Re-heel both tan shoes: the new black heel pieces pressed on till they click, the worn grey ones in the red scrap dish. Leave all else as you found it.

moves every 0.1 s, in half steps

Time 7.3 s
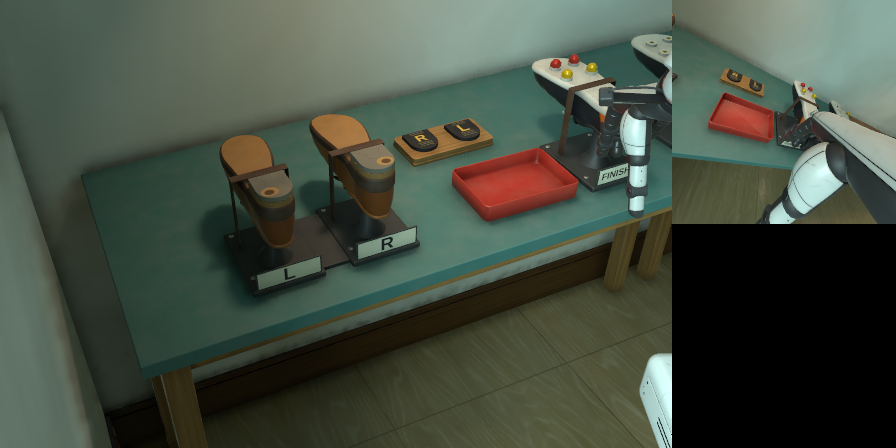C537 R607670501500600501502499600136t521485675i530648677m506649678r482650673l460647646e637545388

R501498498
B502504500
B506514500
B512528500
B517540500
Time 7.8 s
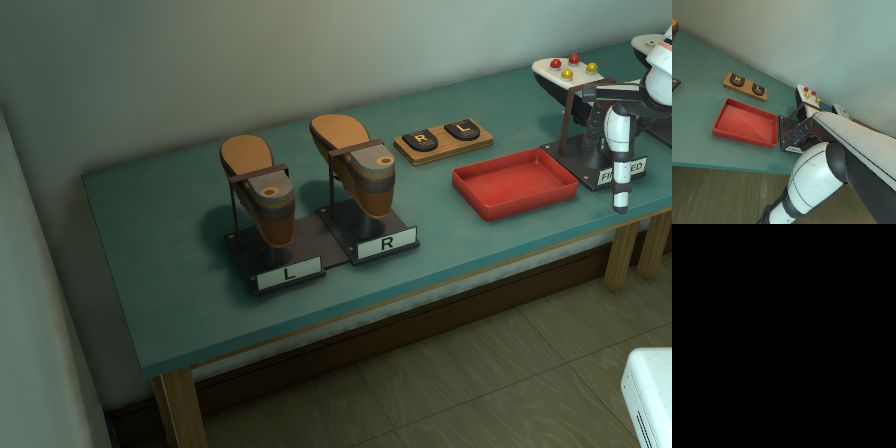C537 R599669504499600501502499600136t521484675i530648677m506649678r482650673l460647646e631545390

B521549500
B523553500
B523552500
B520546500
B516538500
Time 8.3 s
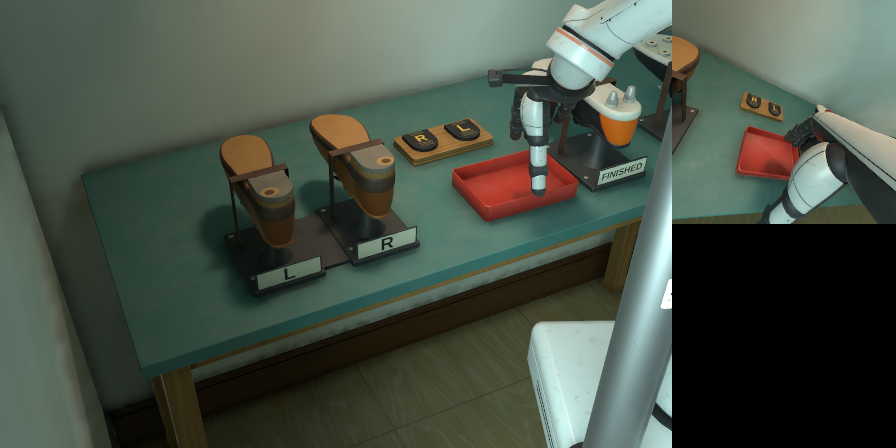C537 R572670517500600500502500600136t521484675i530648677m506649678r482650673l460647646e604545403

B512527500
B506513500
hold
hold
hold
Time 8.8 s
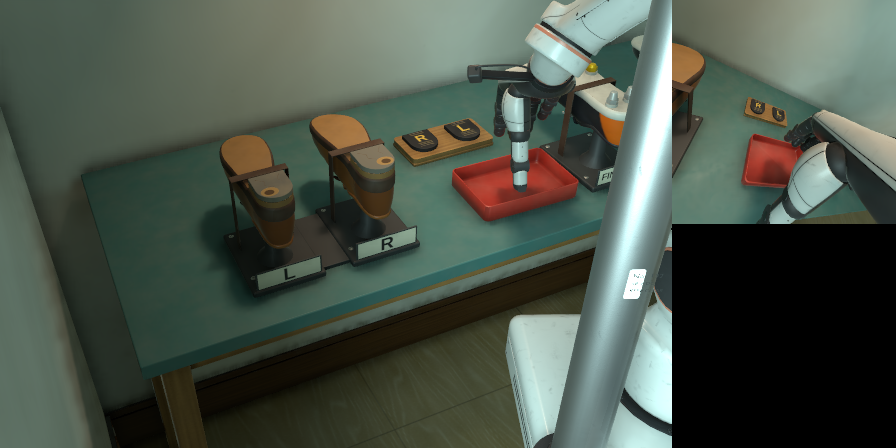C537 R567670519500600500502500600136t521484675i530648677m506649678r482650673l460647646e597545406

hold
R500500500
hold
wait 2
Ri499500500m500496500
Ri497500500m500472496r500482502l500495503
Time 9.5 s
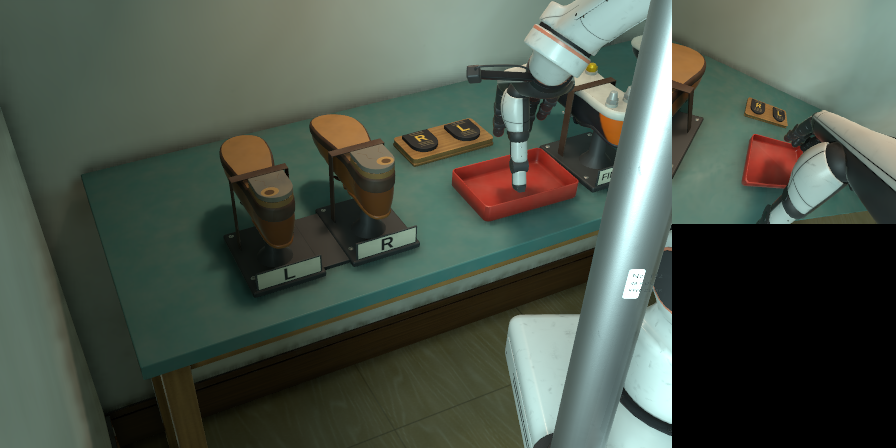C537 R567670519500600500502500600136t521485675i530648677m506648678r482650673l460647646e597545406

Ri494500500m501433475r500445491l503462510
Ri493500499m502424442r502415454l509421491
Rm503449437r504432429l510418449
Rm502482458r502471440l505453434
Rr501495472l500492456
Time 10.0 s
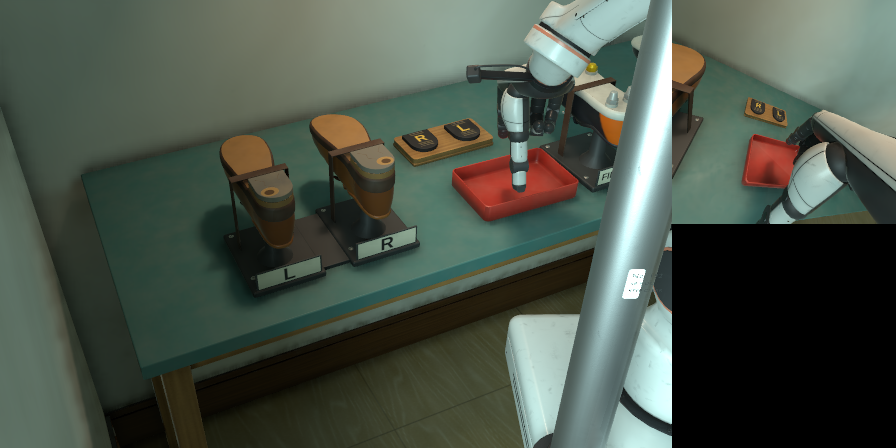C537 R567670519500600501502499600098t521484675i522644678m508563615r485557614l470555617e597545406

Rm500500495r501499494l500504485
Rt500501500i500501500m500500498r501500494l501501493
R498486499500502500500t500506501i500495500
R494468501500504500500t500511501i500490500
R480452502500512500500t500515501i500488500
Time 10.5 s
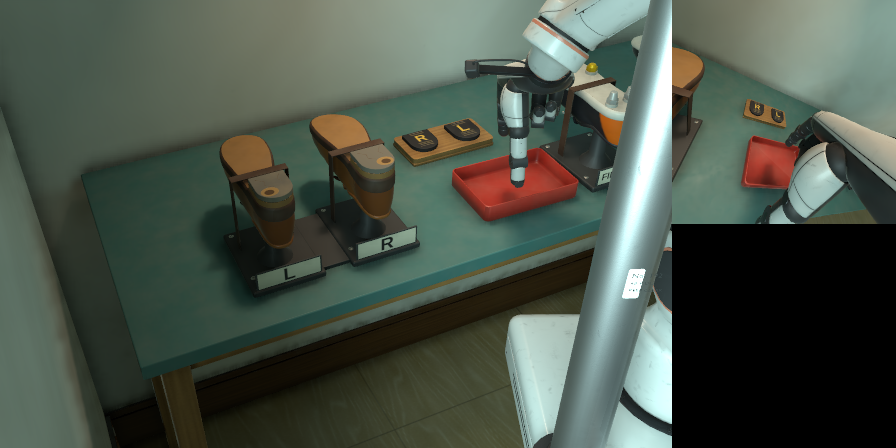C537 R566667519500600501503499600087t522491676i522637678m509562606r486557594l470555585e597545404

R463450501500522500500t500513501i500489500
R449454503501530498500t500512500i500488500
R442466502500534500500t500512500i500489500
R438476501500536500500t500510500i500489500
R436480497498536499500t500510500i500488494
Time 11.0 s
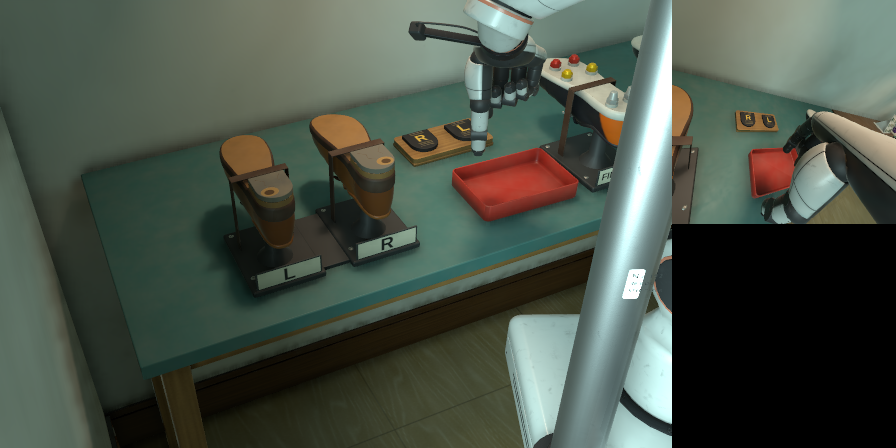C537 R553656520500600501531499595057t522511677i522618678m509562606r486557594l470555585e595545407

R434484493498536499500t500509499i499490491
R436486490500534500500t500509494
R434490486500534500500t500507493i500500499
R435490482500536500500t500510500i501489497m500500498r500500498l500501498
R438494479498536499500t499496505i500500499m500500499r499500500l501500500
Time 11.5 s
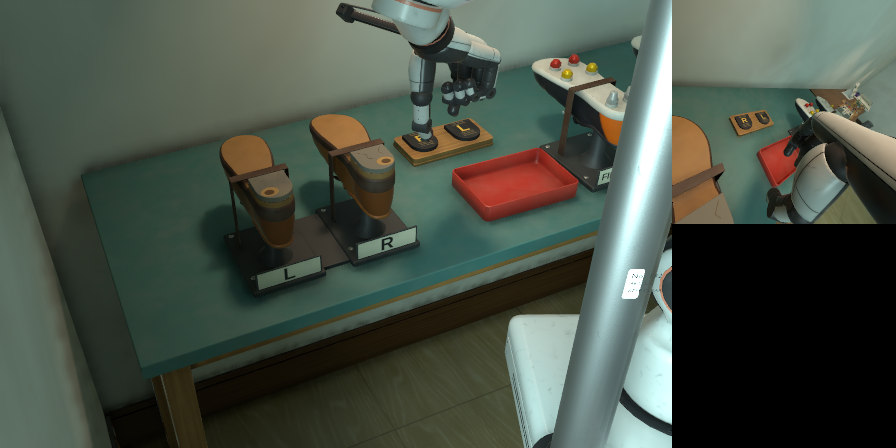C537 R535652517501600502561498579037t522525672i522606670m509562605r486557594l470555584e584547417

R439494477497534500500t500496503m500500501l500500501
R439496474499534502500t500498495m500500501r500500501
R438496471499536502500t501510496i501494499m500500499r500500499l500500499
R442498470498534499500t500501498i501500500m500501500r500500499l501500500
R444498471498532499500t500499496i500502500m500500501
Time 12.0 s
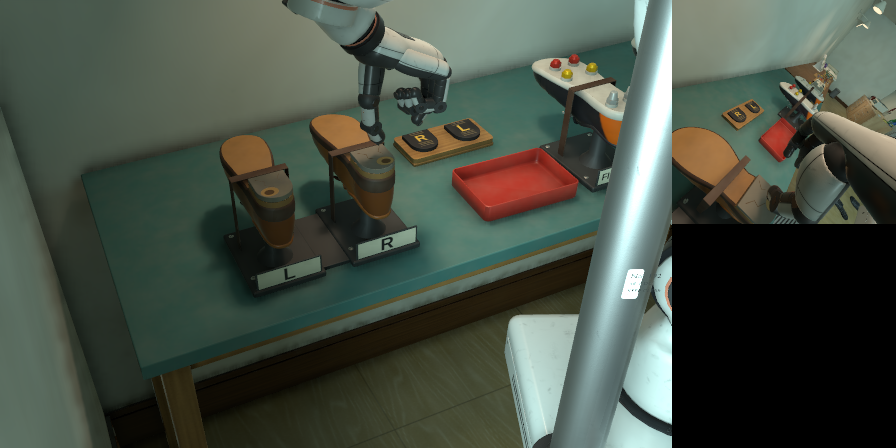C537 R519651509502600502584498554034t522528672i522604668m509562605r486557593l470555584e569553425

R454498474497528500500t499497496m500500501
R467498481499520502500
R483500489499512502500
hold
hold
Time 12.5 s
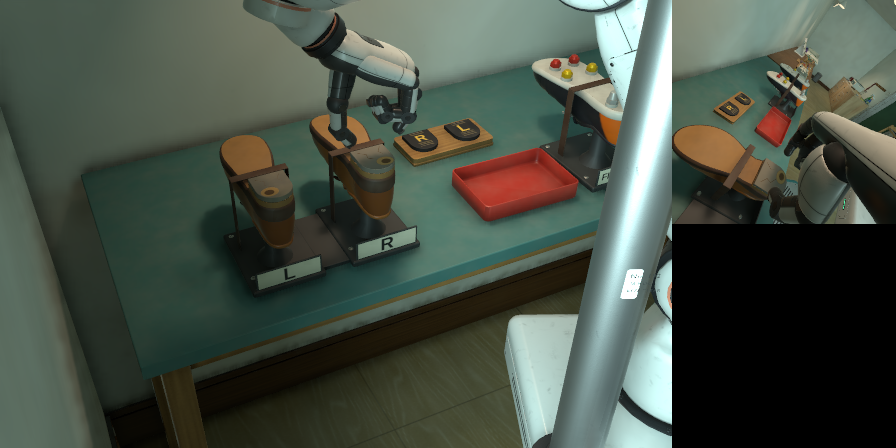C537 R510651505502600501592498540039t521525668i521608669m509562606r486557593l470555584e561557429

hold
R501498498
R501502498
R500516497501498498500
R501534496504498498500
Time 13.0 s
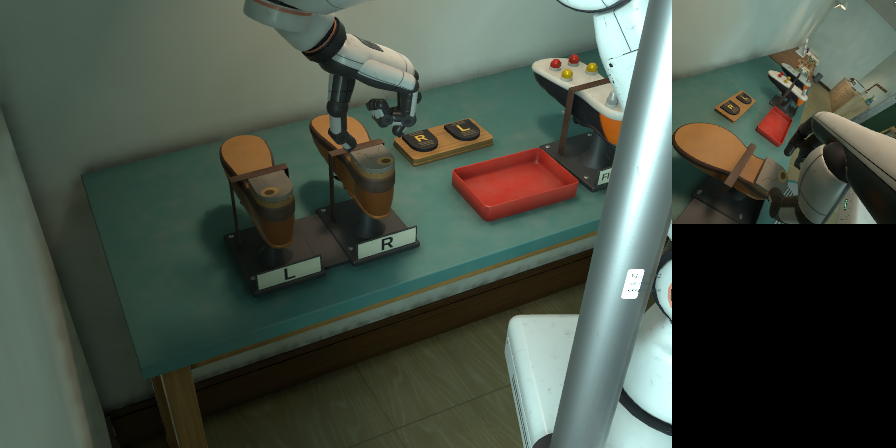C537 R510653505502600501591497541039t521525668i521608669m509562606r486557593l470555584e561557429

R501548496
R500548497
R501538498
R504526498
R504510498
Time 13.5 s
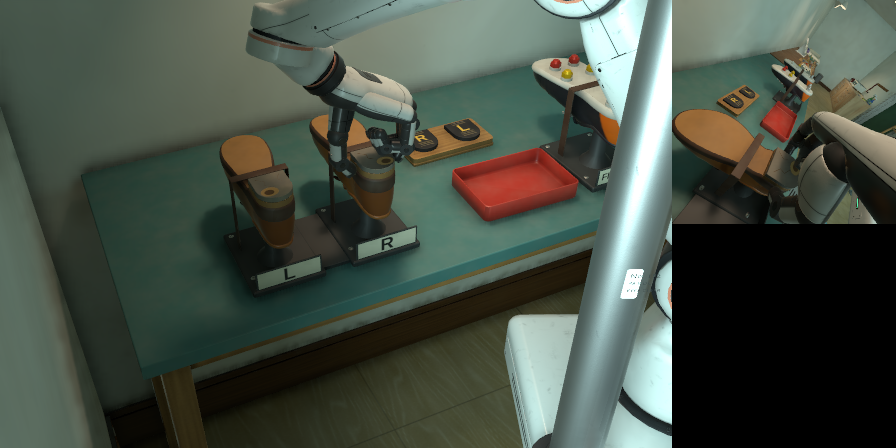C537 R510664505503600502591497541039t521525668i521608669m509562606r486557593l470555584e558559431

hold
hold
Rt501503494i501496493
Rt501505491i501495491
Rt501504491i501495491
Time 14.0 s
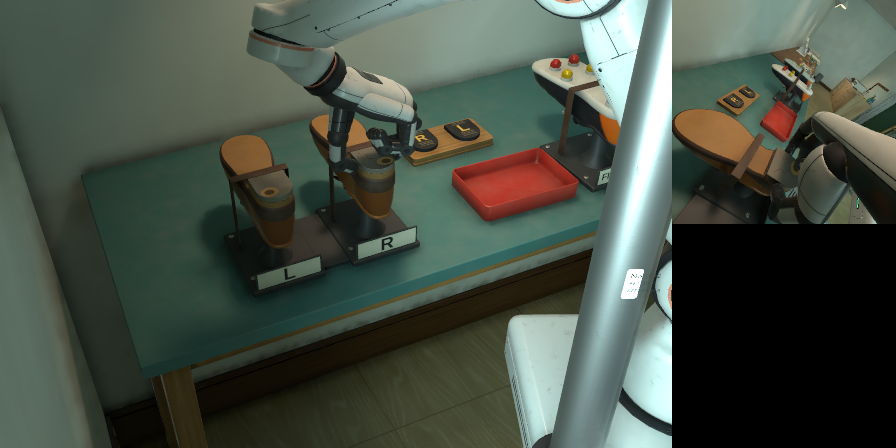C537 R510664505502600502591497541033t522529661i522605661m509562606r486557593l470555584e558559431

Rt501504494i500499500
Rt500511500i501488499m500500497r500500498l500500498
Rt501521499i503478495m500499495r500500496l500500496
Rt502528495i505471490r500500496l501501496
R501494498t503528493m500500495r500500496l501501496
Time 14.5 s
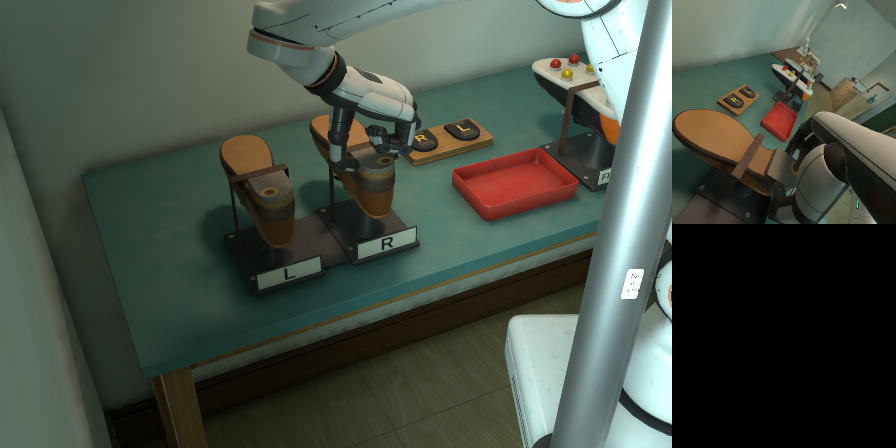C537 R510664505502600502591497541029t522531661i522603662m509561601r486557589l470556580e558559430

R501490498t503528490i505472487m500500495r500500496l501501496
R503482500m500500496r500501496
R503476500m500500496r500501496l500501497
R501478498i505474489m500500496r500501496l500501497
R501482498m501500496r500501496l500501497
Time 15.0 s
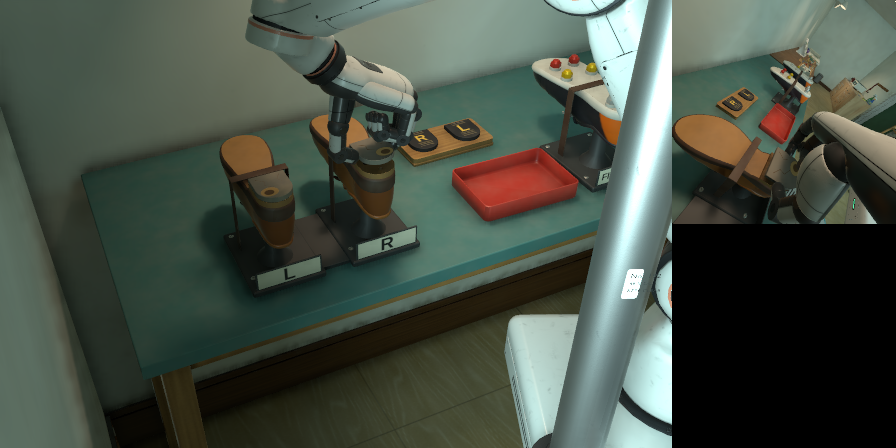C537 R510659505502600502591497541030t522531661i523602660m509561593r486558583l470558575e559558430

R501488498m501501496l500501497
Rm500501497r499502498l500501498
hold
Rm500502498r499502499l500501499
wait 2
R504498498
hold
R504496498
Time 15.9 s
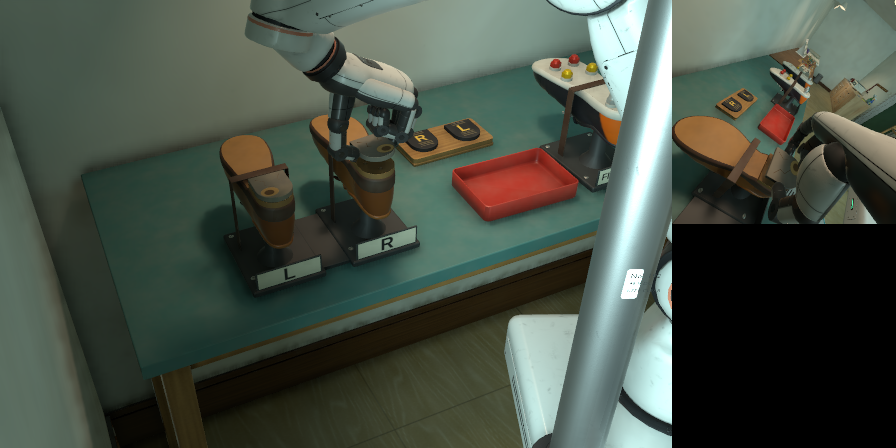C537 R510658505502600502591497541031t521531661i524602660m509564589r485560580l469560572e560558429

hold
hold
R518488507500506500500
R535480517500514500500t504524493i503478492r500501499
R559480532500522500500t504520494i502482494
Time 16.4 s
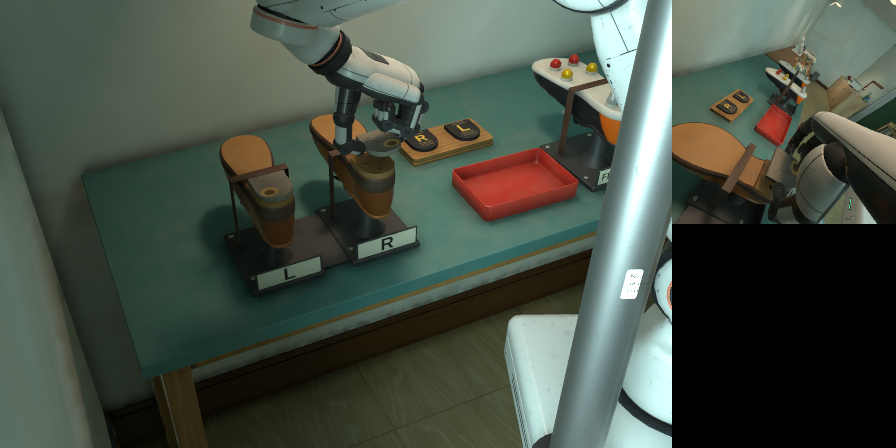C537 R514656506502600502593497536031t522531661i524602660m509564589r485560580l469560572e561558430

R580488543500530500500t503517495i501485495
R592504548499534502500t502515496i501487496
R594520549500536500500t501514496i502488496
R592532548500534500500t501513497i502489497
R591540547500534500500t501512497
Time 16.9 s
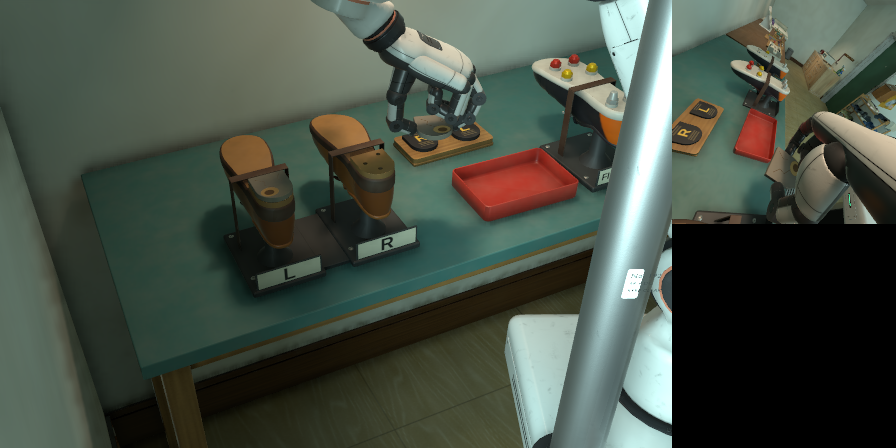C537 R537659520501600501600498506032t523530661i523602660m509564589r486561579l469560572e567559439

R589546545501532498500i501490497
R588548544501530498500t500511497
R587550541500530500500
R587552538500530500500t500510497
R585556537501528498500
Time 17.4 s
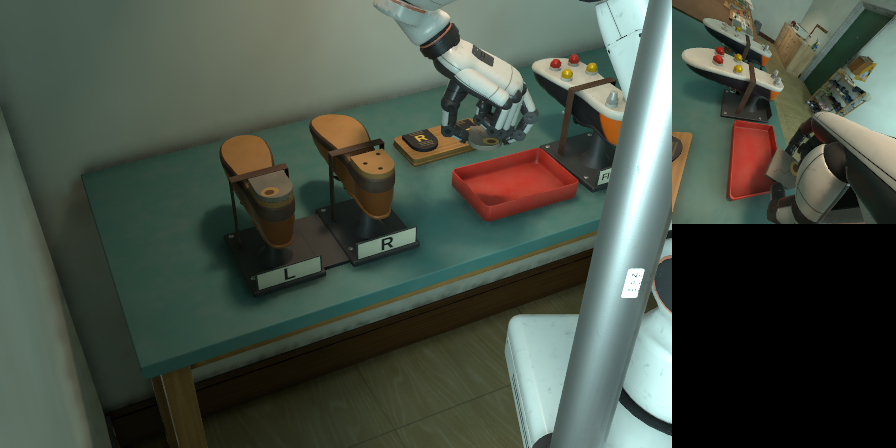C537 R561673532501600500597499477032t523530661i522603660m509564589r486561579l469560572e571565453

R584556536503526500500i501491498
R581556533502524501500
R576552530502524501500
R563542524503518500500
R544528515503512500500
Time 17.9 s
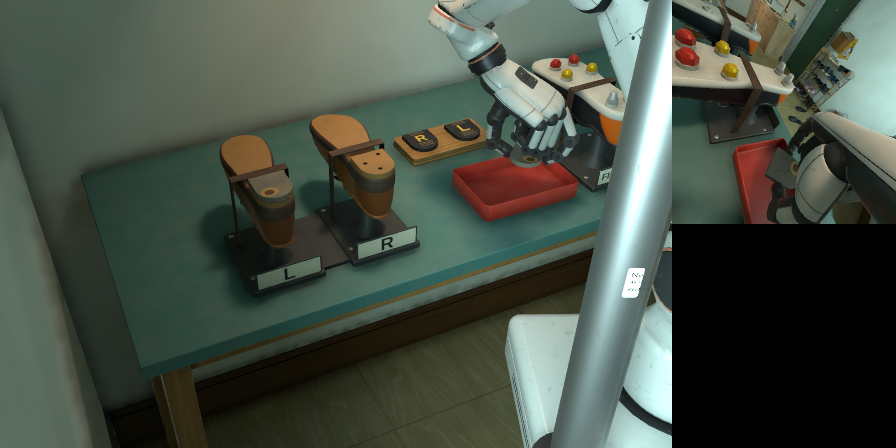C537 R581688541501600500589499455032t523530661i522603661m509564589r486561579l469560572e577574465

R522514505
R507502501
hold
hold
hold
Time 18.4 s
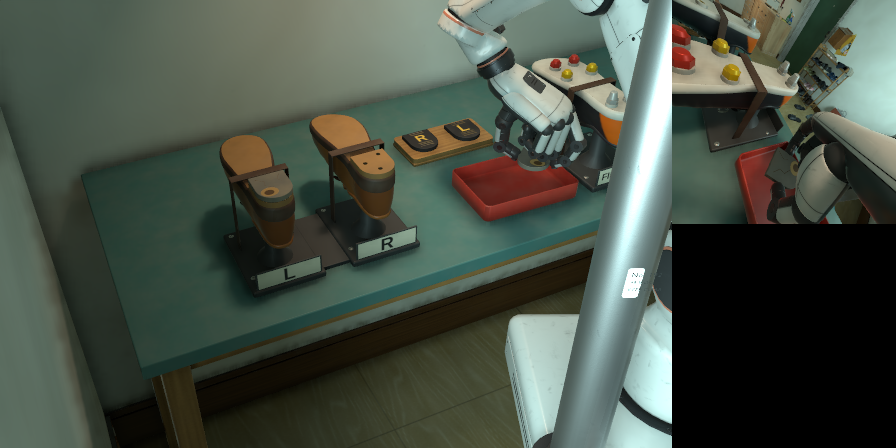C537 R584690542501600500588499453032t523530661i522603661m509564589r486561579l469560572e578576467

hold
R504508495
R503520492
R503534492
R502538497
R502534497
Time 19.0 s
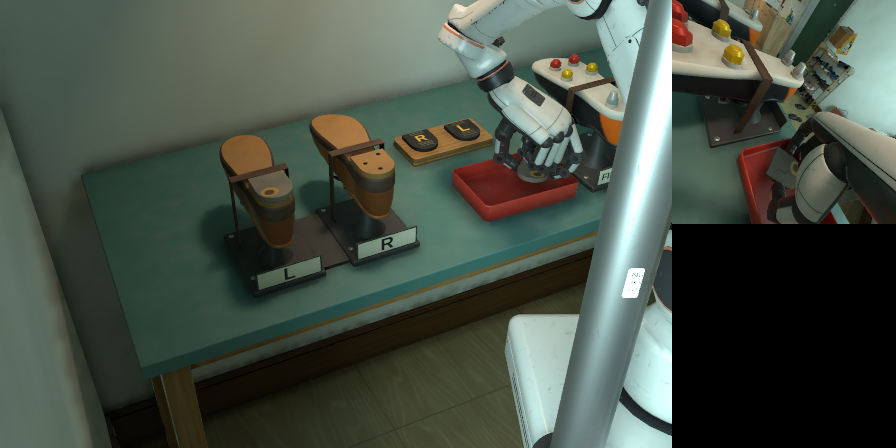C537 R584696541501600500588499453032t523530661i522603661m509564589r486561579l469560572e578578469

R501522498t500507499i501493498
R501510498t500502500i500497500
Rt500500501i500500501
Rt498500502i500501503
Rt498500503i499502504
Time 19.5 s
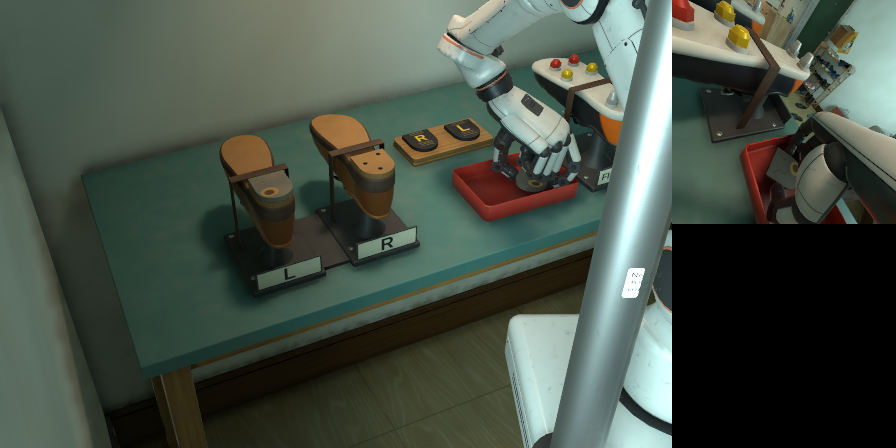C537 R584700541501600501588499453035t522528662i522605663m509564589r486561579l469560572e577579470

Rt498499504i500501504
Ri500500502
Rt500498502i500500501
Rt501497502
Rt502496502
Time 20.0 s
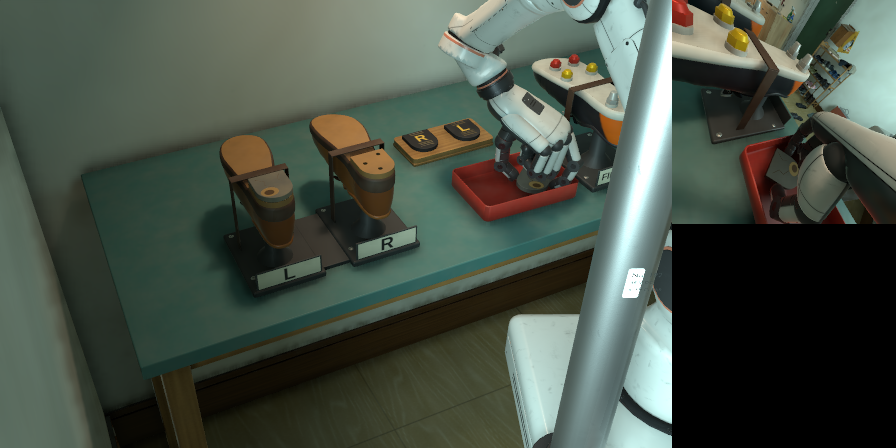C537 R584699541501600501588500453034t521530666i522606667m509564589r486561579l469560572e578579469

Ri500499500
Rt502495501r501500500l499500500
hold
R501500498t503494503i500500503
R501482498t503494503r499500500l501500500
R497460500498498499500t501499498i501498495m499498517r499496514l503496513
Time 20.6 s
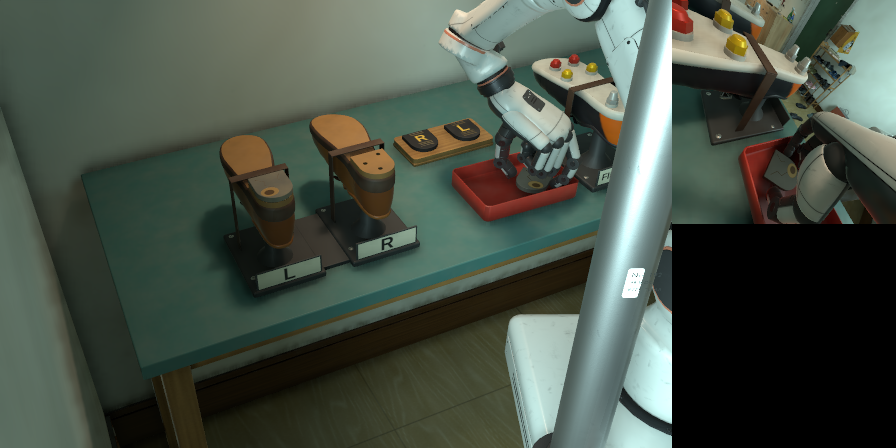C537 R584698541500600501589500453040t523524668i521606669m509564589r486561579l468560572e578578469

R480442515498490499500t499505494i500499499
R458440533500478500500t498508497i500496500m500499510r500498508l501498508
R436458551501466498500t499503494i500499495m500500503r500500503l500500502
R419476563501456498500t499502500i500497497m500499500r500501500
R411490567500452500500t500505500i501495498m500500496r500501497l501500497
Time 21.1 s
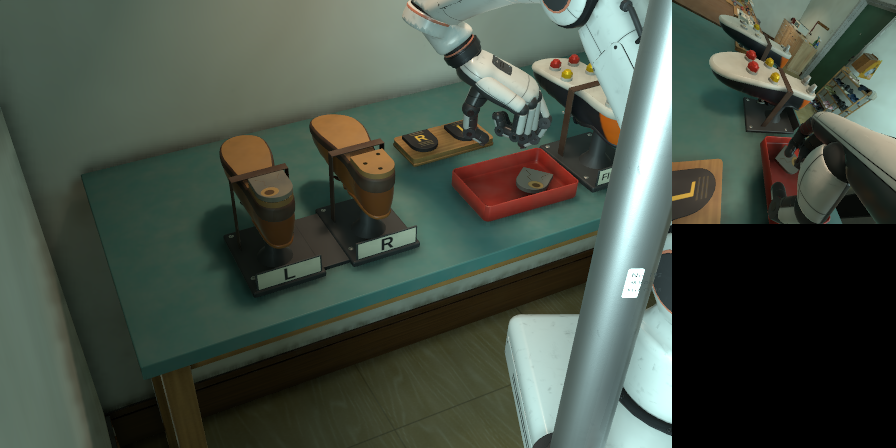C537 R569686554501600500598499480029t522531662i522602663m509561604r486557593l470556584e572579468

R409494566502452501500t500499499i500502500m500500501r500500501l500500501
R408500565503450500500t500501498i500499498m500500501r500500501l501500500
R409506563503450500500t501504498i501496498m500500497r500501497l500501497
R409514560503452502500t500498499i500501500m500500501r500500501l500500501
R415520555503454502500t501501499i500500499m500501500r500499500l501500500
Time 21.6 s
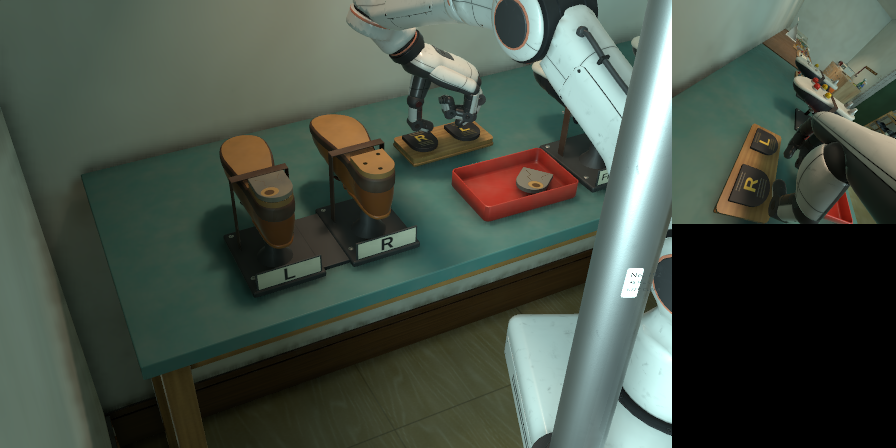C537 R544688571502600500597498525026t522533660i523600662m509561603r486557592l470556583e561591471

R434522542503462502500t500496499i499504500m500500504r500499503l500499503
R454518529503472502500t500503499i500498499m500500499r500500499l500500499
R478510515505486504500t500497499i500503499m500500502r500500502l500500501
R492502504i500502498
hold
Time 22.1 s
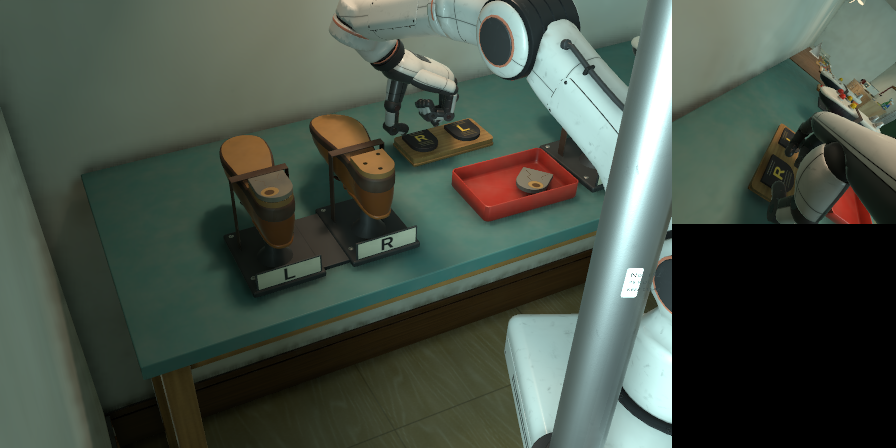C537 R535691576501600501591498541030t522531659i523602660m509562605r486557594l470556584e557597472

R500496500502498501500
hold
R504502498
R504514498
R506528499499500502500
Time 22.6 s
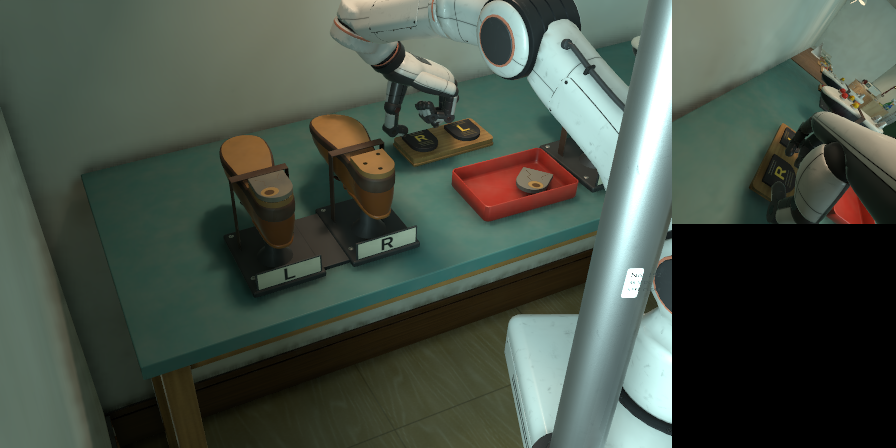C537 R535692577501600502591498541031t522530659i523603660m509562606r486557594l470556584e557597472

R504530498
R504520498
R502508497
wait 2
R501500498t500503499i500497500m500500499r500500499
Rt501505498i501496499m500500496r500501496l500500497
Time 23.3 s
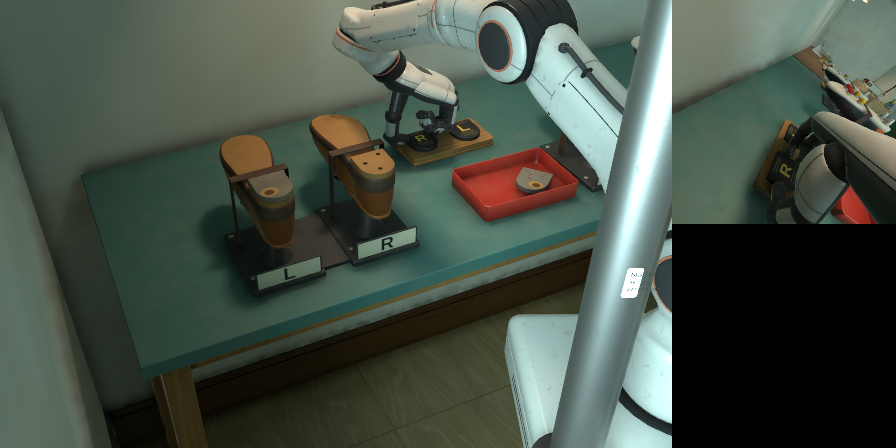C537 R535697577500600501591499541030t522530658i523602659m509562605r486557593l470556584e557599473

R501498498m500499495r500500496l501500496
R501492498m500500495r500500496
R501488498m500500496r500501496l501501497
R502482497i500497499m500501497
R502478497i500497499m500500498r499501497l500501498
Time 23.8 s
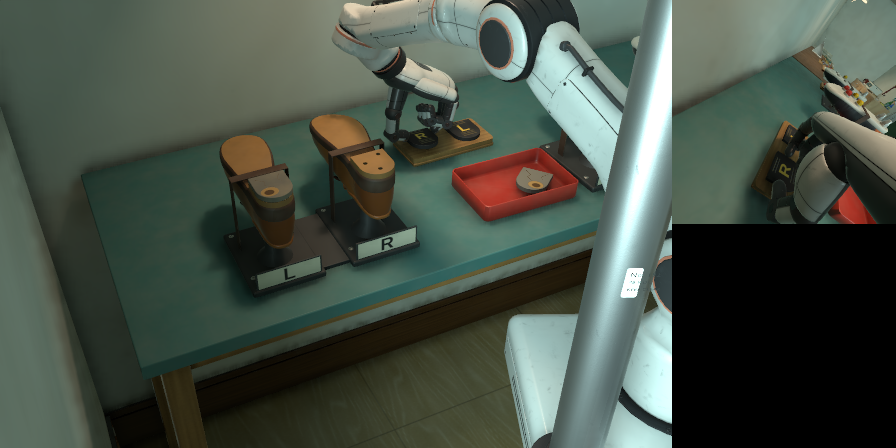C537 R536695577500600501591499542028t523532657i523601659m509562598r486558587l470557579e557598473

R501476498t500504499i500496498m500500497l500501498
R501480498i501495498m500500497r500501497l500501498
Rt500505498m500501496r500501497l500501497
Rt500506498i501494498m500501497r500501497
Rt500507498m500501497r500501497l500501498
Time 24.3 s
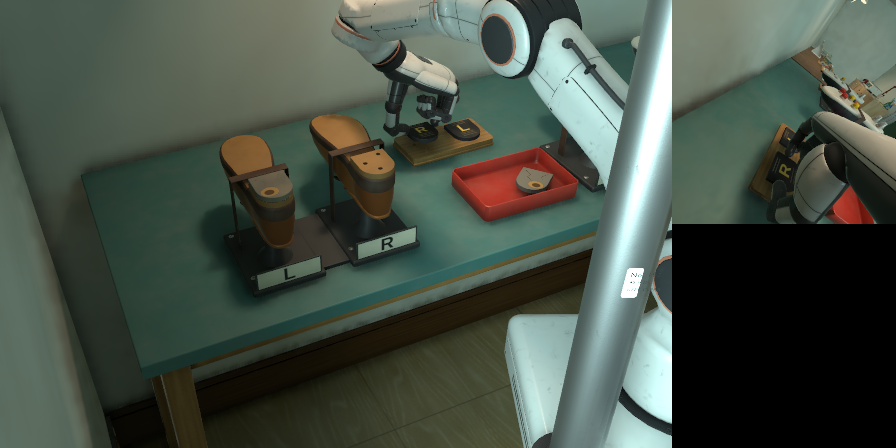C537 R535692577500600501591499541029t523532657i523601658m509563593r486559583l469558575e557597472

Ri501493498m500501497r500501497l500501498
R501486496
R499466492m500500498r499502498l500500498
R491442475503500500500
R482424455
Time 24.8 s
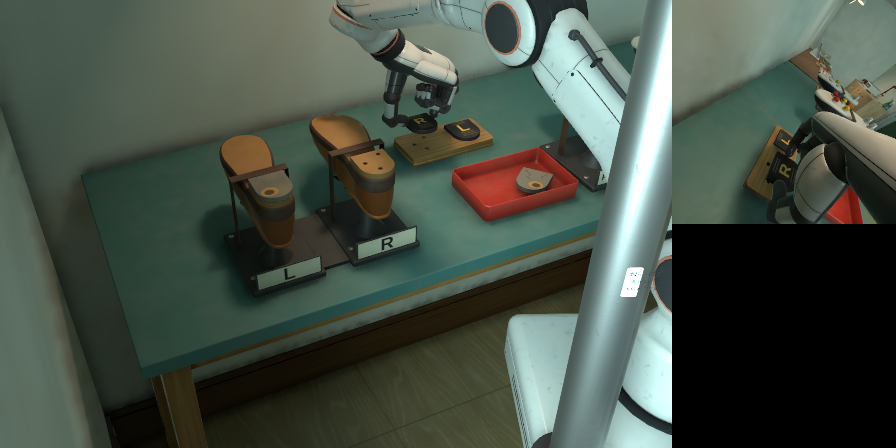C537 R534684573500600502591499541029t523532657i523601658m509564590r485561580l468559572e558592470

R473418438503500500500
R467420425
R465428416501502498500
R464434413
R464442410500502500500
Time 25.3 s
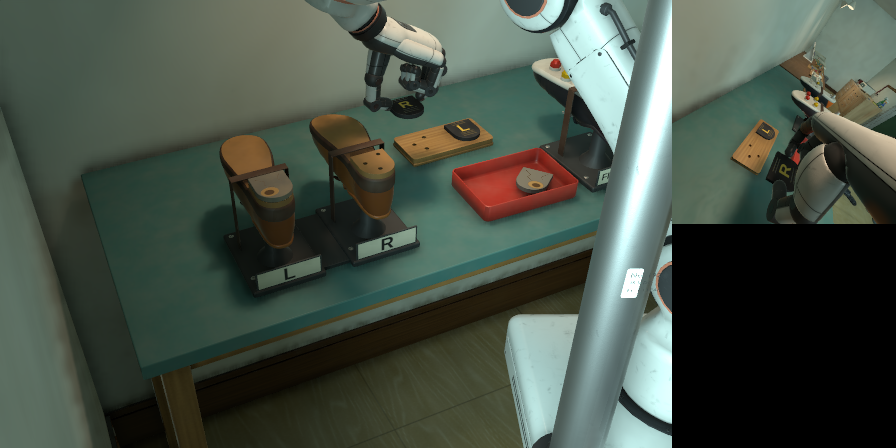C537 R525664552500600505591497541029t523532657i523601658m509564590r485561580l468559572e558574455

R462446406
R463454402500500500500
R464460397
R465468396500500500500
R465476393
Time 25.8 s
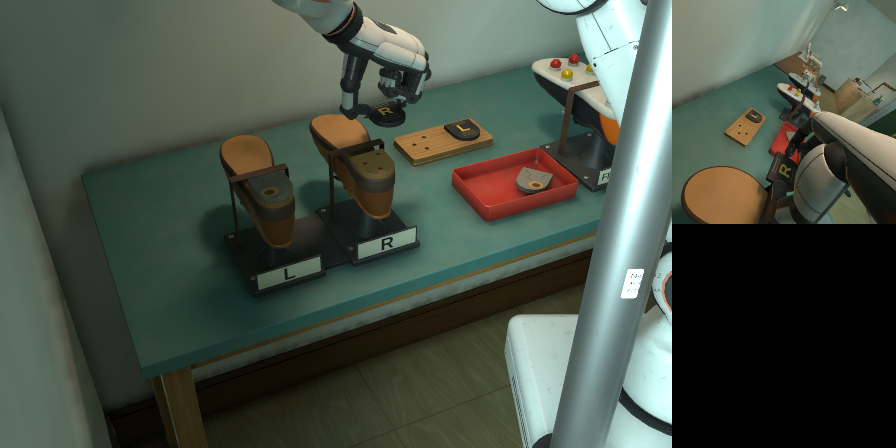C537 R514654526500600508591497541029t523532657i523601658m509564590r485561580l468559572e560562438

R467488394498500499500
R470502402500500497500
R479516424500500500500
R489526456500498500500
R497524482
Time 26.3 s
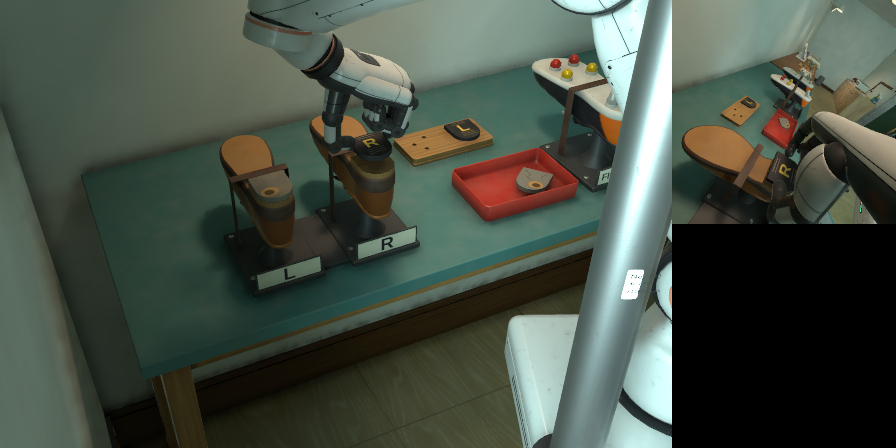C537 R509657507501600509591496542029t523532657i523601658m509564590r485561580l468559572e560558428

hold
R501502498
hold
hold
R504502498499502502500
R507504498
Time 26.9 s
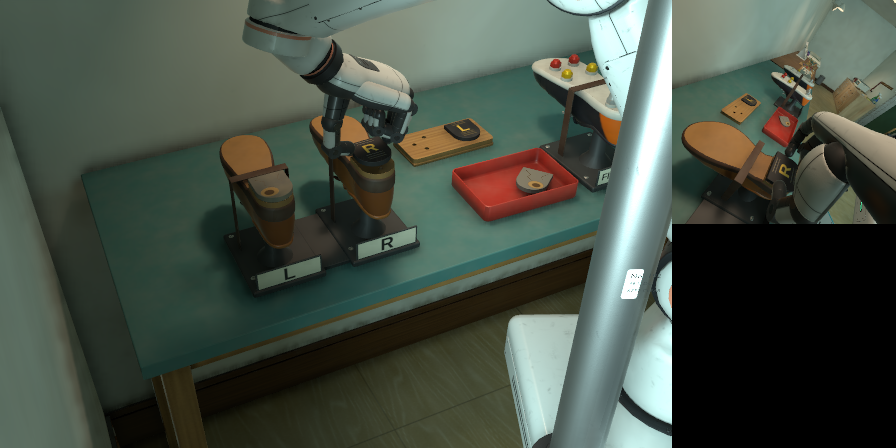C537 R508658506500600508591496541029t523532657i523601659m509564590r485561580l468559572e560558429

R508506499
R507504498
R507502498
R507502498
R504506498
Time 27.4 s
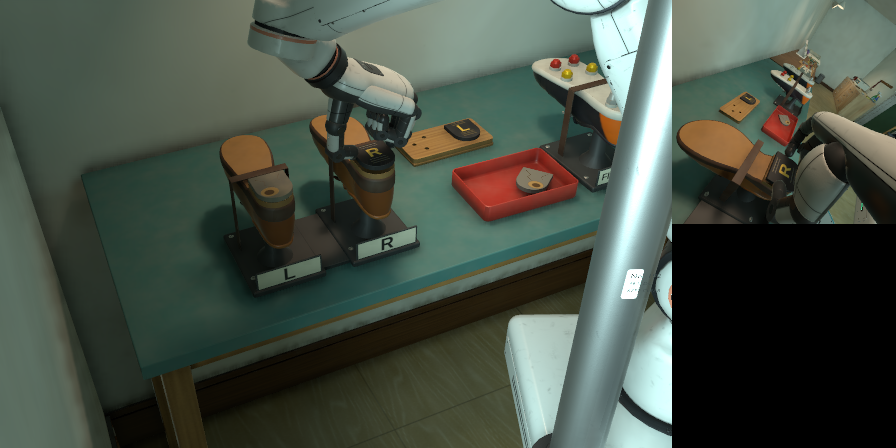C537 R510660506500600508591497541029t523532657i523601659m509564590r485561580l468559572e560558429

R501506498
R501506498
hold
hold
R501502498t501510497i502490496l501500501
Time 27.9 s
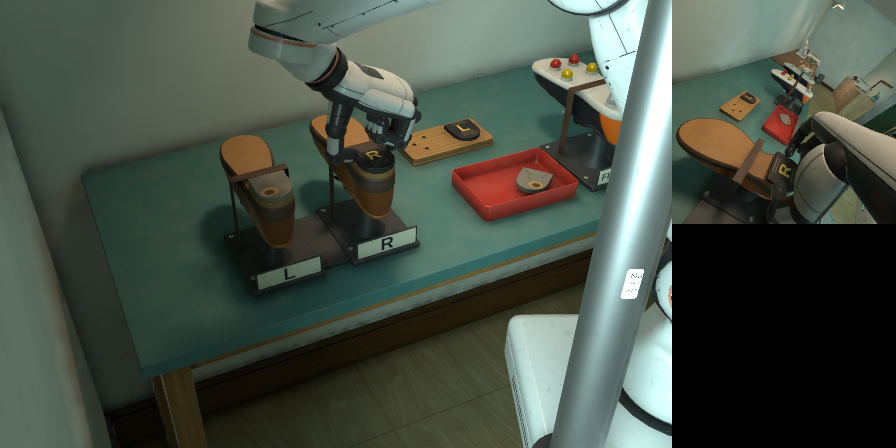C537 R510661506500600508591497541029t523532657i523601659m509564590r485561580l468559572e560558429

R501508498t502519494i503482492m500500502r500499501
R501514498t503528490i505474488m500500501
R503520500
R503528500500502500500i504473488m500500499r500501499
R503534500l501500499
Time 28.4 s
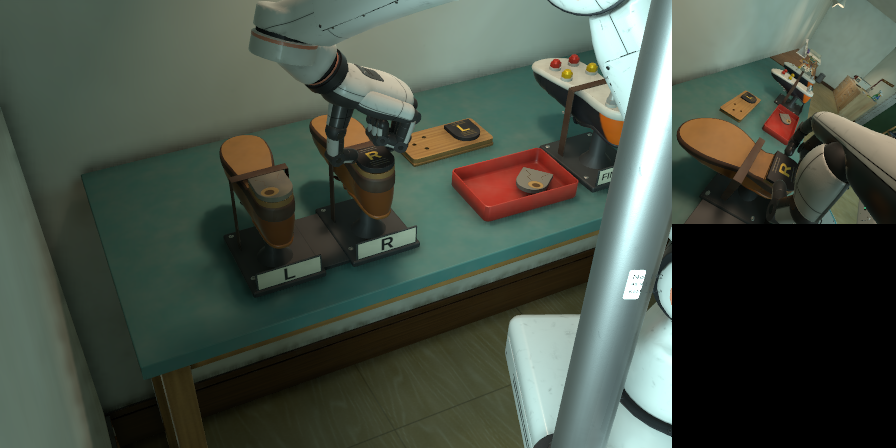C537 R509662506499600509592497540029t523532656i524602658m509564590r485561581l469559573e559558429

R503534500m500500499
hold
hold
R504524498
R504516498
R504508498
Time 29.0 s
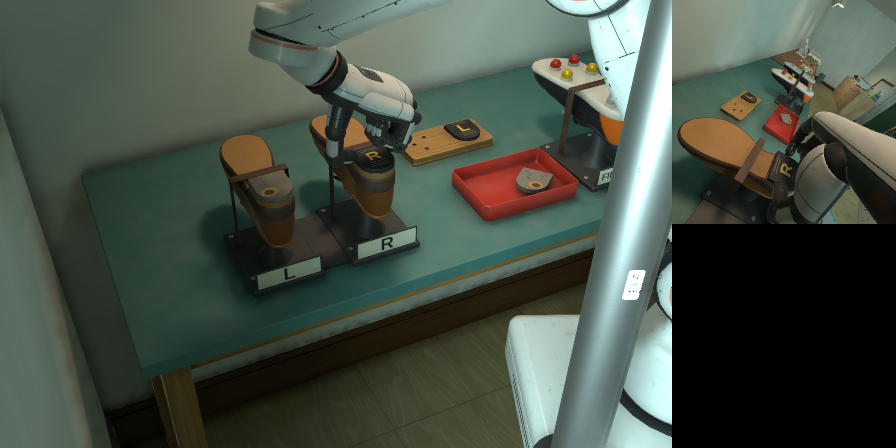C537 R509662506499600509591497541029t522532656i523602657m509564590r486561580l469559572e559558429

R504500498
R504496498
R504496498
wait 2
Rt501515496i502486495
Rt500500499i500499500
Rt500499502i500501502
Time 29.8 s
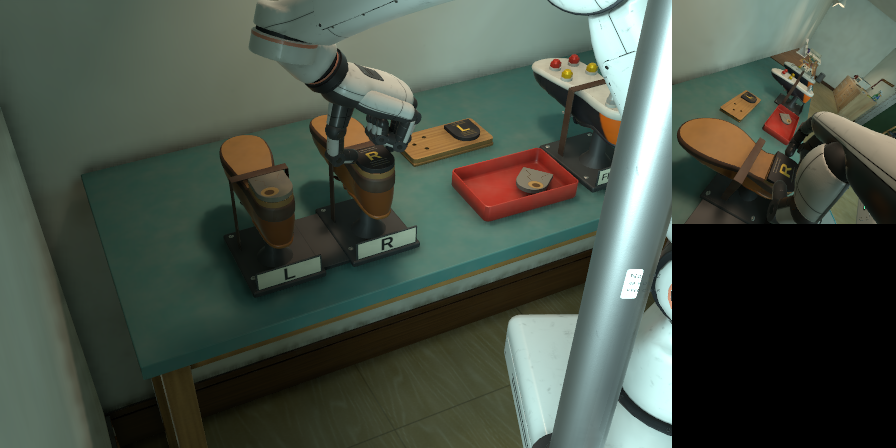C537 R509662506499600508591497540030t522531656i523601658m509564590r486561580l469559572e560558429

Rt498499503i499502504
R502498497500500500500t500498505i499503505
Rt499499503
Rt499499502
hold
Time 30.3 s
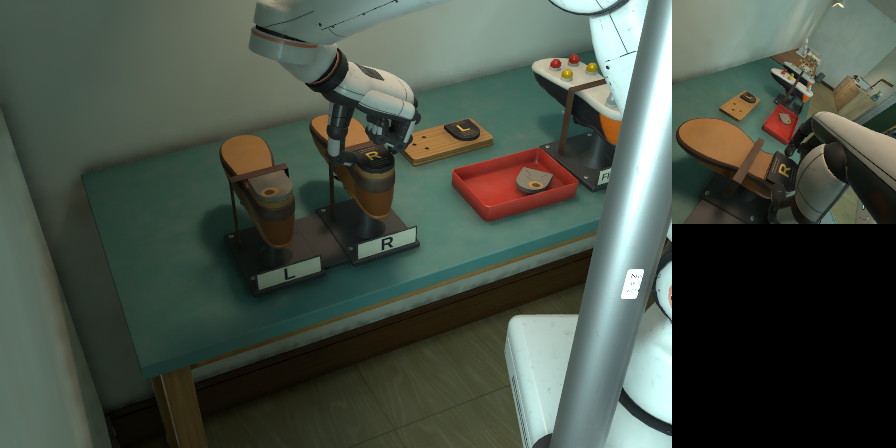C537 R510661506499600508591497540033t521529662i522605664m509564590r486561580l469559572e560558429

R503490500t497496507i499503505m500499502r500499502l500499502
R503472500t498497506m500499508r500500505l501496504
R487454494t501498504m500499508r500497508l501498507
R460448483497500500500m500500509r500499504l501499505
R436458472496500499500t502499500m500500508r500496506l501500503
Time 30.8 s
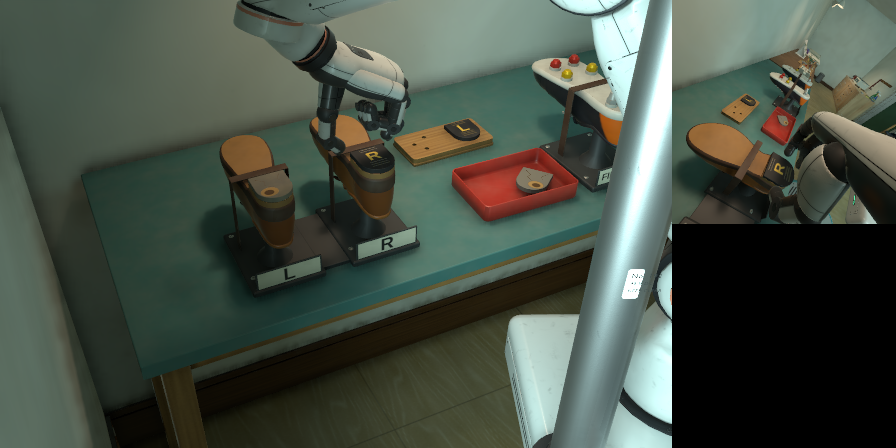C537 R506653505499600507592498540037t521526668i521608669m509562599r486559587l469556579e560558428

R420474462r500498505l500500502
R412486456496500499500m500500504l500500502
R411494455r500500503l500500502
R414504457497498500500l501500502
R421514458496498502500l501500503
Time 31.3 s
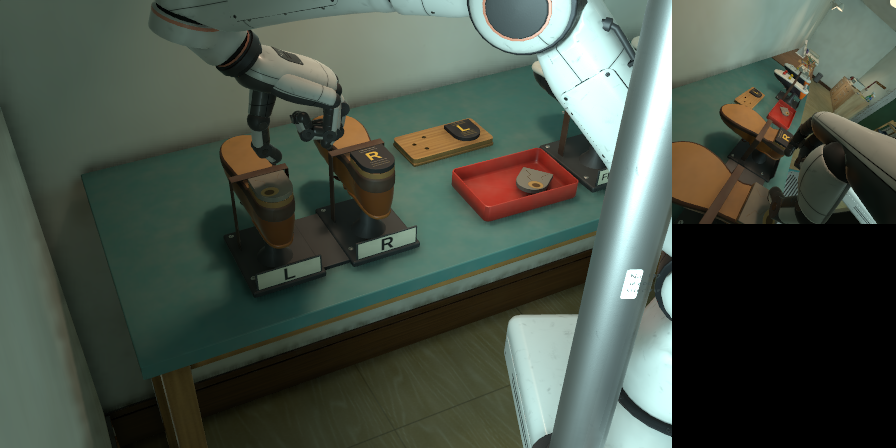C537 R481650492501600504591497541038t521525668i521608669m509562605r486557593l469556582e545567428

R435520463496498502500r500501501
R452524474496498502500
R471520485
hold
R500500497499500502500
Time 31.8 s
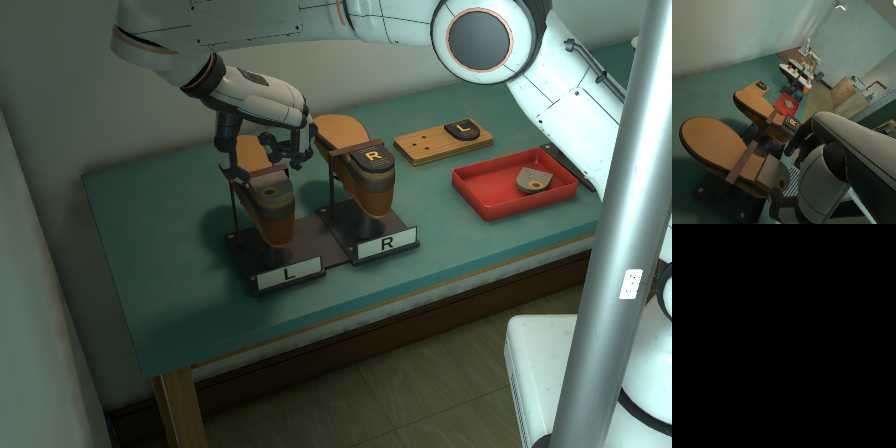C537 R471654487501600502591498541038t521525668i521608669m509562605r486557594l470556584e537574428

hold
hold
R503510500500500497500
R503522502499500494500
R502534501
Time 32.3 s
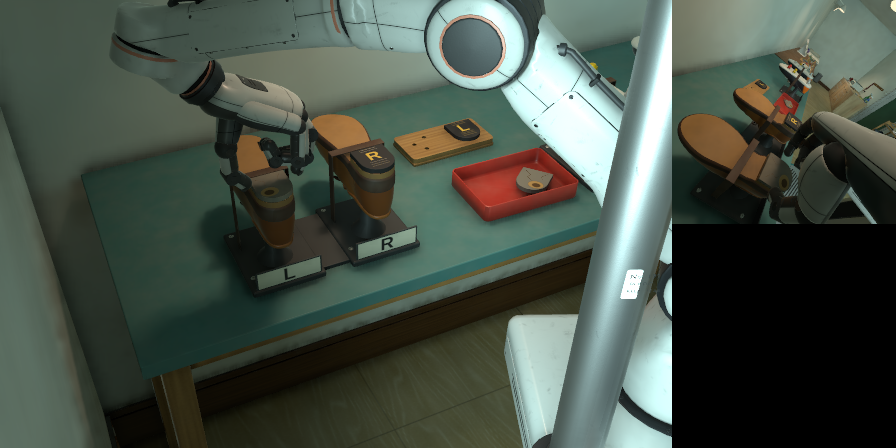C537 R471658488503600501591497541038t521525668i521608669m509562605r486557594l470556584e536576429

R503536500
R504530498
R501522498
R501510498
hold
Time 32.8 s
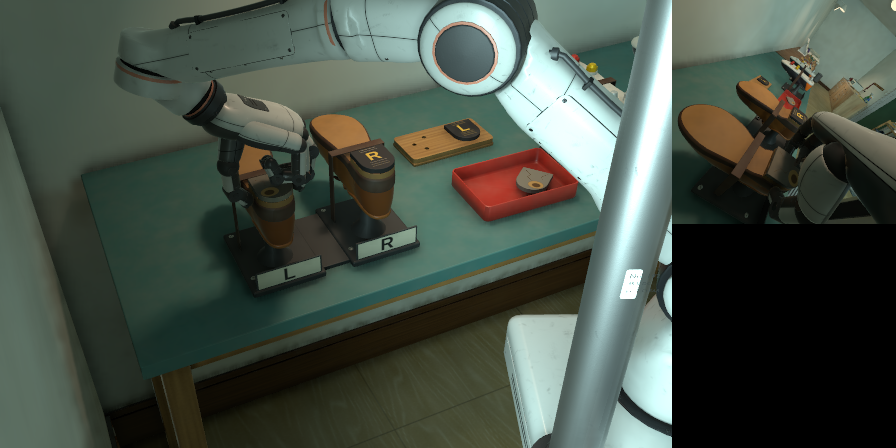C537 R471664487503600501591496541038t521525668i521608669m509562605r486557594l470556584e534578429

hold
Rt501502496i501498495
Rt501505491i501495491
Rt501505491i501496491
Rt501504493i500499498
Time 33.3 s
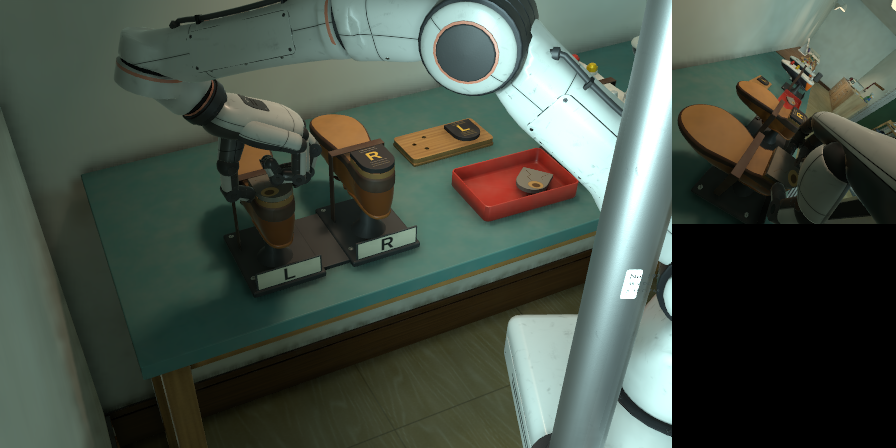C537 R471664487503600501591497541033t522529659i522604660m509562605r486557594l470556584e534578429

R503498500t500509501i501490500m500500498r500500498l500500499
Rt501519500i503480497m500499495r500500496l501500496
R503496500t502528495i504472491r500500496
R503496500t503529493i505473490m500500495r500500496l501501496
R503492500t503529490i505473488m500500495r500500496l501501496
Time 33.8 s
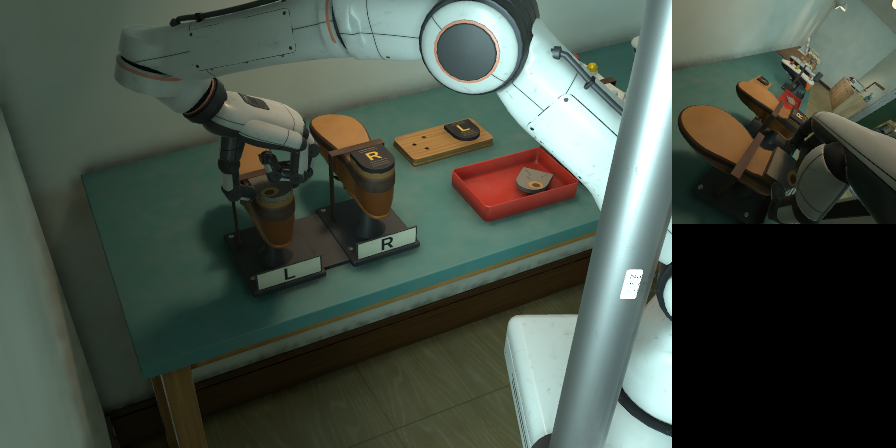C537 R471664487503600501591497541030t522531662i523602662m509562599r486557589l470557579e534578429

R503484500r500500496
R503478500m500500496r500501496l500501497
R503478500m500500496r500501496l500501497
R501480498
Rm500501496r499501496l500501497
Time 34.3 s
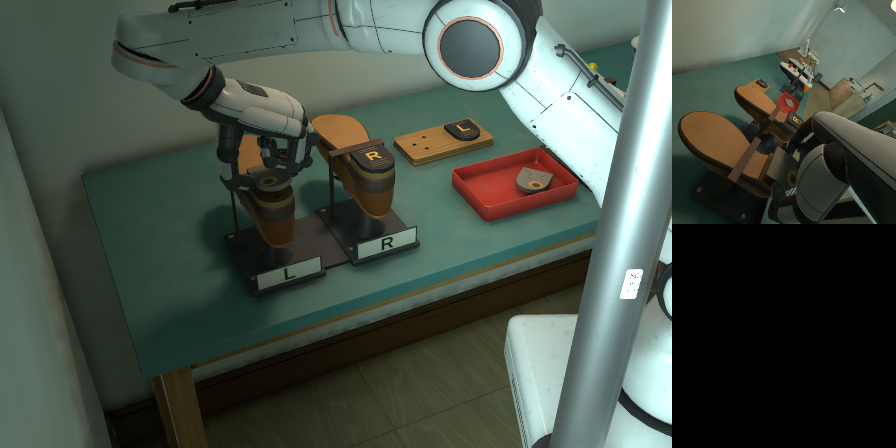C537 R471659488503600501591497541029t522531662i523602661m509562593r486558583l470558575e535577429

hold
R503498500
Rm500501498r500502499l500501499
hold
hold
R513486506500498500500t503524491i503478491r499502499
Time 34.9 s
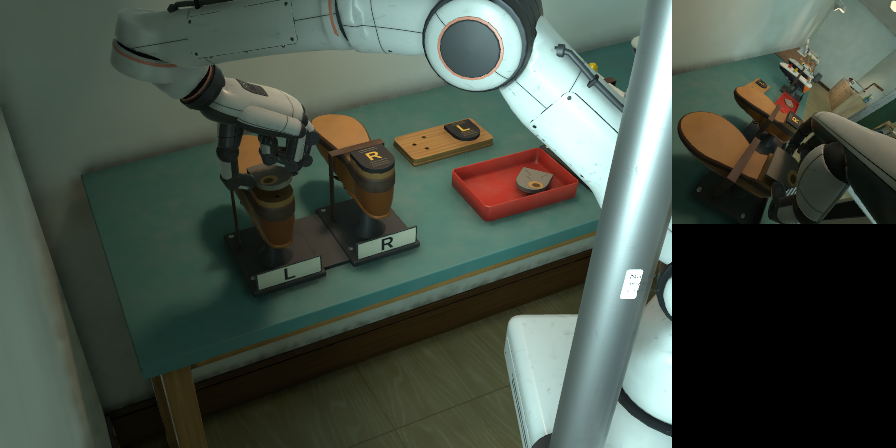C537 R472659488503600501591497541030t522531662i523602661m509564589r486560580l469560572e535577429

R529474515500494500500t503519493i503482493
R547466527500488500500t502516495i502484495
R562470534500484500500t501515496i502486496
R570474540500484500500t501513496i502488496
R576476543500482500500t501512497i502489497
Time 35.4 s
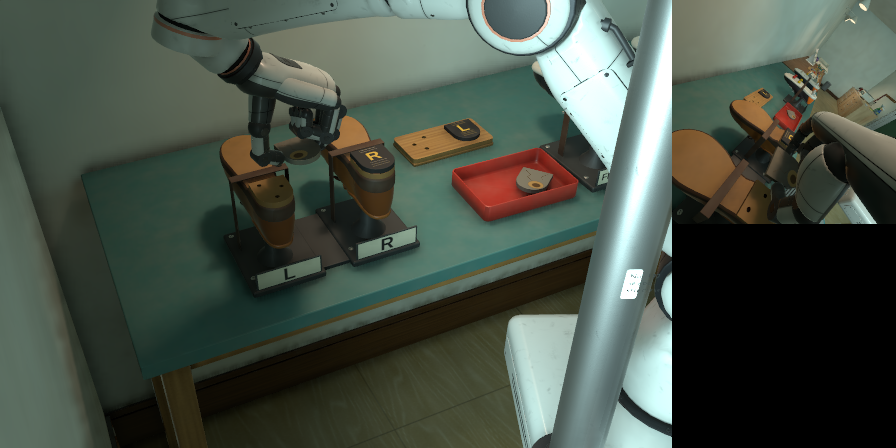C537 R482652494503600501587497550031t522530661i522602661m509564589r485561579l469560572e547566428

R581480546500480500500
R585484547502480501500t501511498i501490497
R591490549500478500500
R593496551501478498500
R597502552501478498500
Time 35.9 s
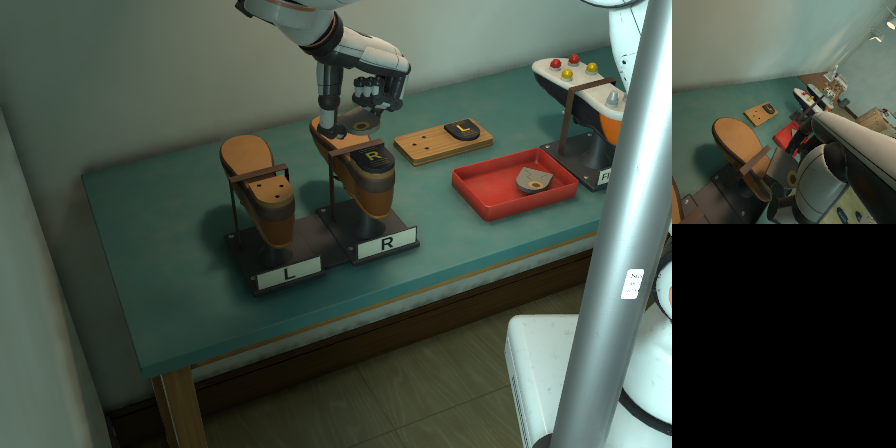C537 R507649509502600501574498567032t523530661i522602661m509564589r485561579l469560572e565554425

R599510548503476500500i501491497
R602518548503476500500t500511497
R600526544500478500500
R599536543500478500500
R594546539503478500500
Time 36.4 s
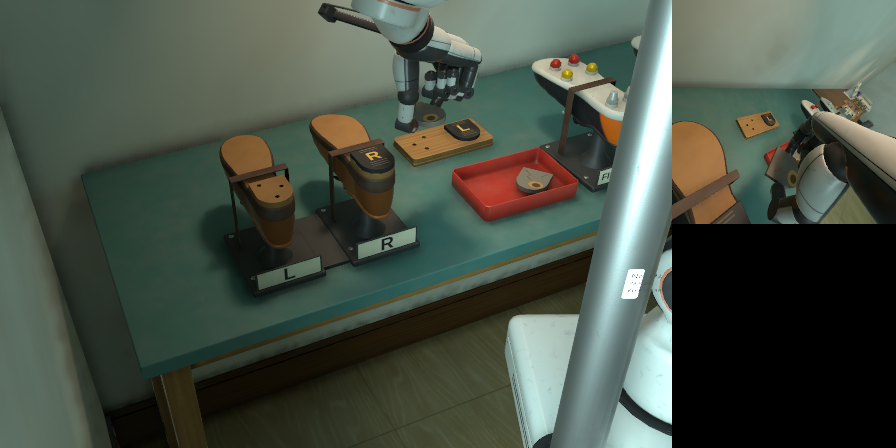C537 R531654521501600500559499581032t522530661i522603661m509564589r485561579l469560572e581549422

R589560535503480500500
R583570533503482500500
R578576531503484500500
R573580527503484500500
R573582524503484500500
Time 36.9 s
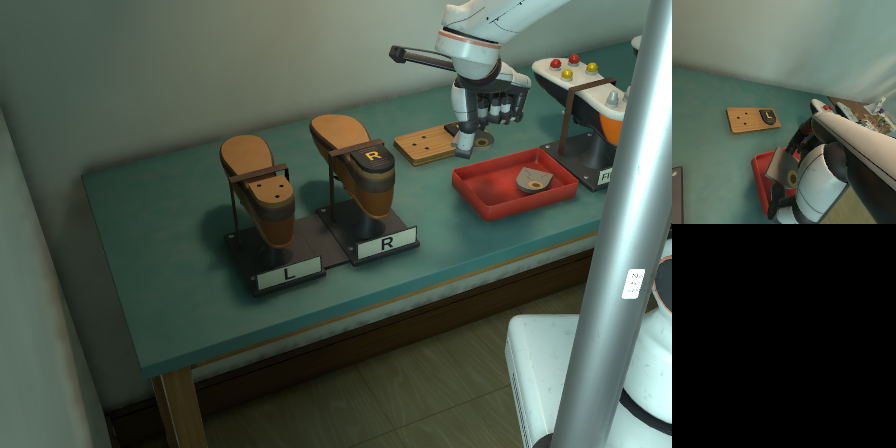C537 R555675531501600500541499591032t522530661i522603661m509564589r485561580l469560572e585549426

R567578522503486500500
R553562517503490500500
R537544511503492500500
R519520505
hold
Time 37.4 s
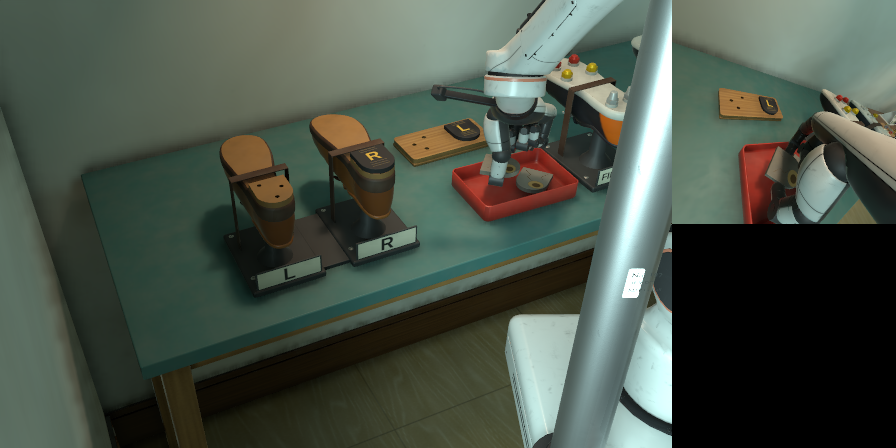C537 R567690536500600501532499595032t522530661i522603661m509564589r485561580l469560572e586552435

hold
R500498500
R500500500
R498510499
R495520496500498500500
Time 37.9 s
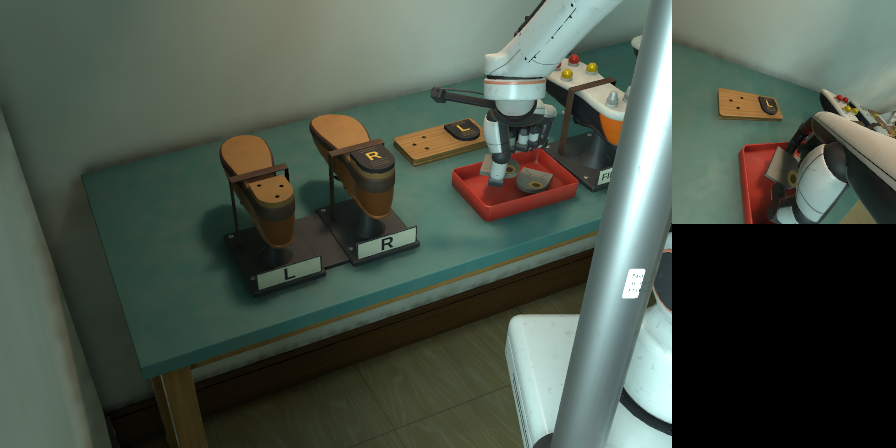C537 R567691536501600501532498595032t522530661i522603661m509564589r485561580l469560572e586552436

R498532496
R500538497
R501534498
R501524498t501507498i501493498
Rt500502500i500497500
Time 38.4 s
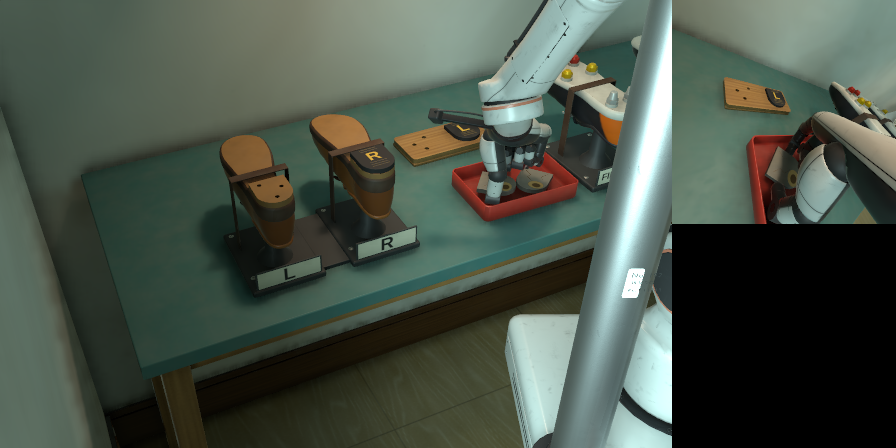C537 R566700535501600501531499595032t522530661i522603661m509564589r485561580l469560572e583555442

Rt500500501i500500501
R503498500t498499503i499501503
Rt498499504i500502504
R501498498t499500503i500501504
hold
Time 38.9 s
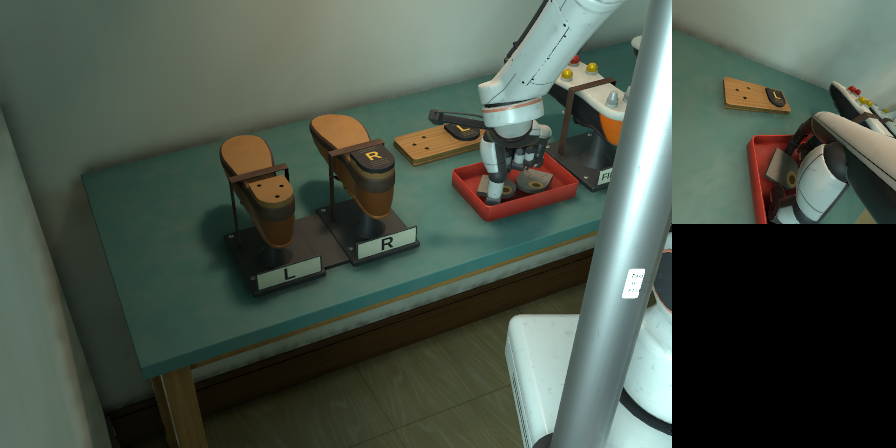C537 R566700536500600501531499595035t521529665i522606666m509564589r485561580l469560572e583555442

Rt499499502
Rt500497502
hold
Rt501496502r501500500l499500500
hold
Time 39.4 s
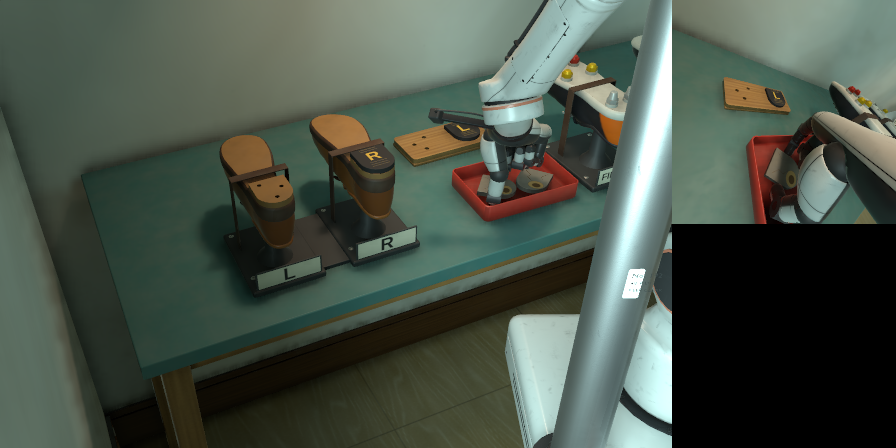C537 R566699536500600501531499595034t521529666i522606667m509564589r486561579l468560572e583555442

Rt501495502i500499499
R501502496t501493504i499500502
R501486496r499500500l501500500
R501468498t501498499i500499500m500498516r499496514l503496512
R497448513503506500500t500507495i501494497m500498514r500496512l503496510
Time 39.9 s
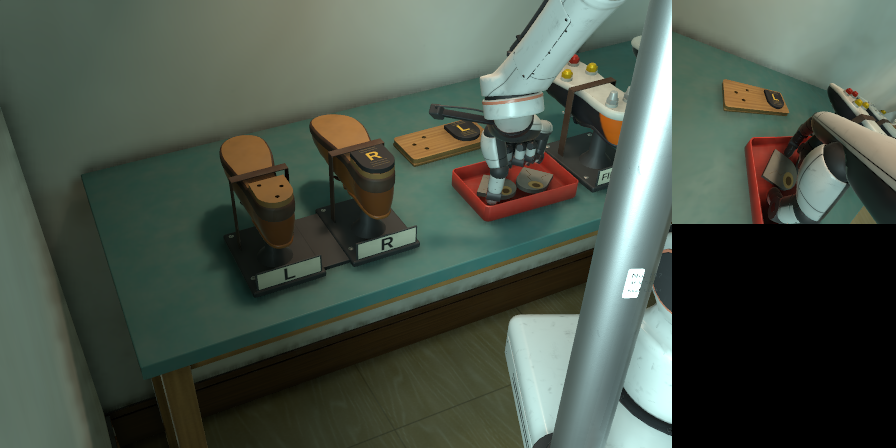C537 R566696536500600501531499595039t522524669i521606668m509562593r486559583l469558575e584554439

R493440528501512498500t500513494i502490496m500500506r500499505l501499504
R487456546500518500500t500502492i501499493m500501504r500500504l500500503
R485478557500524500500t500498501i500502501m500500503r500500502
R485492560500526500500t500494500i500505498m500500504r500499504
R487494558500526500500t500499501i500501499r500500501
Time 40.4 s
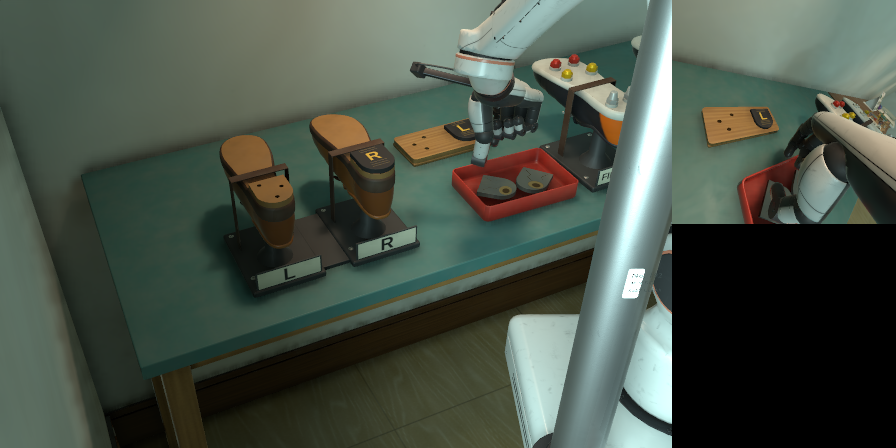C537 R563687548501600501548498588031t522530664i522603664m509562605r486557593l470556584e581557443

R488496557500526500500t500505497i500496496m500500498r500500498l501500498
R489496555501524498500t500501497i499500500m500500501r499500500l501500500
R490496551501524498500t500504497i500497500m500500498r500500498l500500499
R491496547503524500500t500498500i500501500m500500501r500500501l500500501
R492498545503522500500t500502500i500497498m500500498r500501498l500500499
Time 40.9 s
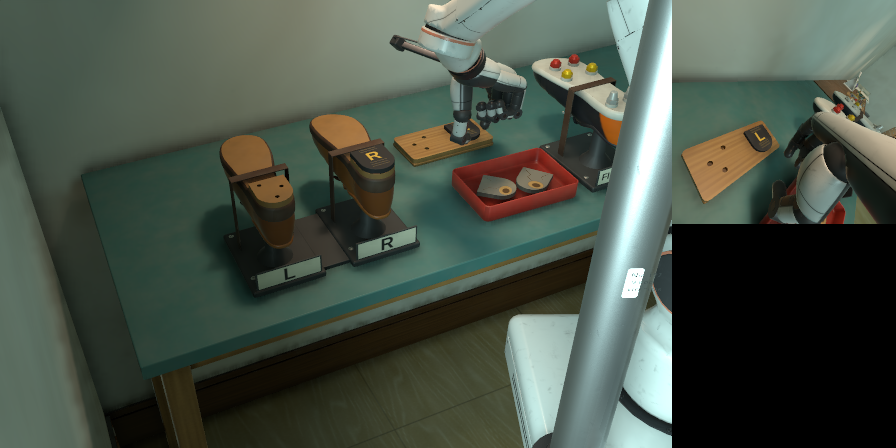C537 R560686563501600501568499574027t522533660i523600661m509562604r486557592l470556583e575566456

R495498545502522501500t501497499i500503499m500500502r500500502l500500501
R495500542500520500500i500503499
R496500540501520498500
R496504537501520498500
R497506536502518501500
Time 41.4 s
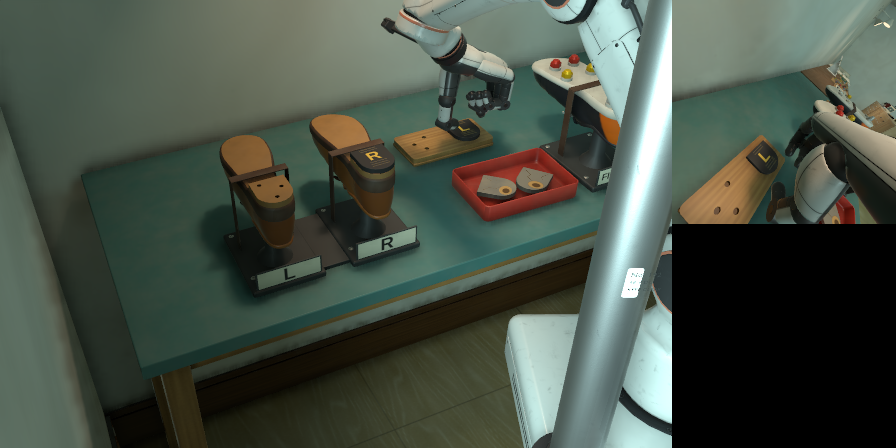C537 R558687575502600500581498558031t523530659i523603660m509562606r486557594l469556584e570578466

R498508534502518501500
R501510531500518500500
R500512528501516498500
R502512527503514500500
R501510518502512501500
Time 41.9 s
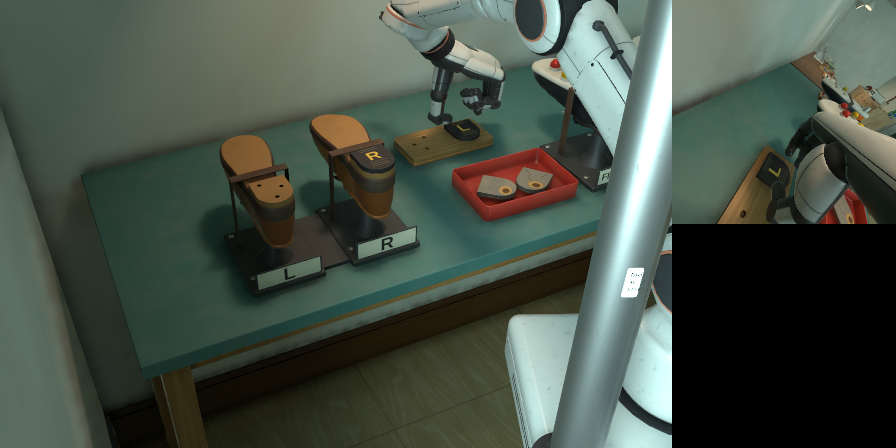C537 R557690583502600500589498546031t523530659i523603660m509562606r486557594l469556584e567592475

R503508512500508500500
hold
hold
hold
R501498498
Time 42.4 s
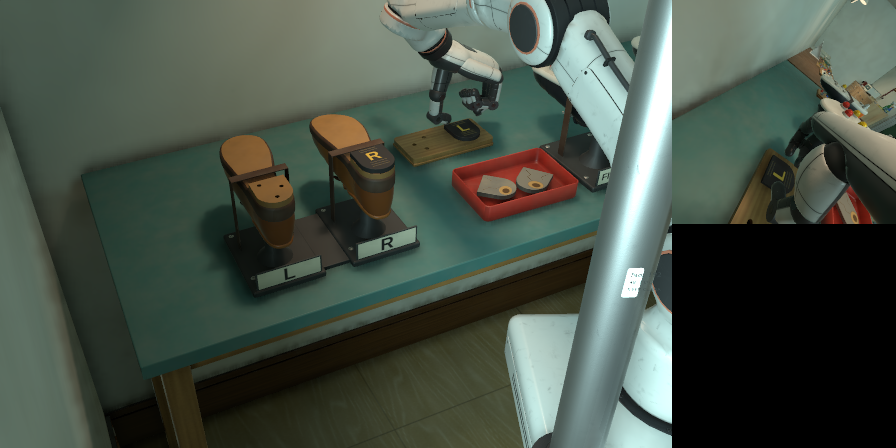C537 R557692586502600500591498541031t523530659i523603660m509562606r486557594l469556584e567596476

R501500498
R502512497502500501500
R504524495
R502526497502500501500
R501520498
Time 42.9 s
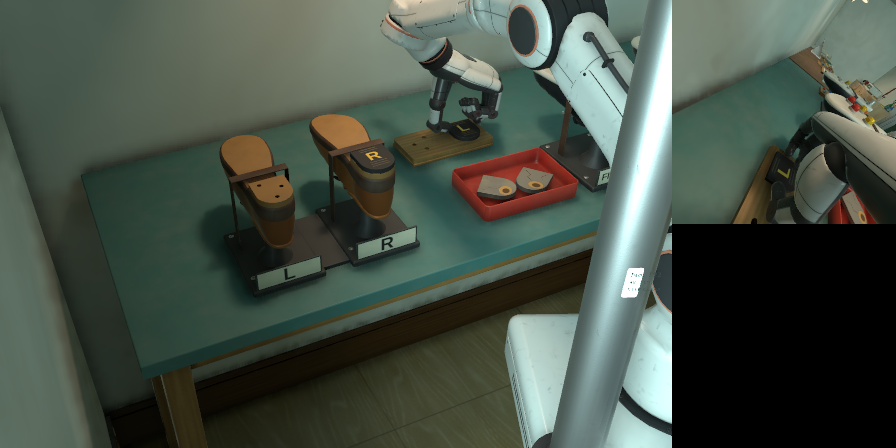C537 R557697586501600501591499541031t523530659i523603660m509562606r486557594l469556584e567597477

R501508498
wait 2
Rt500502499i500499500
Rt500505498i500495499m500500498r500500498l501500499
Rm500500496r500500496l501500497
R502494497m500499495r500500496l501501496
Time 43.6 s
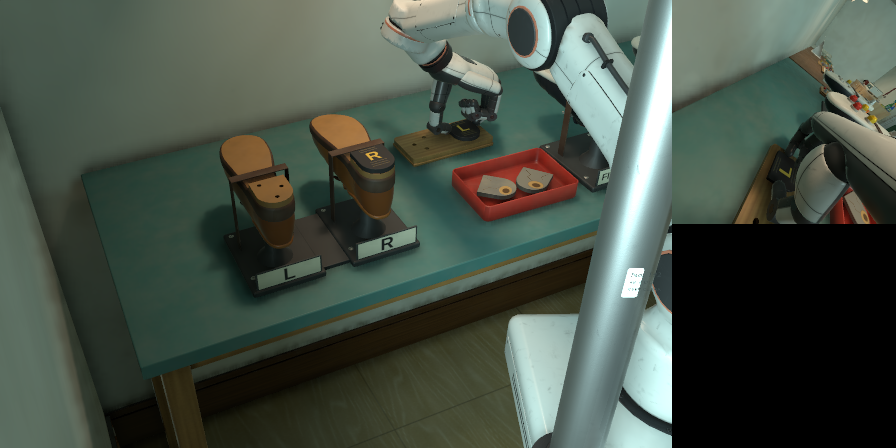C537 R557697586501600501591498541029t523531657i523602660m509562603r486557591l470556582e566597477

R501490498m500500495r500500496l500500496
R501486498m500500496r500501497l500501497
R501482498m500501497r500501497
R501476498t501504499i501496498m500501497r500501497l500501498
R501476498m500501497r500501497l500501498
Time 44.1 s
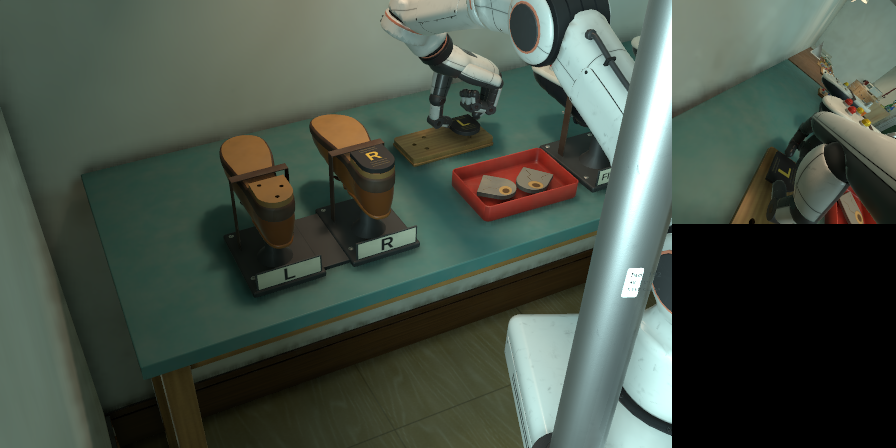C537 R557693586501600501591498541029t523532657i523601659m509563596r486558586l469557578e567596476

R502484497t501505499i501495498m500500497r500501497l500501497
R502492497t500506498i501494498m500500497r500501497
Rt500507498m500501496r499501497l501501498
Ri501493498r499501497l501501498
R501494498m500501497r499501497l500501498
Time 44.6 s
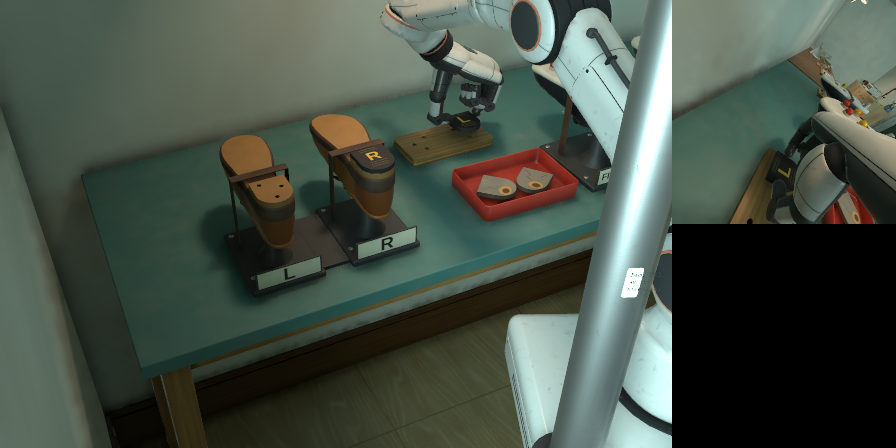C537 R557692585501600501591498541029t523532657i523601659m509564591r486559581l469559574e567595476

R497480495r500502498
R490460487
R472444470502502501500
R455436454
R442436444
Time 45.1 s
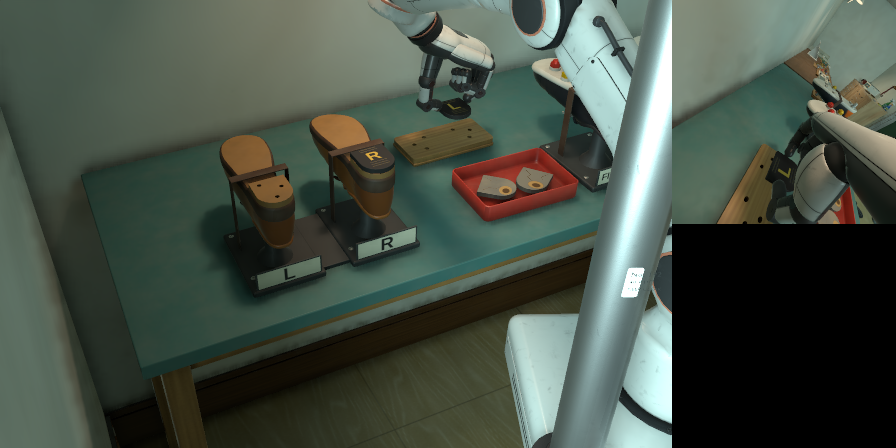C537 R550680578500600503591499541029t523532657i523601659m509564590r486561580l469560573e565587471

R437440437
R435444433
R435444431
R436448429
R436452429
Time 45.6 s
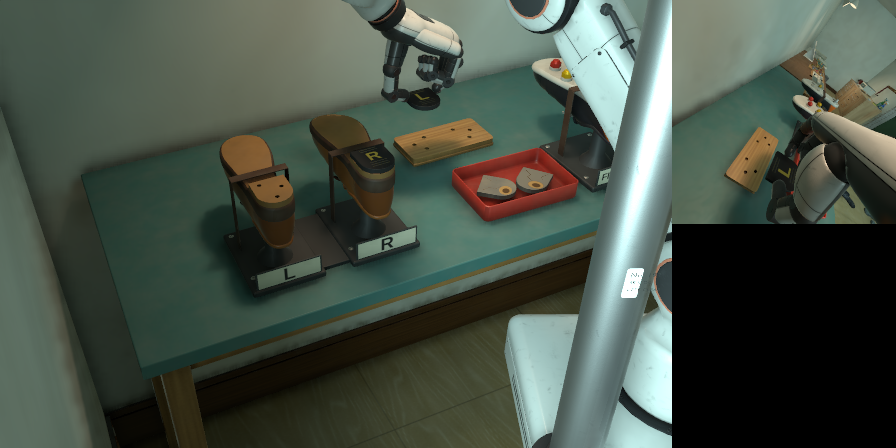C537 R532665561501600503591498541029t523532657i523601659m509564590r486561580l469560573e561576459

R433456426498500499500
R434458425
R434462422
R434466422
R431472420
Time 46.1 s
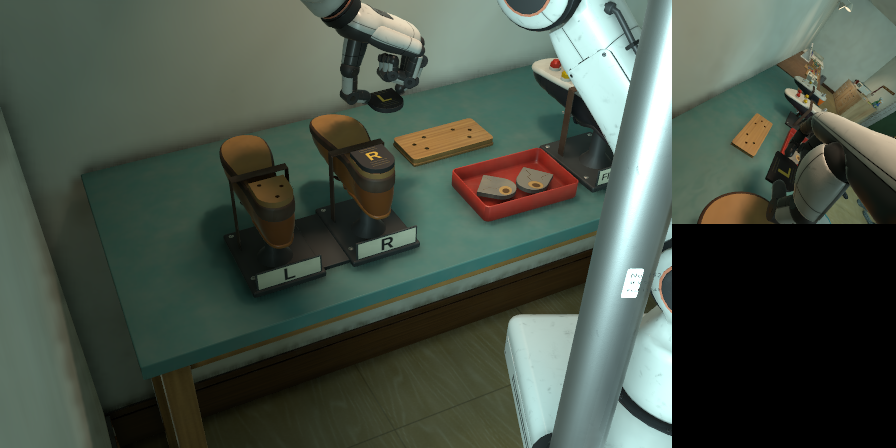C537 R516656543501600503591498541029t523532657i523601659m509564590r486561580l469560573e556570448

R431476420
R431482420
R429486418500500500500
R431494420
R431498417
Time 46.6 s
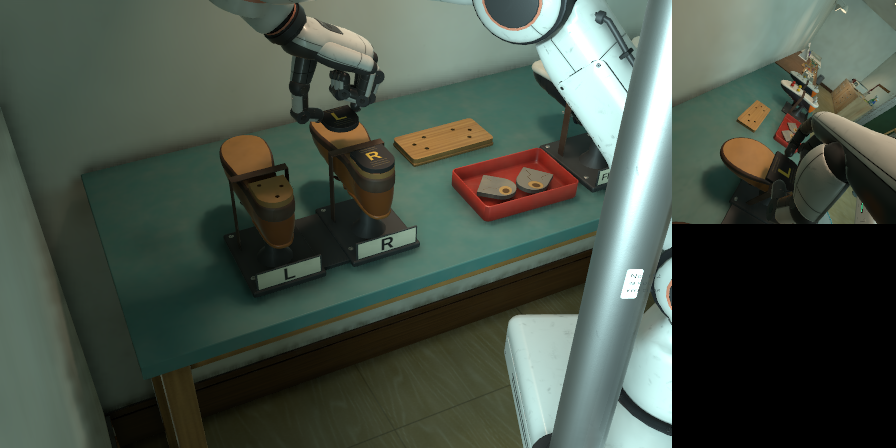C537 R495652519502600504591497540029t523532657i523601659m509564590r486561580l469560573e549570439

R432502418
R431502417499498502500
R432504418
R434506419
R440510427
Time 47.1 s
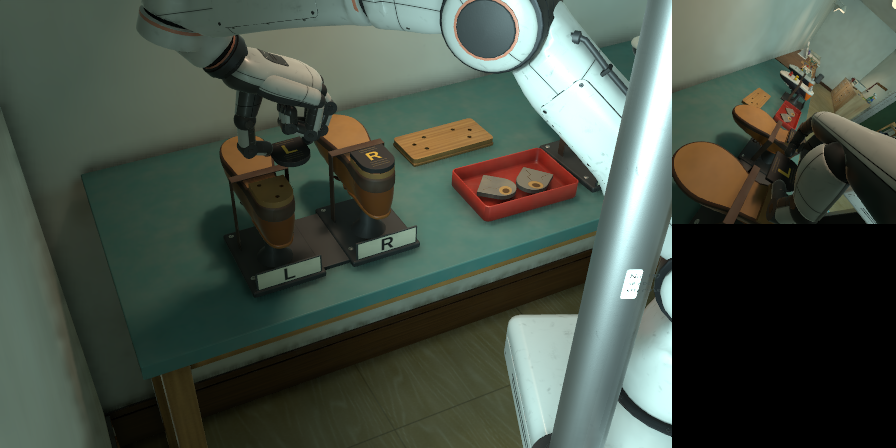C537 R476653497501600504591497541029t523532657i523601659m509564590r486561580l469560573e540573432

R450516437
R470522458500498500500
R486526479
R496516492
R501504498
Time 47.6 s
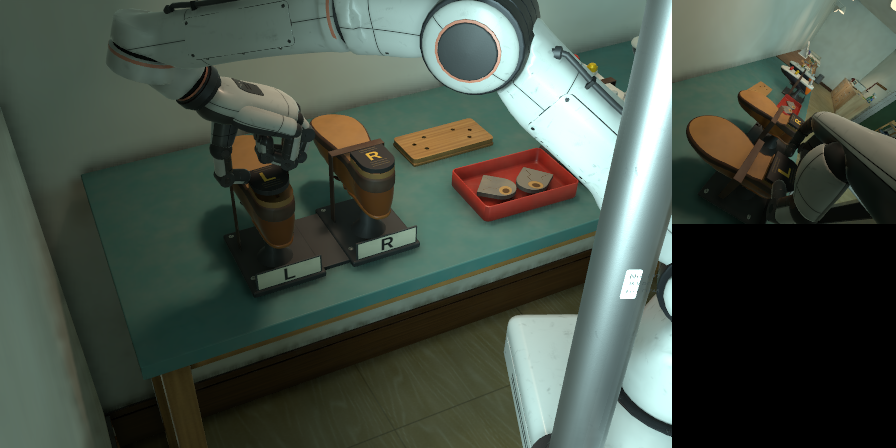C537 R469658489502600504591496542029t523532657i523601659m509564590r486561580l469560573e535577429

hold
R503498500499500502500
hold
hold
R506502499
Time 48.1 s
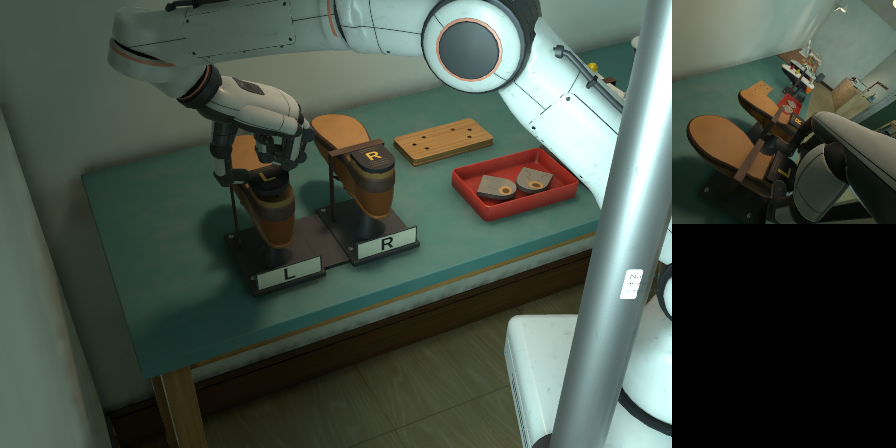C537 R470658489501600504591497542029t523532657i523601659m509564590r486561580l469560573e535577429

R507506501497502500500
R508506499
R507504498
R507502498
R507502498
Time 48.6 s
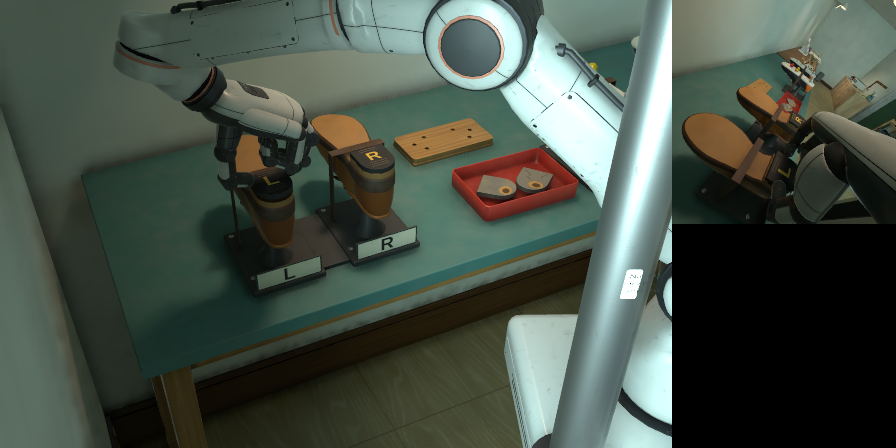C537 R471660489501600502591498541030t523531657i523601659m509564590r486561580l469560573e535576429

R504506498
R501508498
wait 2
R503504500t501510497i501490496
R503508500t502519494i503482492m500499502r500500501l501499501
R503516500t503528490i505474488m500499501
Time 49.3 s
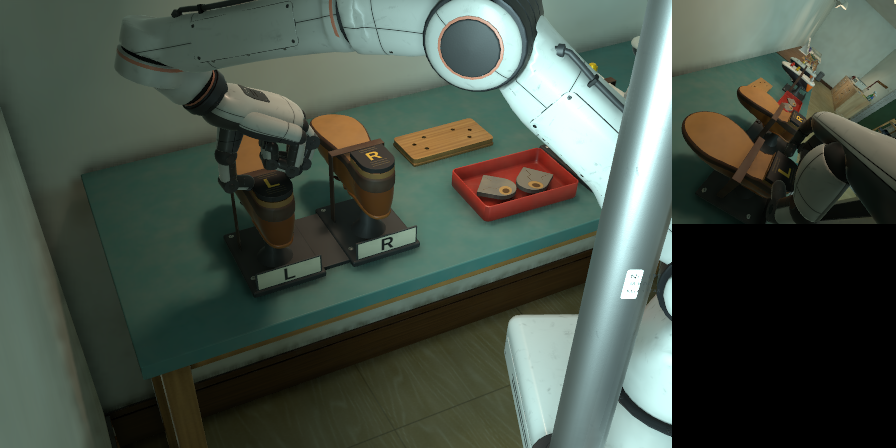C537 R471661489501600503591498541030t523531657i523601658m509564590r486561580l469559573e535577429

R503522500r500500499l501500500
R503530500t502529490m500501499
R503536500m500501498l500501499
R503534500500500497500
hold
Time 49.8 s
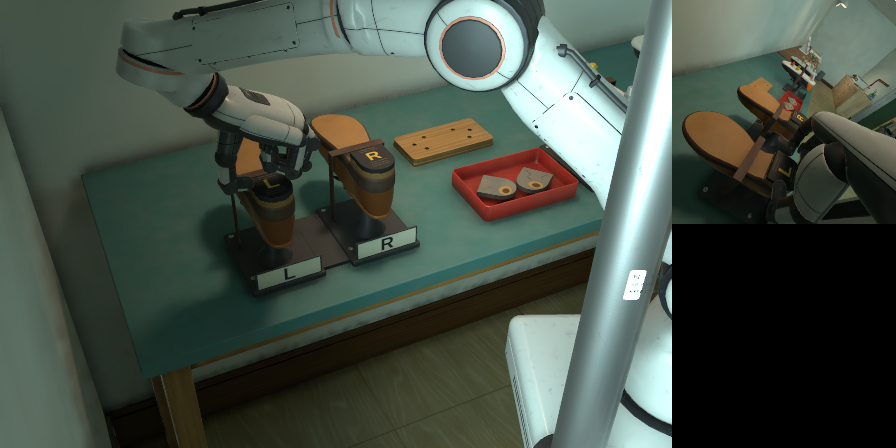C537 R471662489500600504591498541030t523532655i524602657m509564589r486561580l469560573e535577429

hold
R504524501
R504516501
R504506501
R504498501
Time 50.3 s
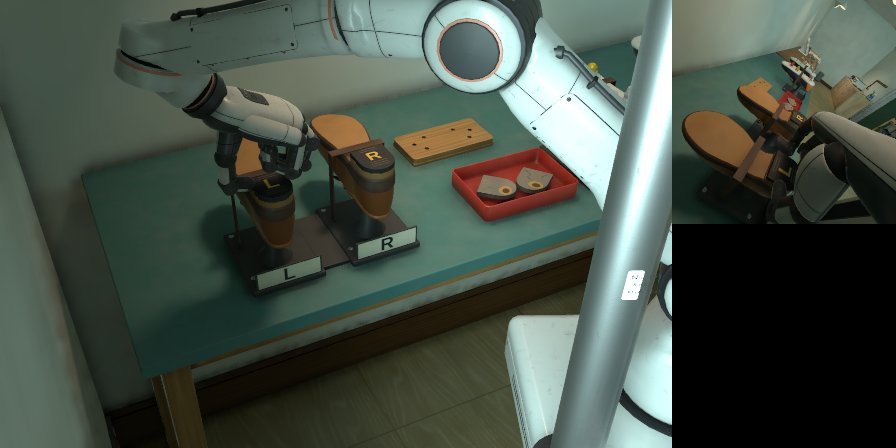C537 R471662489501600503591498541030t523532656i524602657m509564589r486561580l469560573e535577429

R504496501
R504494501
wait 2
Rt501515495i502486495
Rt500500499i500499500
Rt500499502i500501502
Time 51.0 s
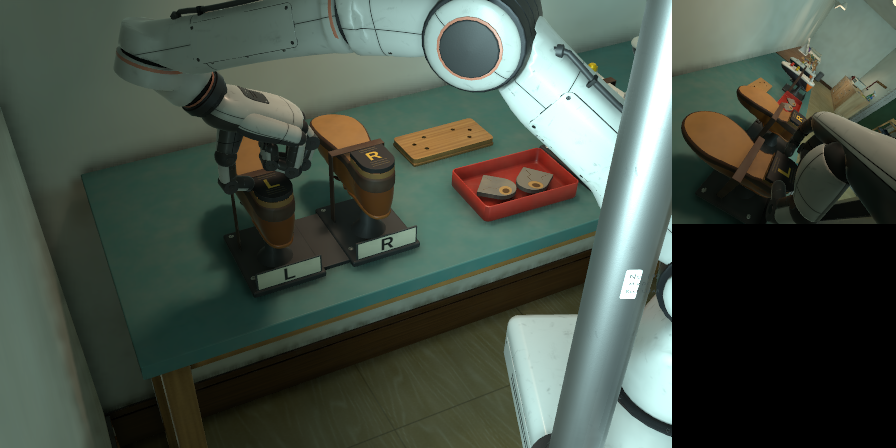C537 R471662489501600503591498541030t524531657i524601659m509564589r486561580l469560573e535577429

Rt499498504i499502504
Rt500498505i499503505
hold
Rt500500501
Rt499500501
R501490498t499496506i500503505
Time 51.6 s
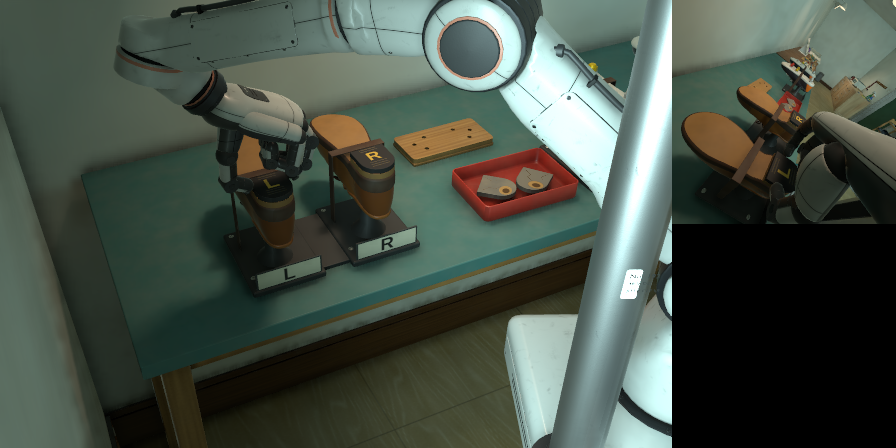C537 R471661489501600503591498541034t523529662i523604664m509564589r486561580l469560573e535577429

R501474498t496498506
R503450500t498498506i499504508m500499504r500499502l500499502
R503426500t500496508i499504509m500499508r500498506l501497507
R501410498t498492508i499506507m500499508r500498505l501498505
R501410498t498493505i499507504m500500509r500498509l502497505
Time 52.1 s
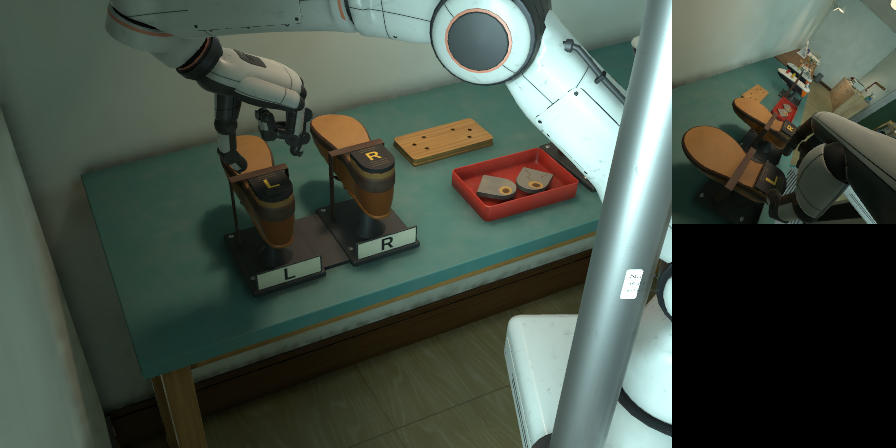C537 R471646489501600503591498541045t520521675i522612677m509563596r486559585l469557578e537574428

R501424498t499495502m500499508l501498504
R503442500t502497501m500499506r500499506l501498504
R503464500t504498500m500499503
R501484498t502499500r500500502l500500502
R501498498m500500501l500501502
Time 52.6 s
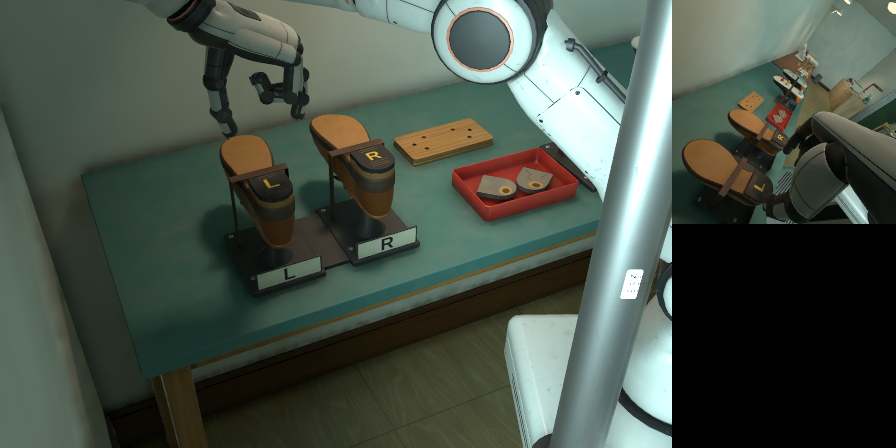C537 R471632489501600503591498541052t522516677i521617678m509561605r486557592l470555583e537574428

hold
hold
hold
hold
hold
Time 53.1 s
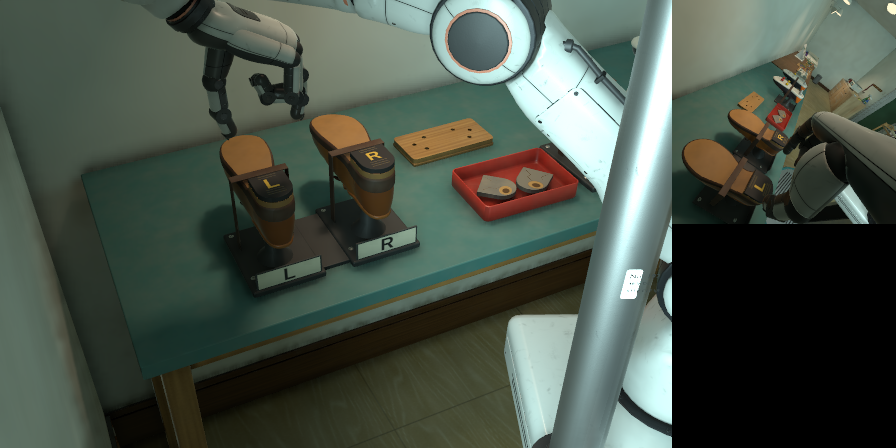C537 R471633489502600503591497541053t521515677i521617678m509562605r486557593l470555585e537575429

hold
hold
hold
hold
hold
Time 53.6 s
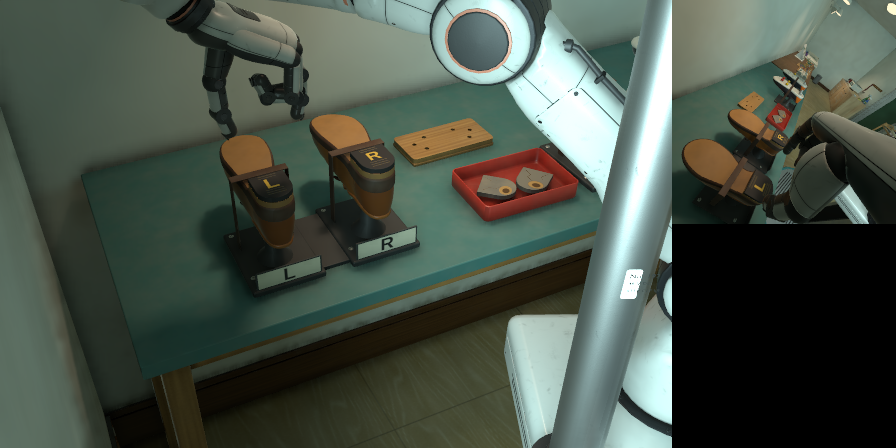C537 R471633489502600503591497541053t521515677i521617678m509562605r486557593l470555585e537575429

done
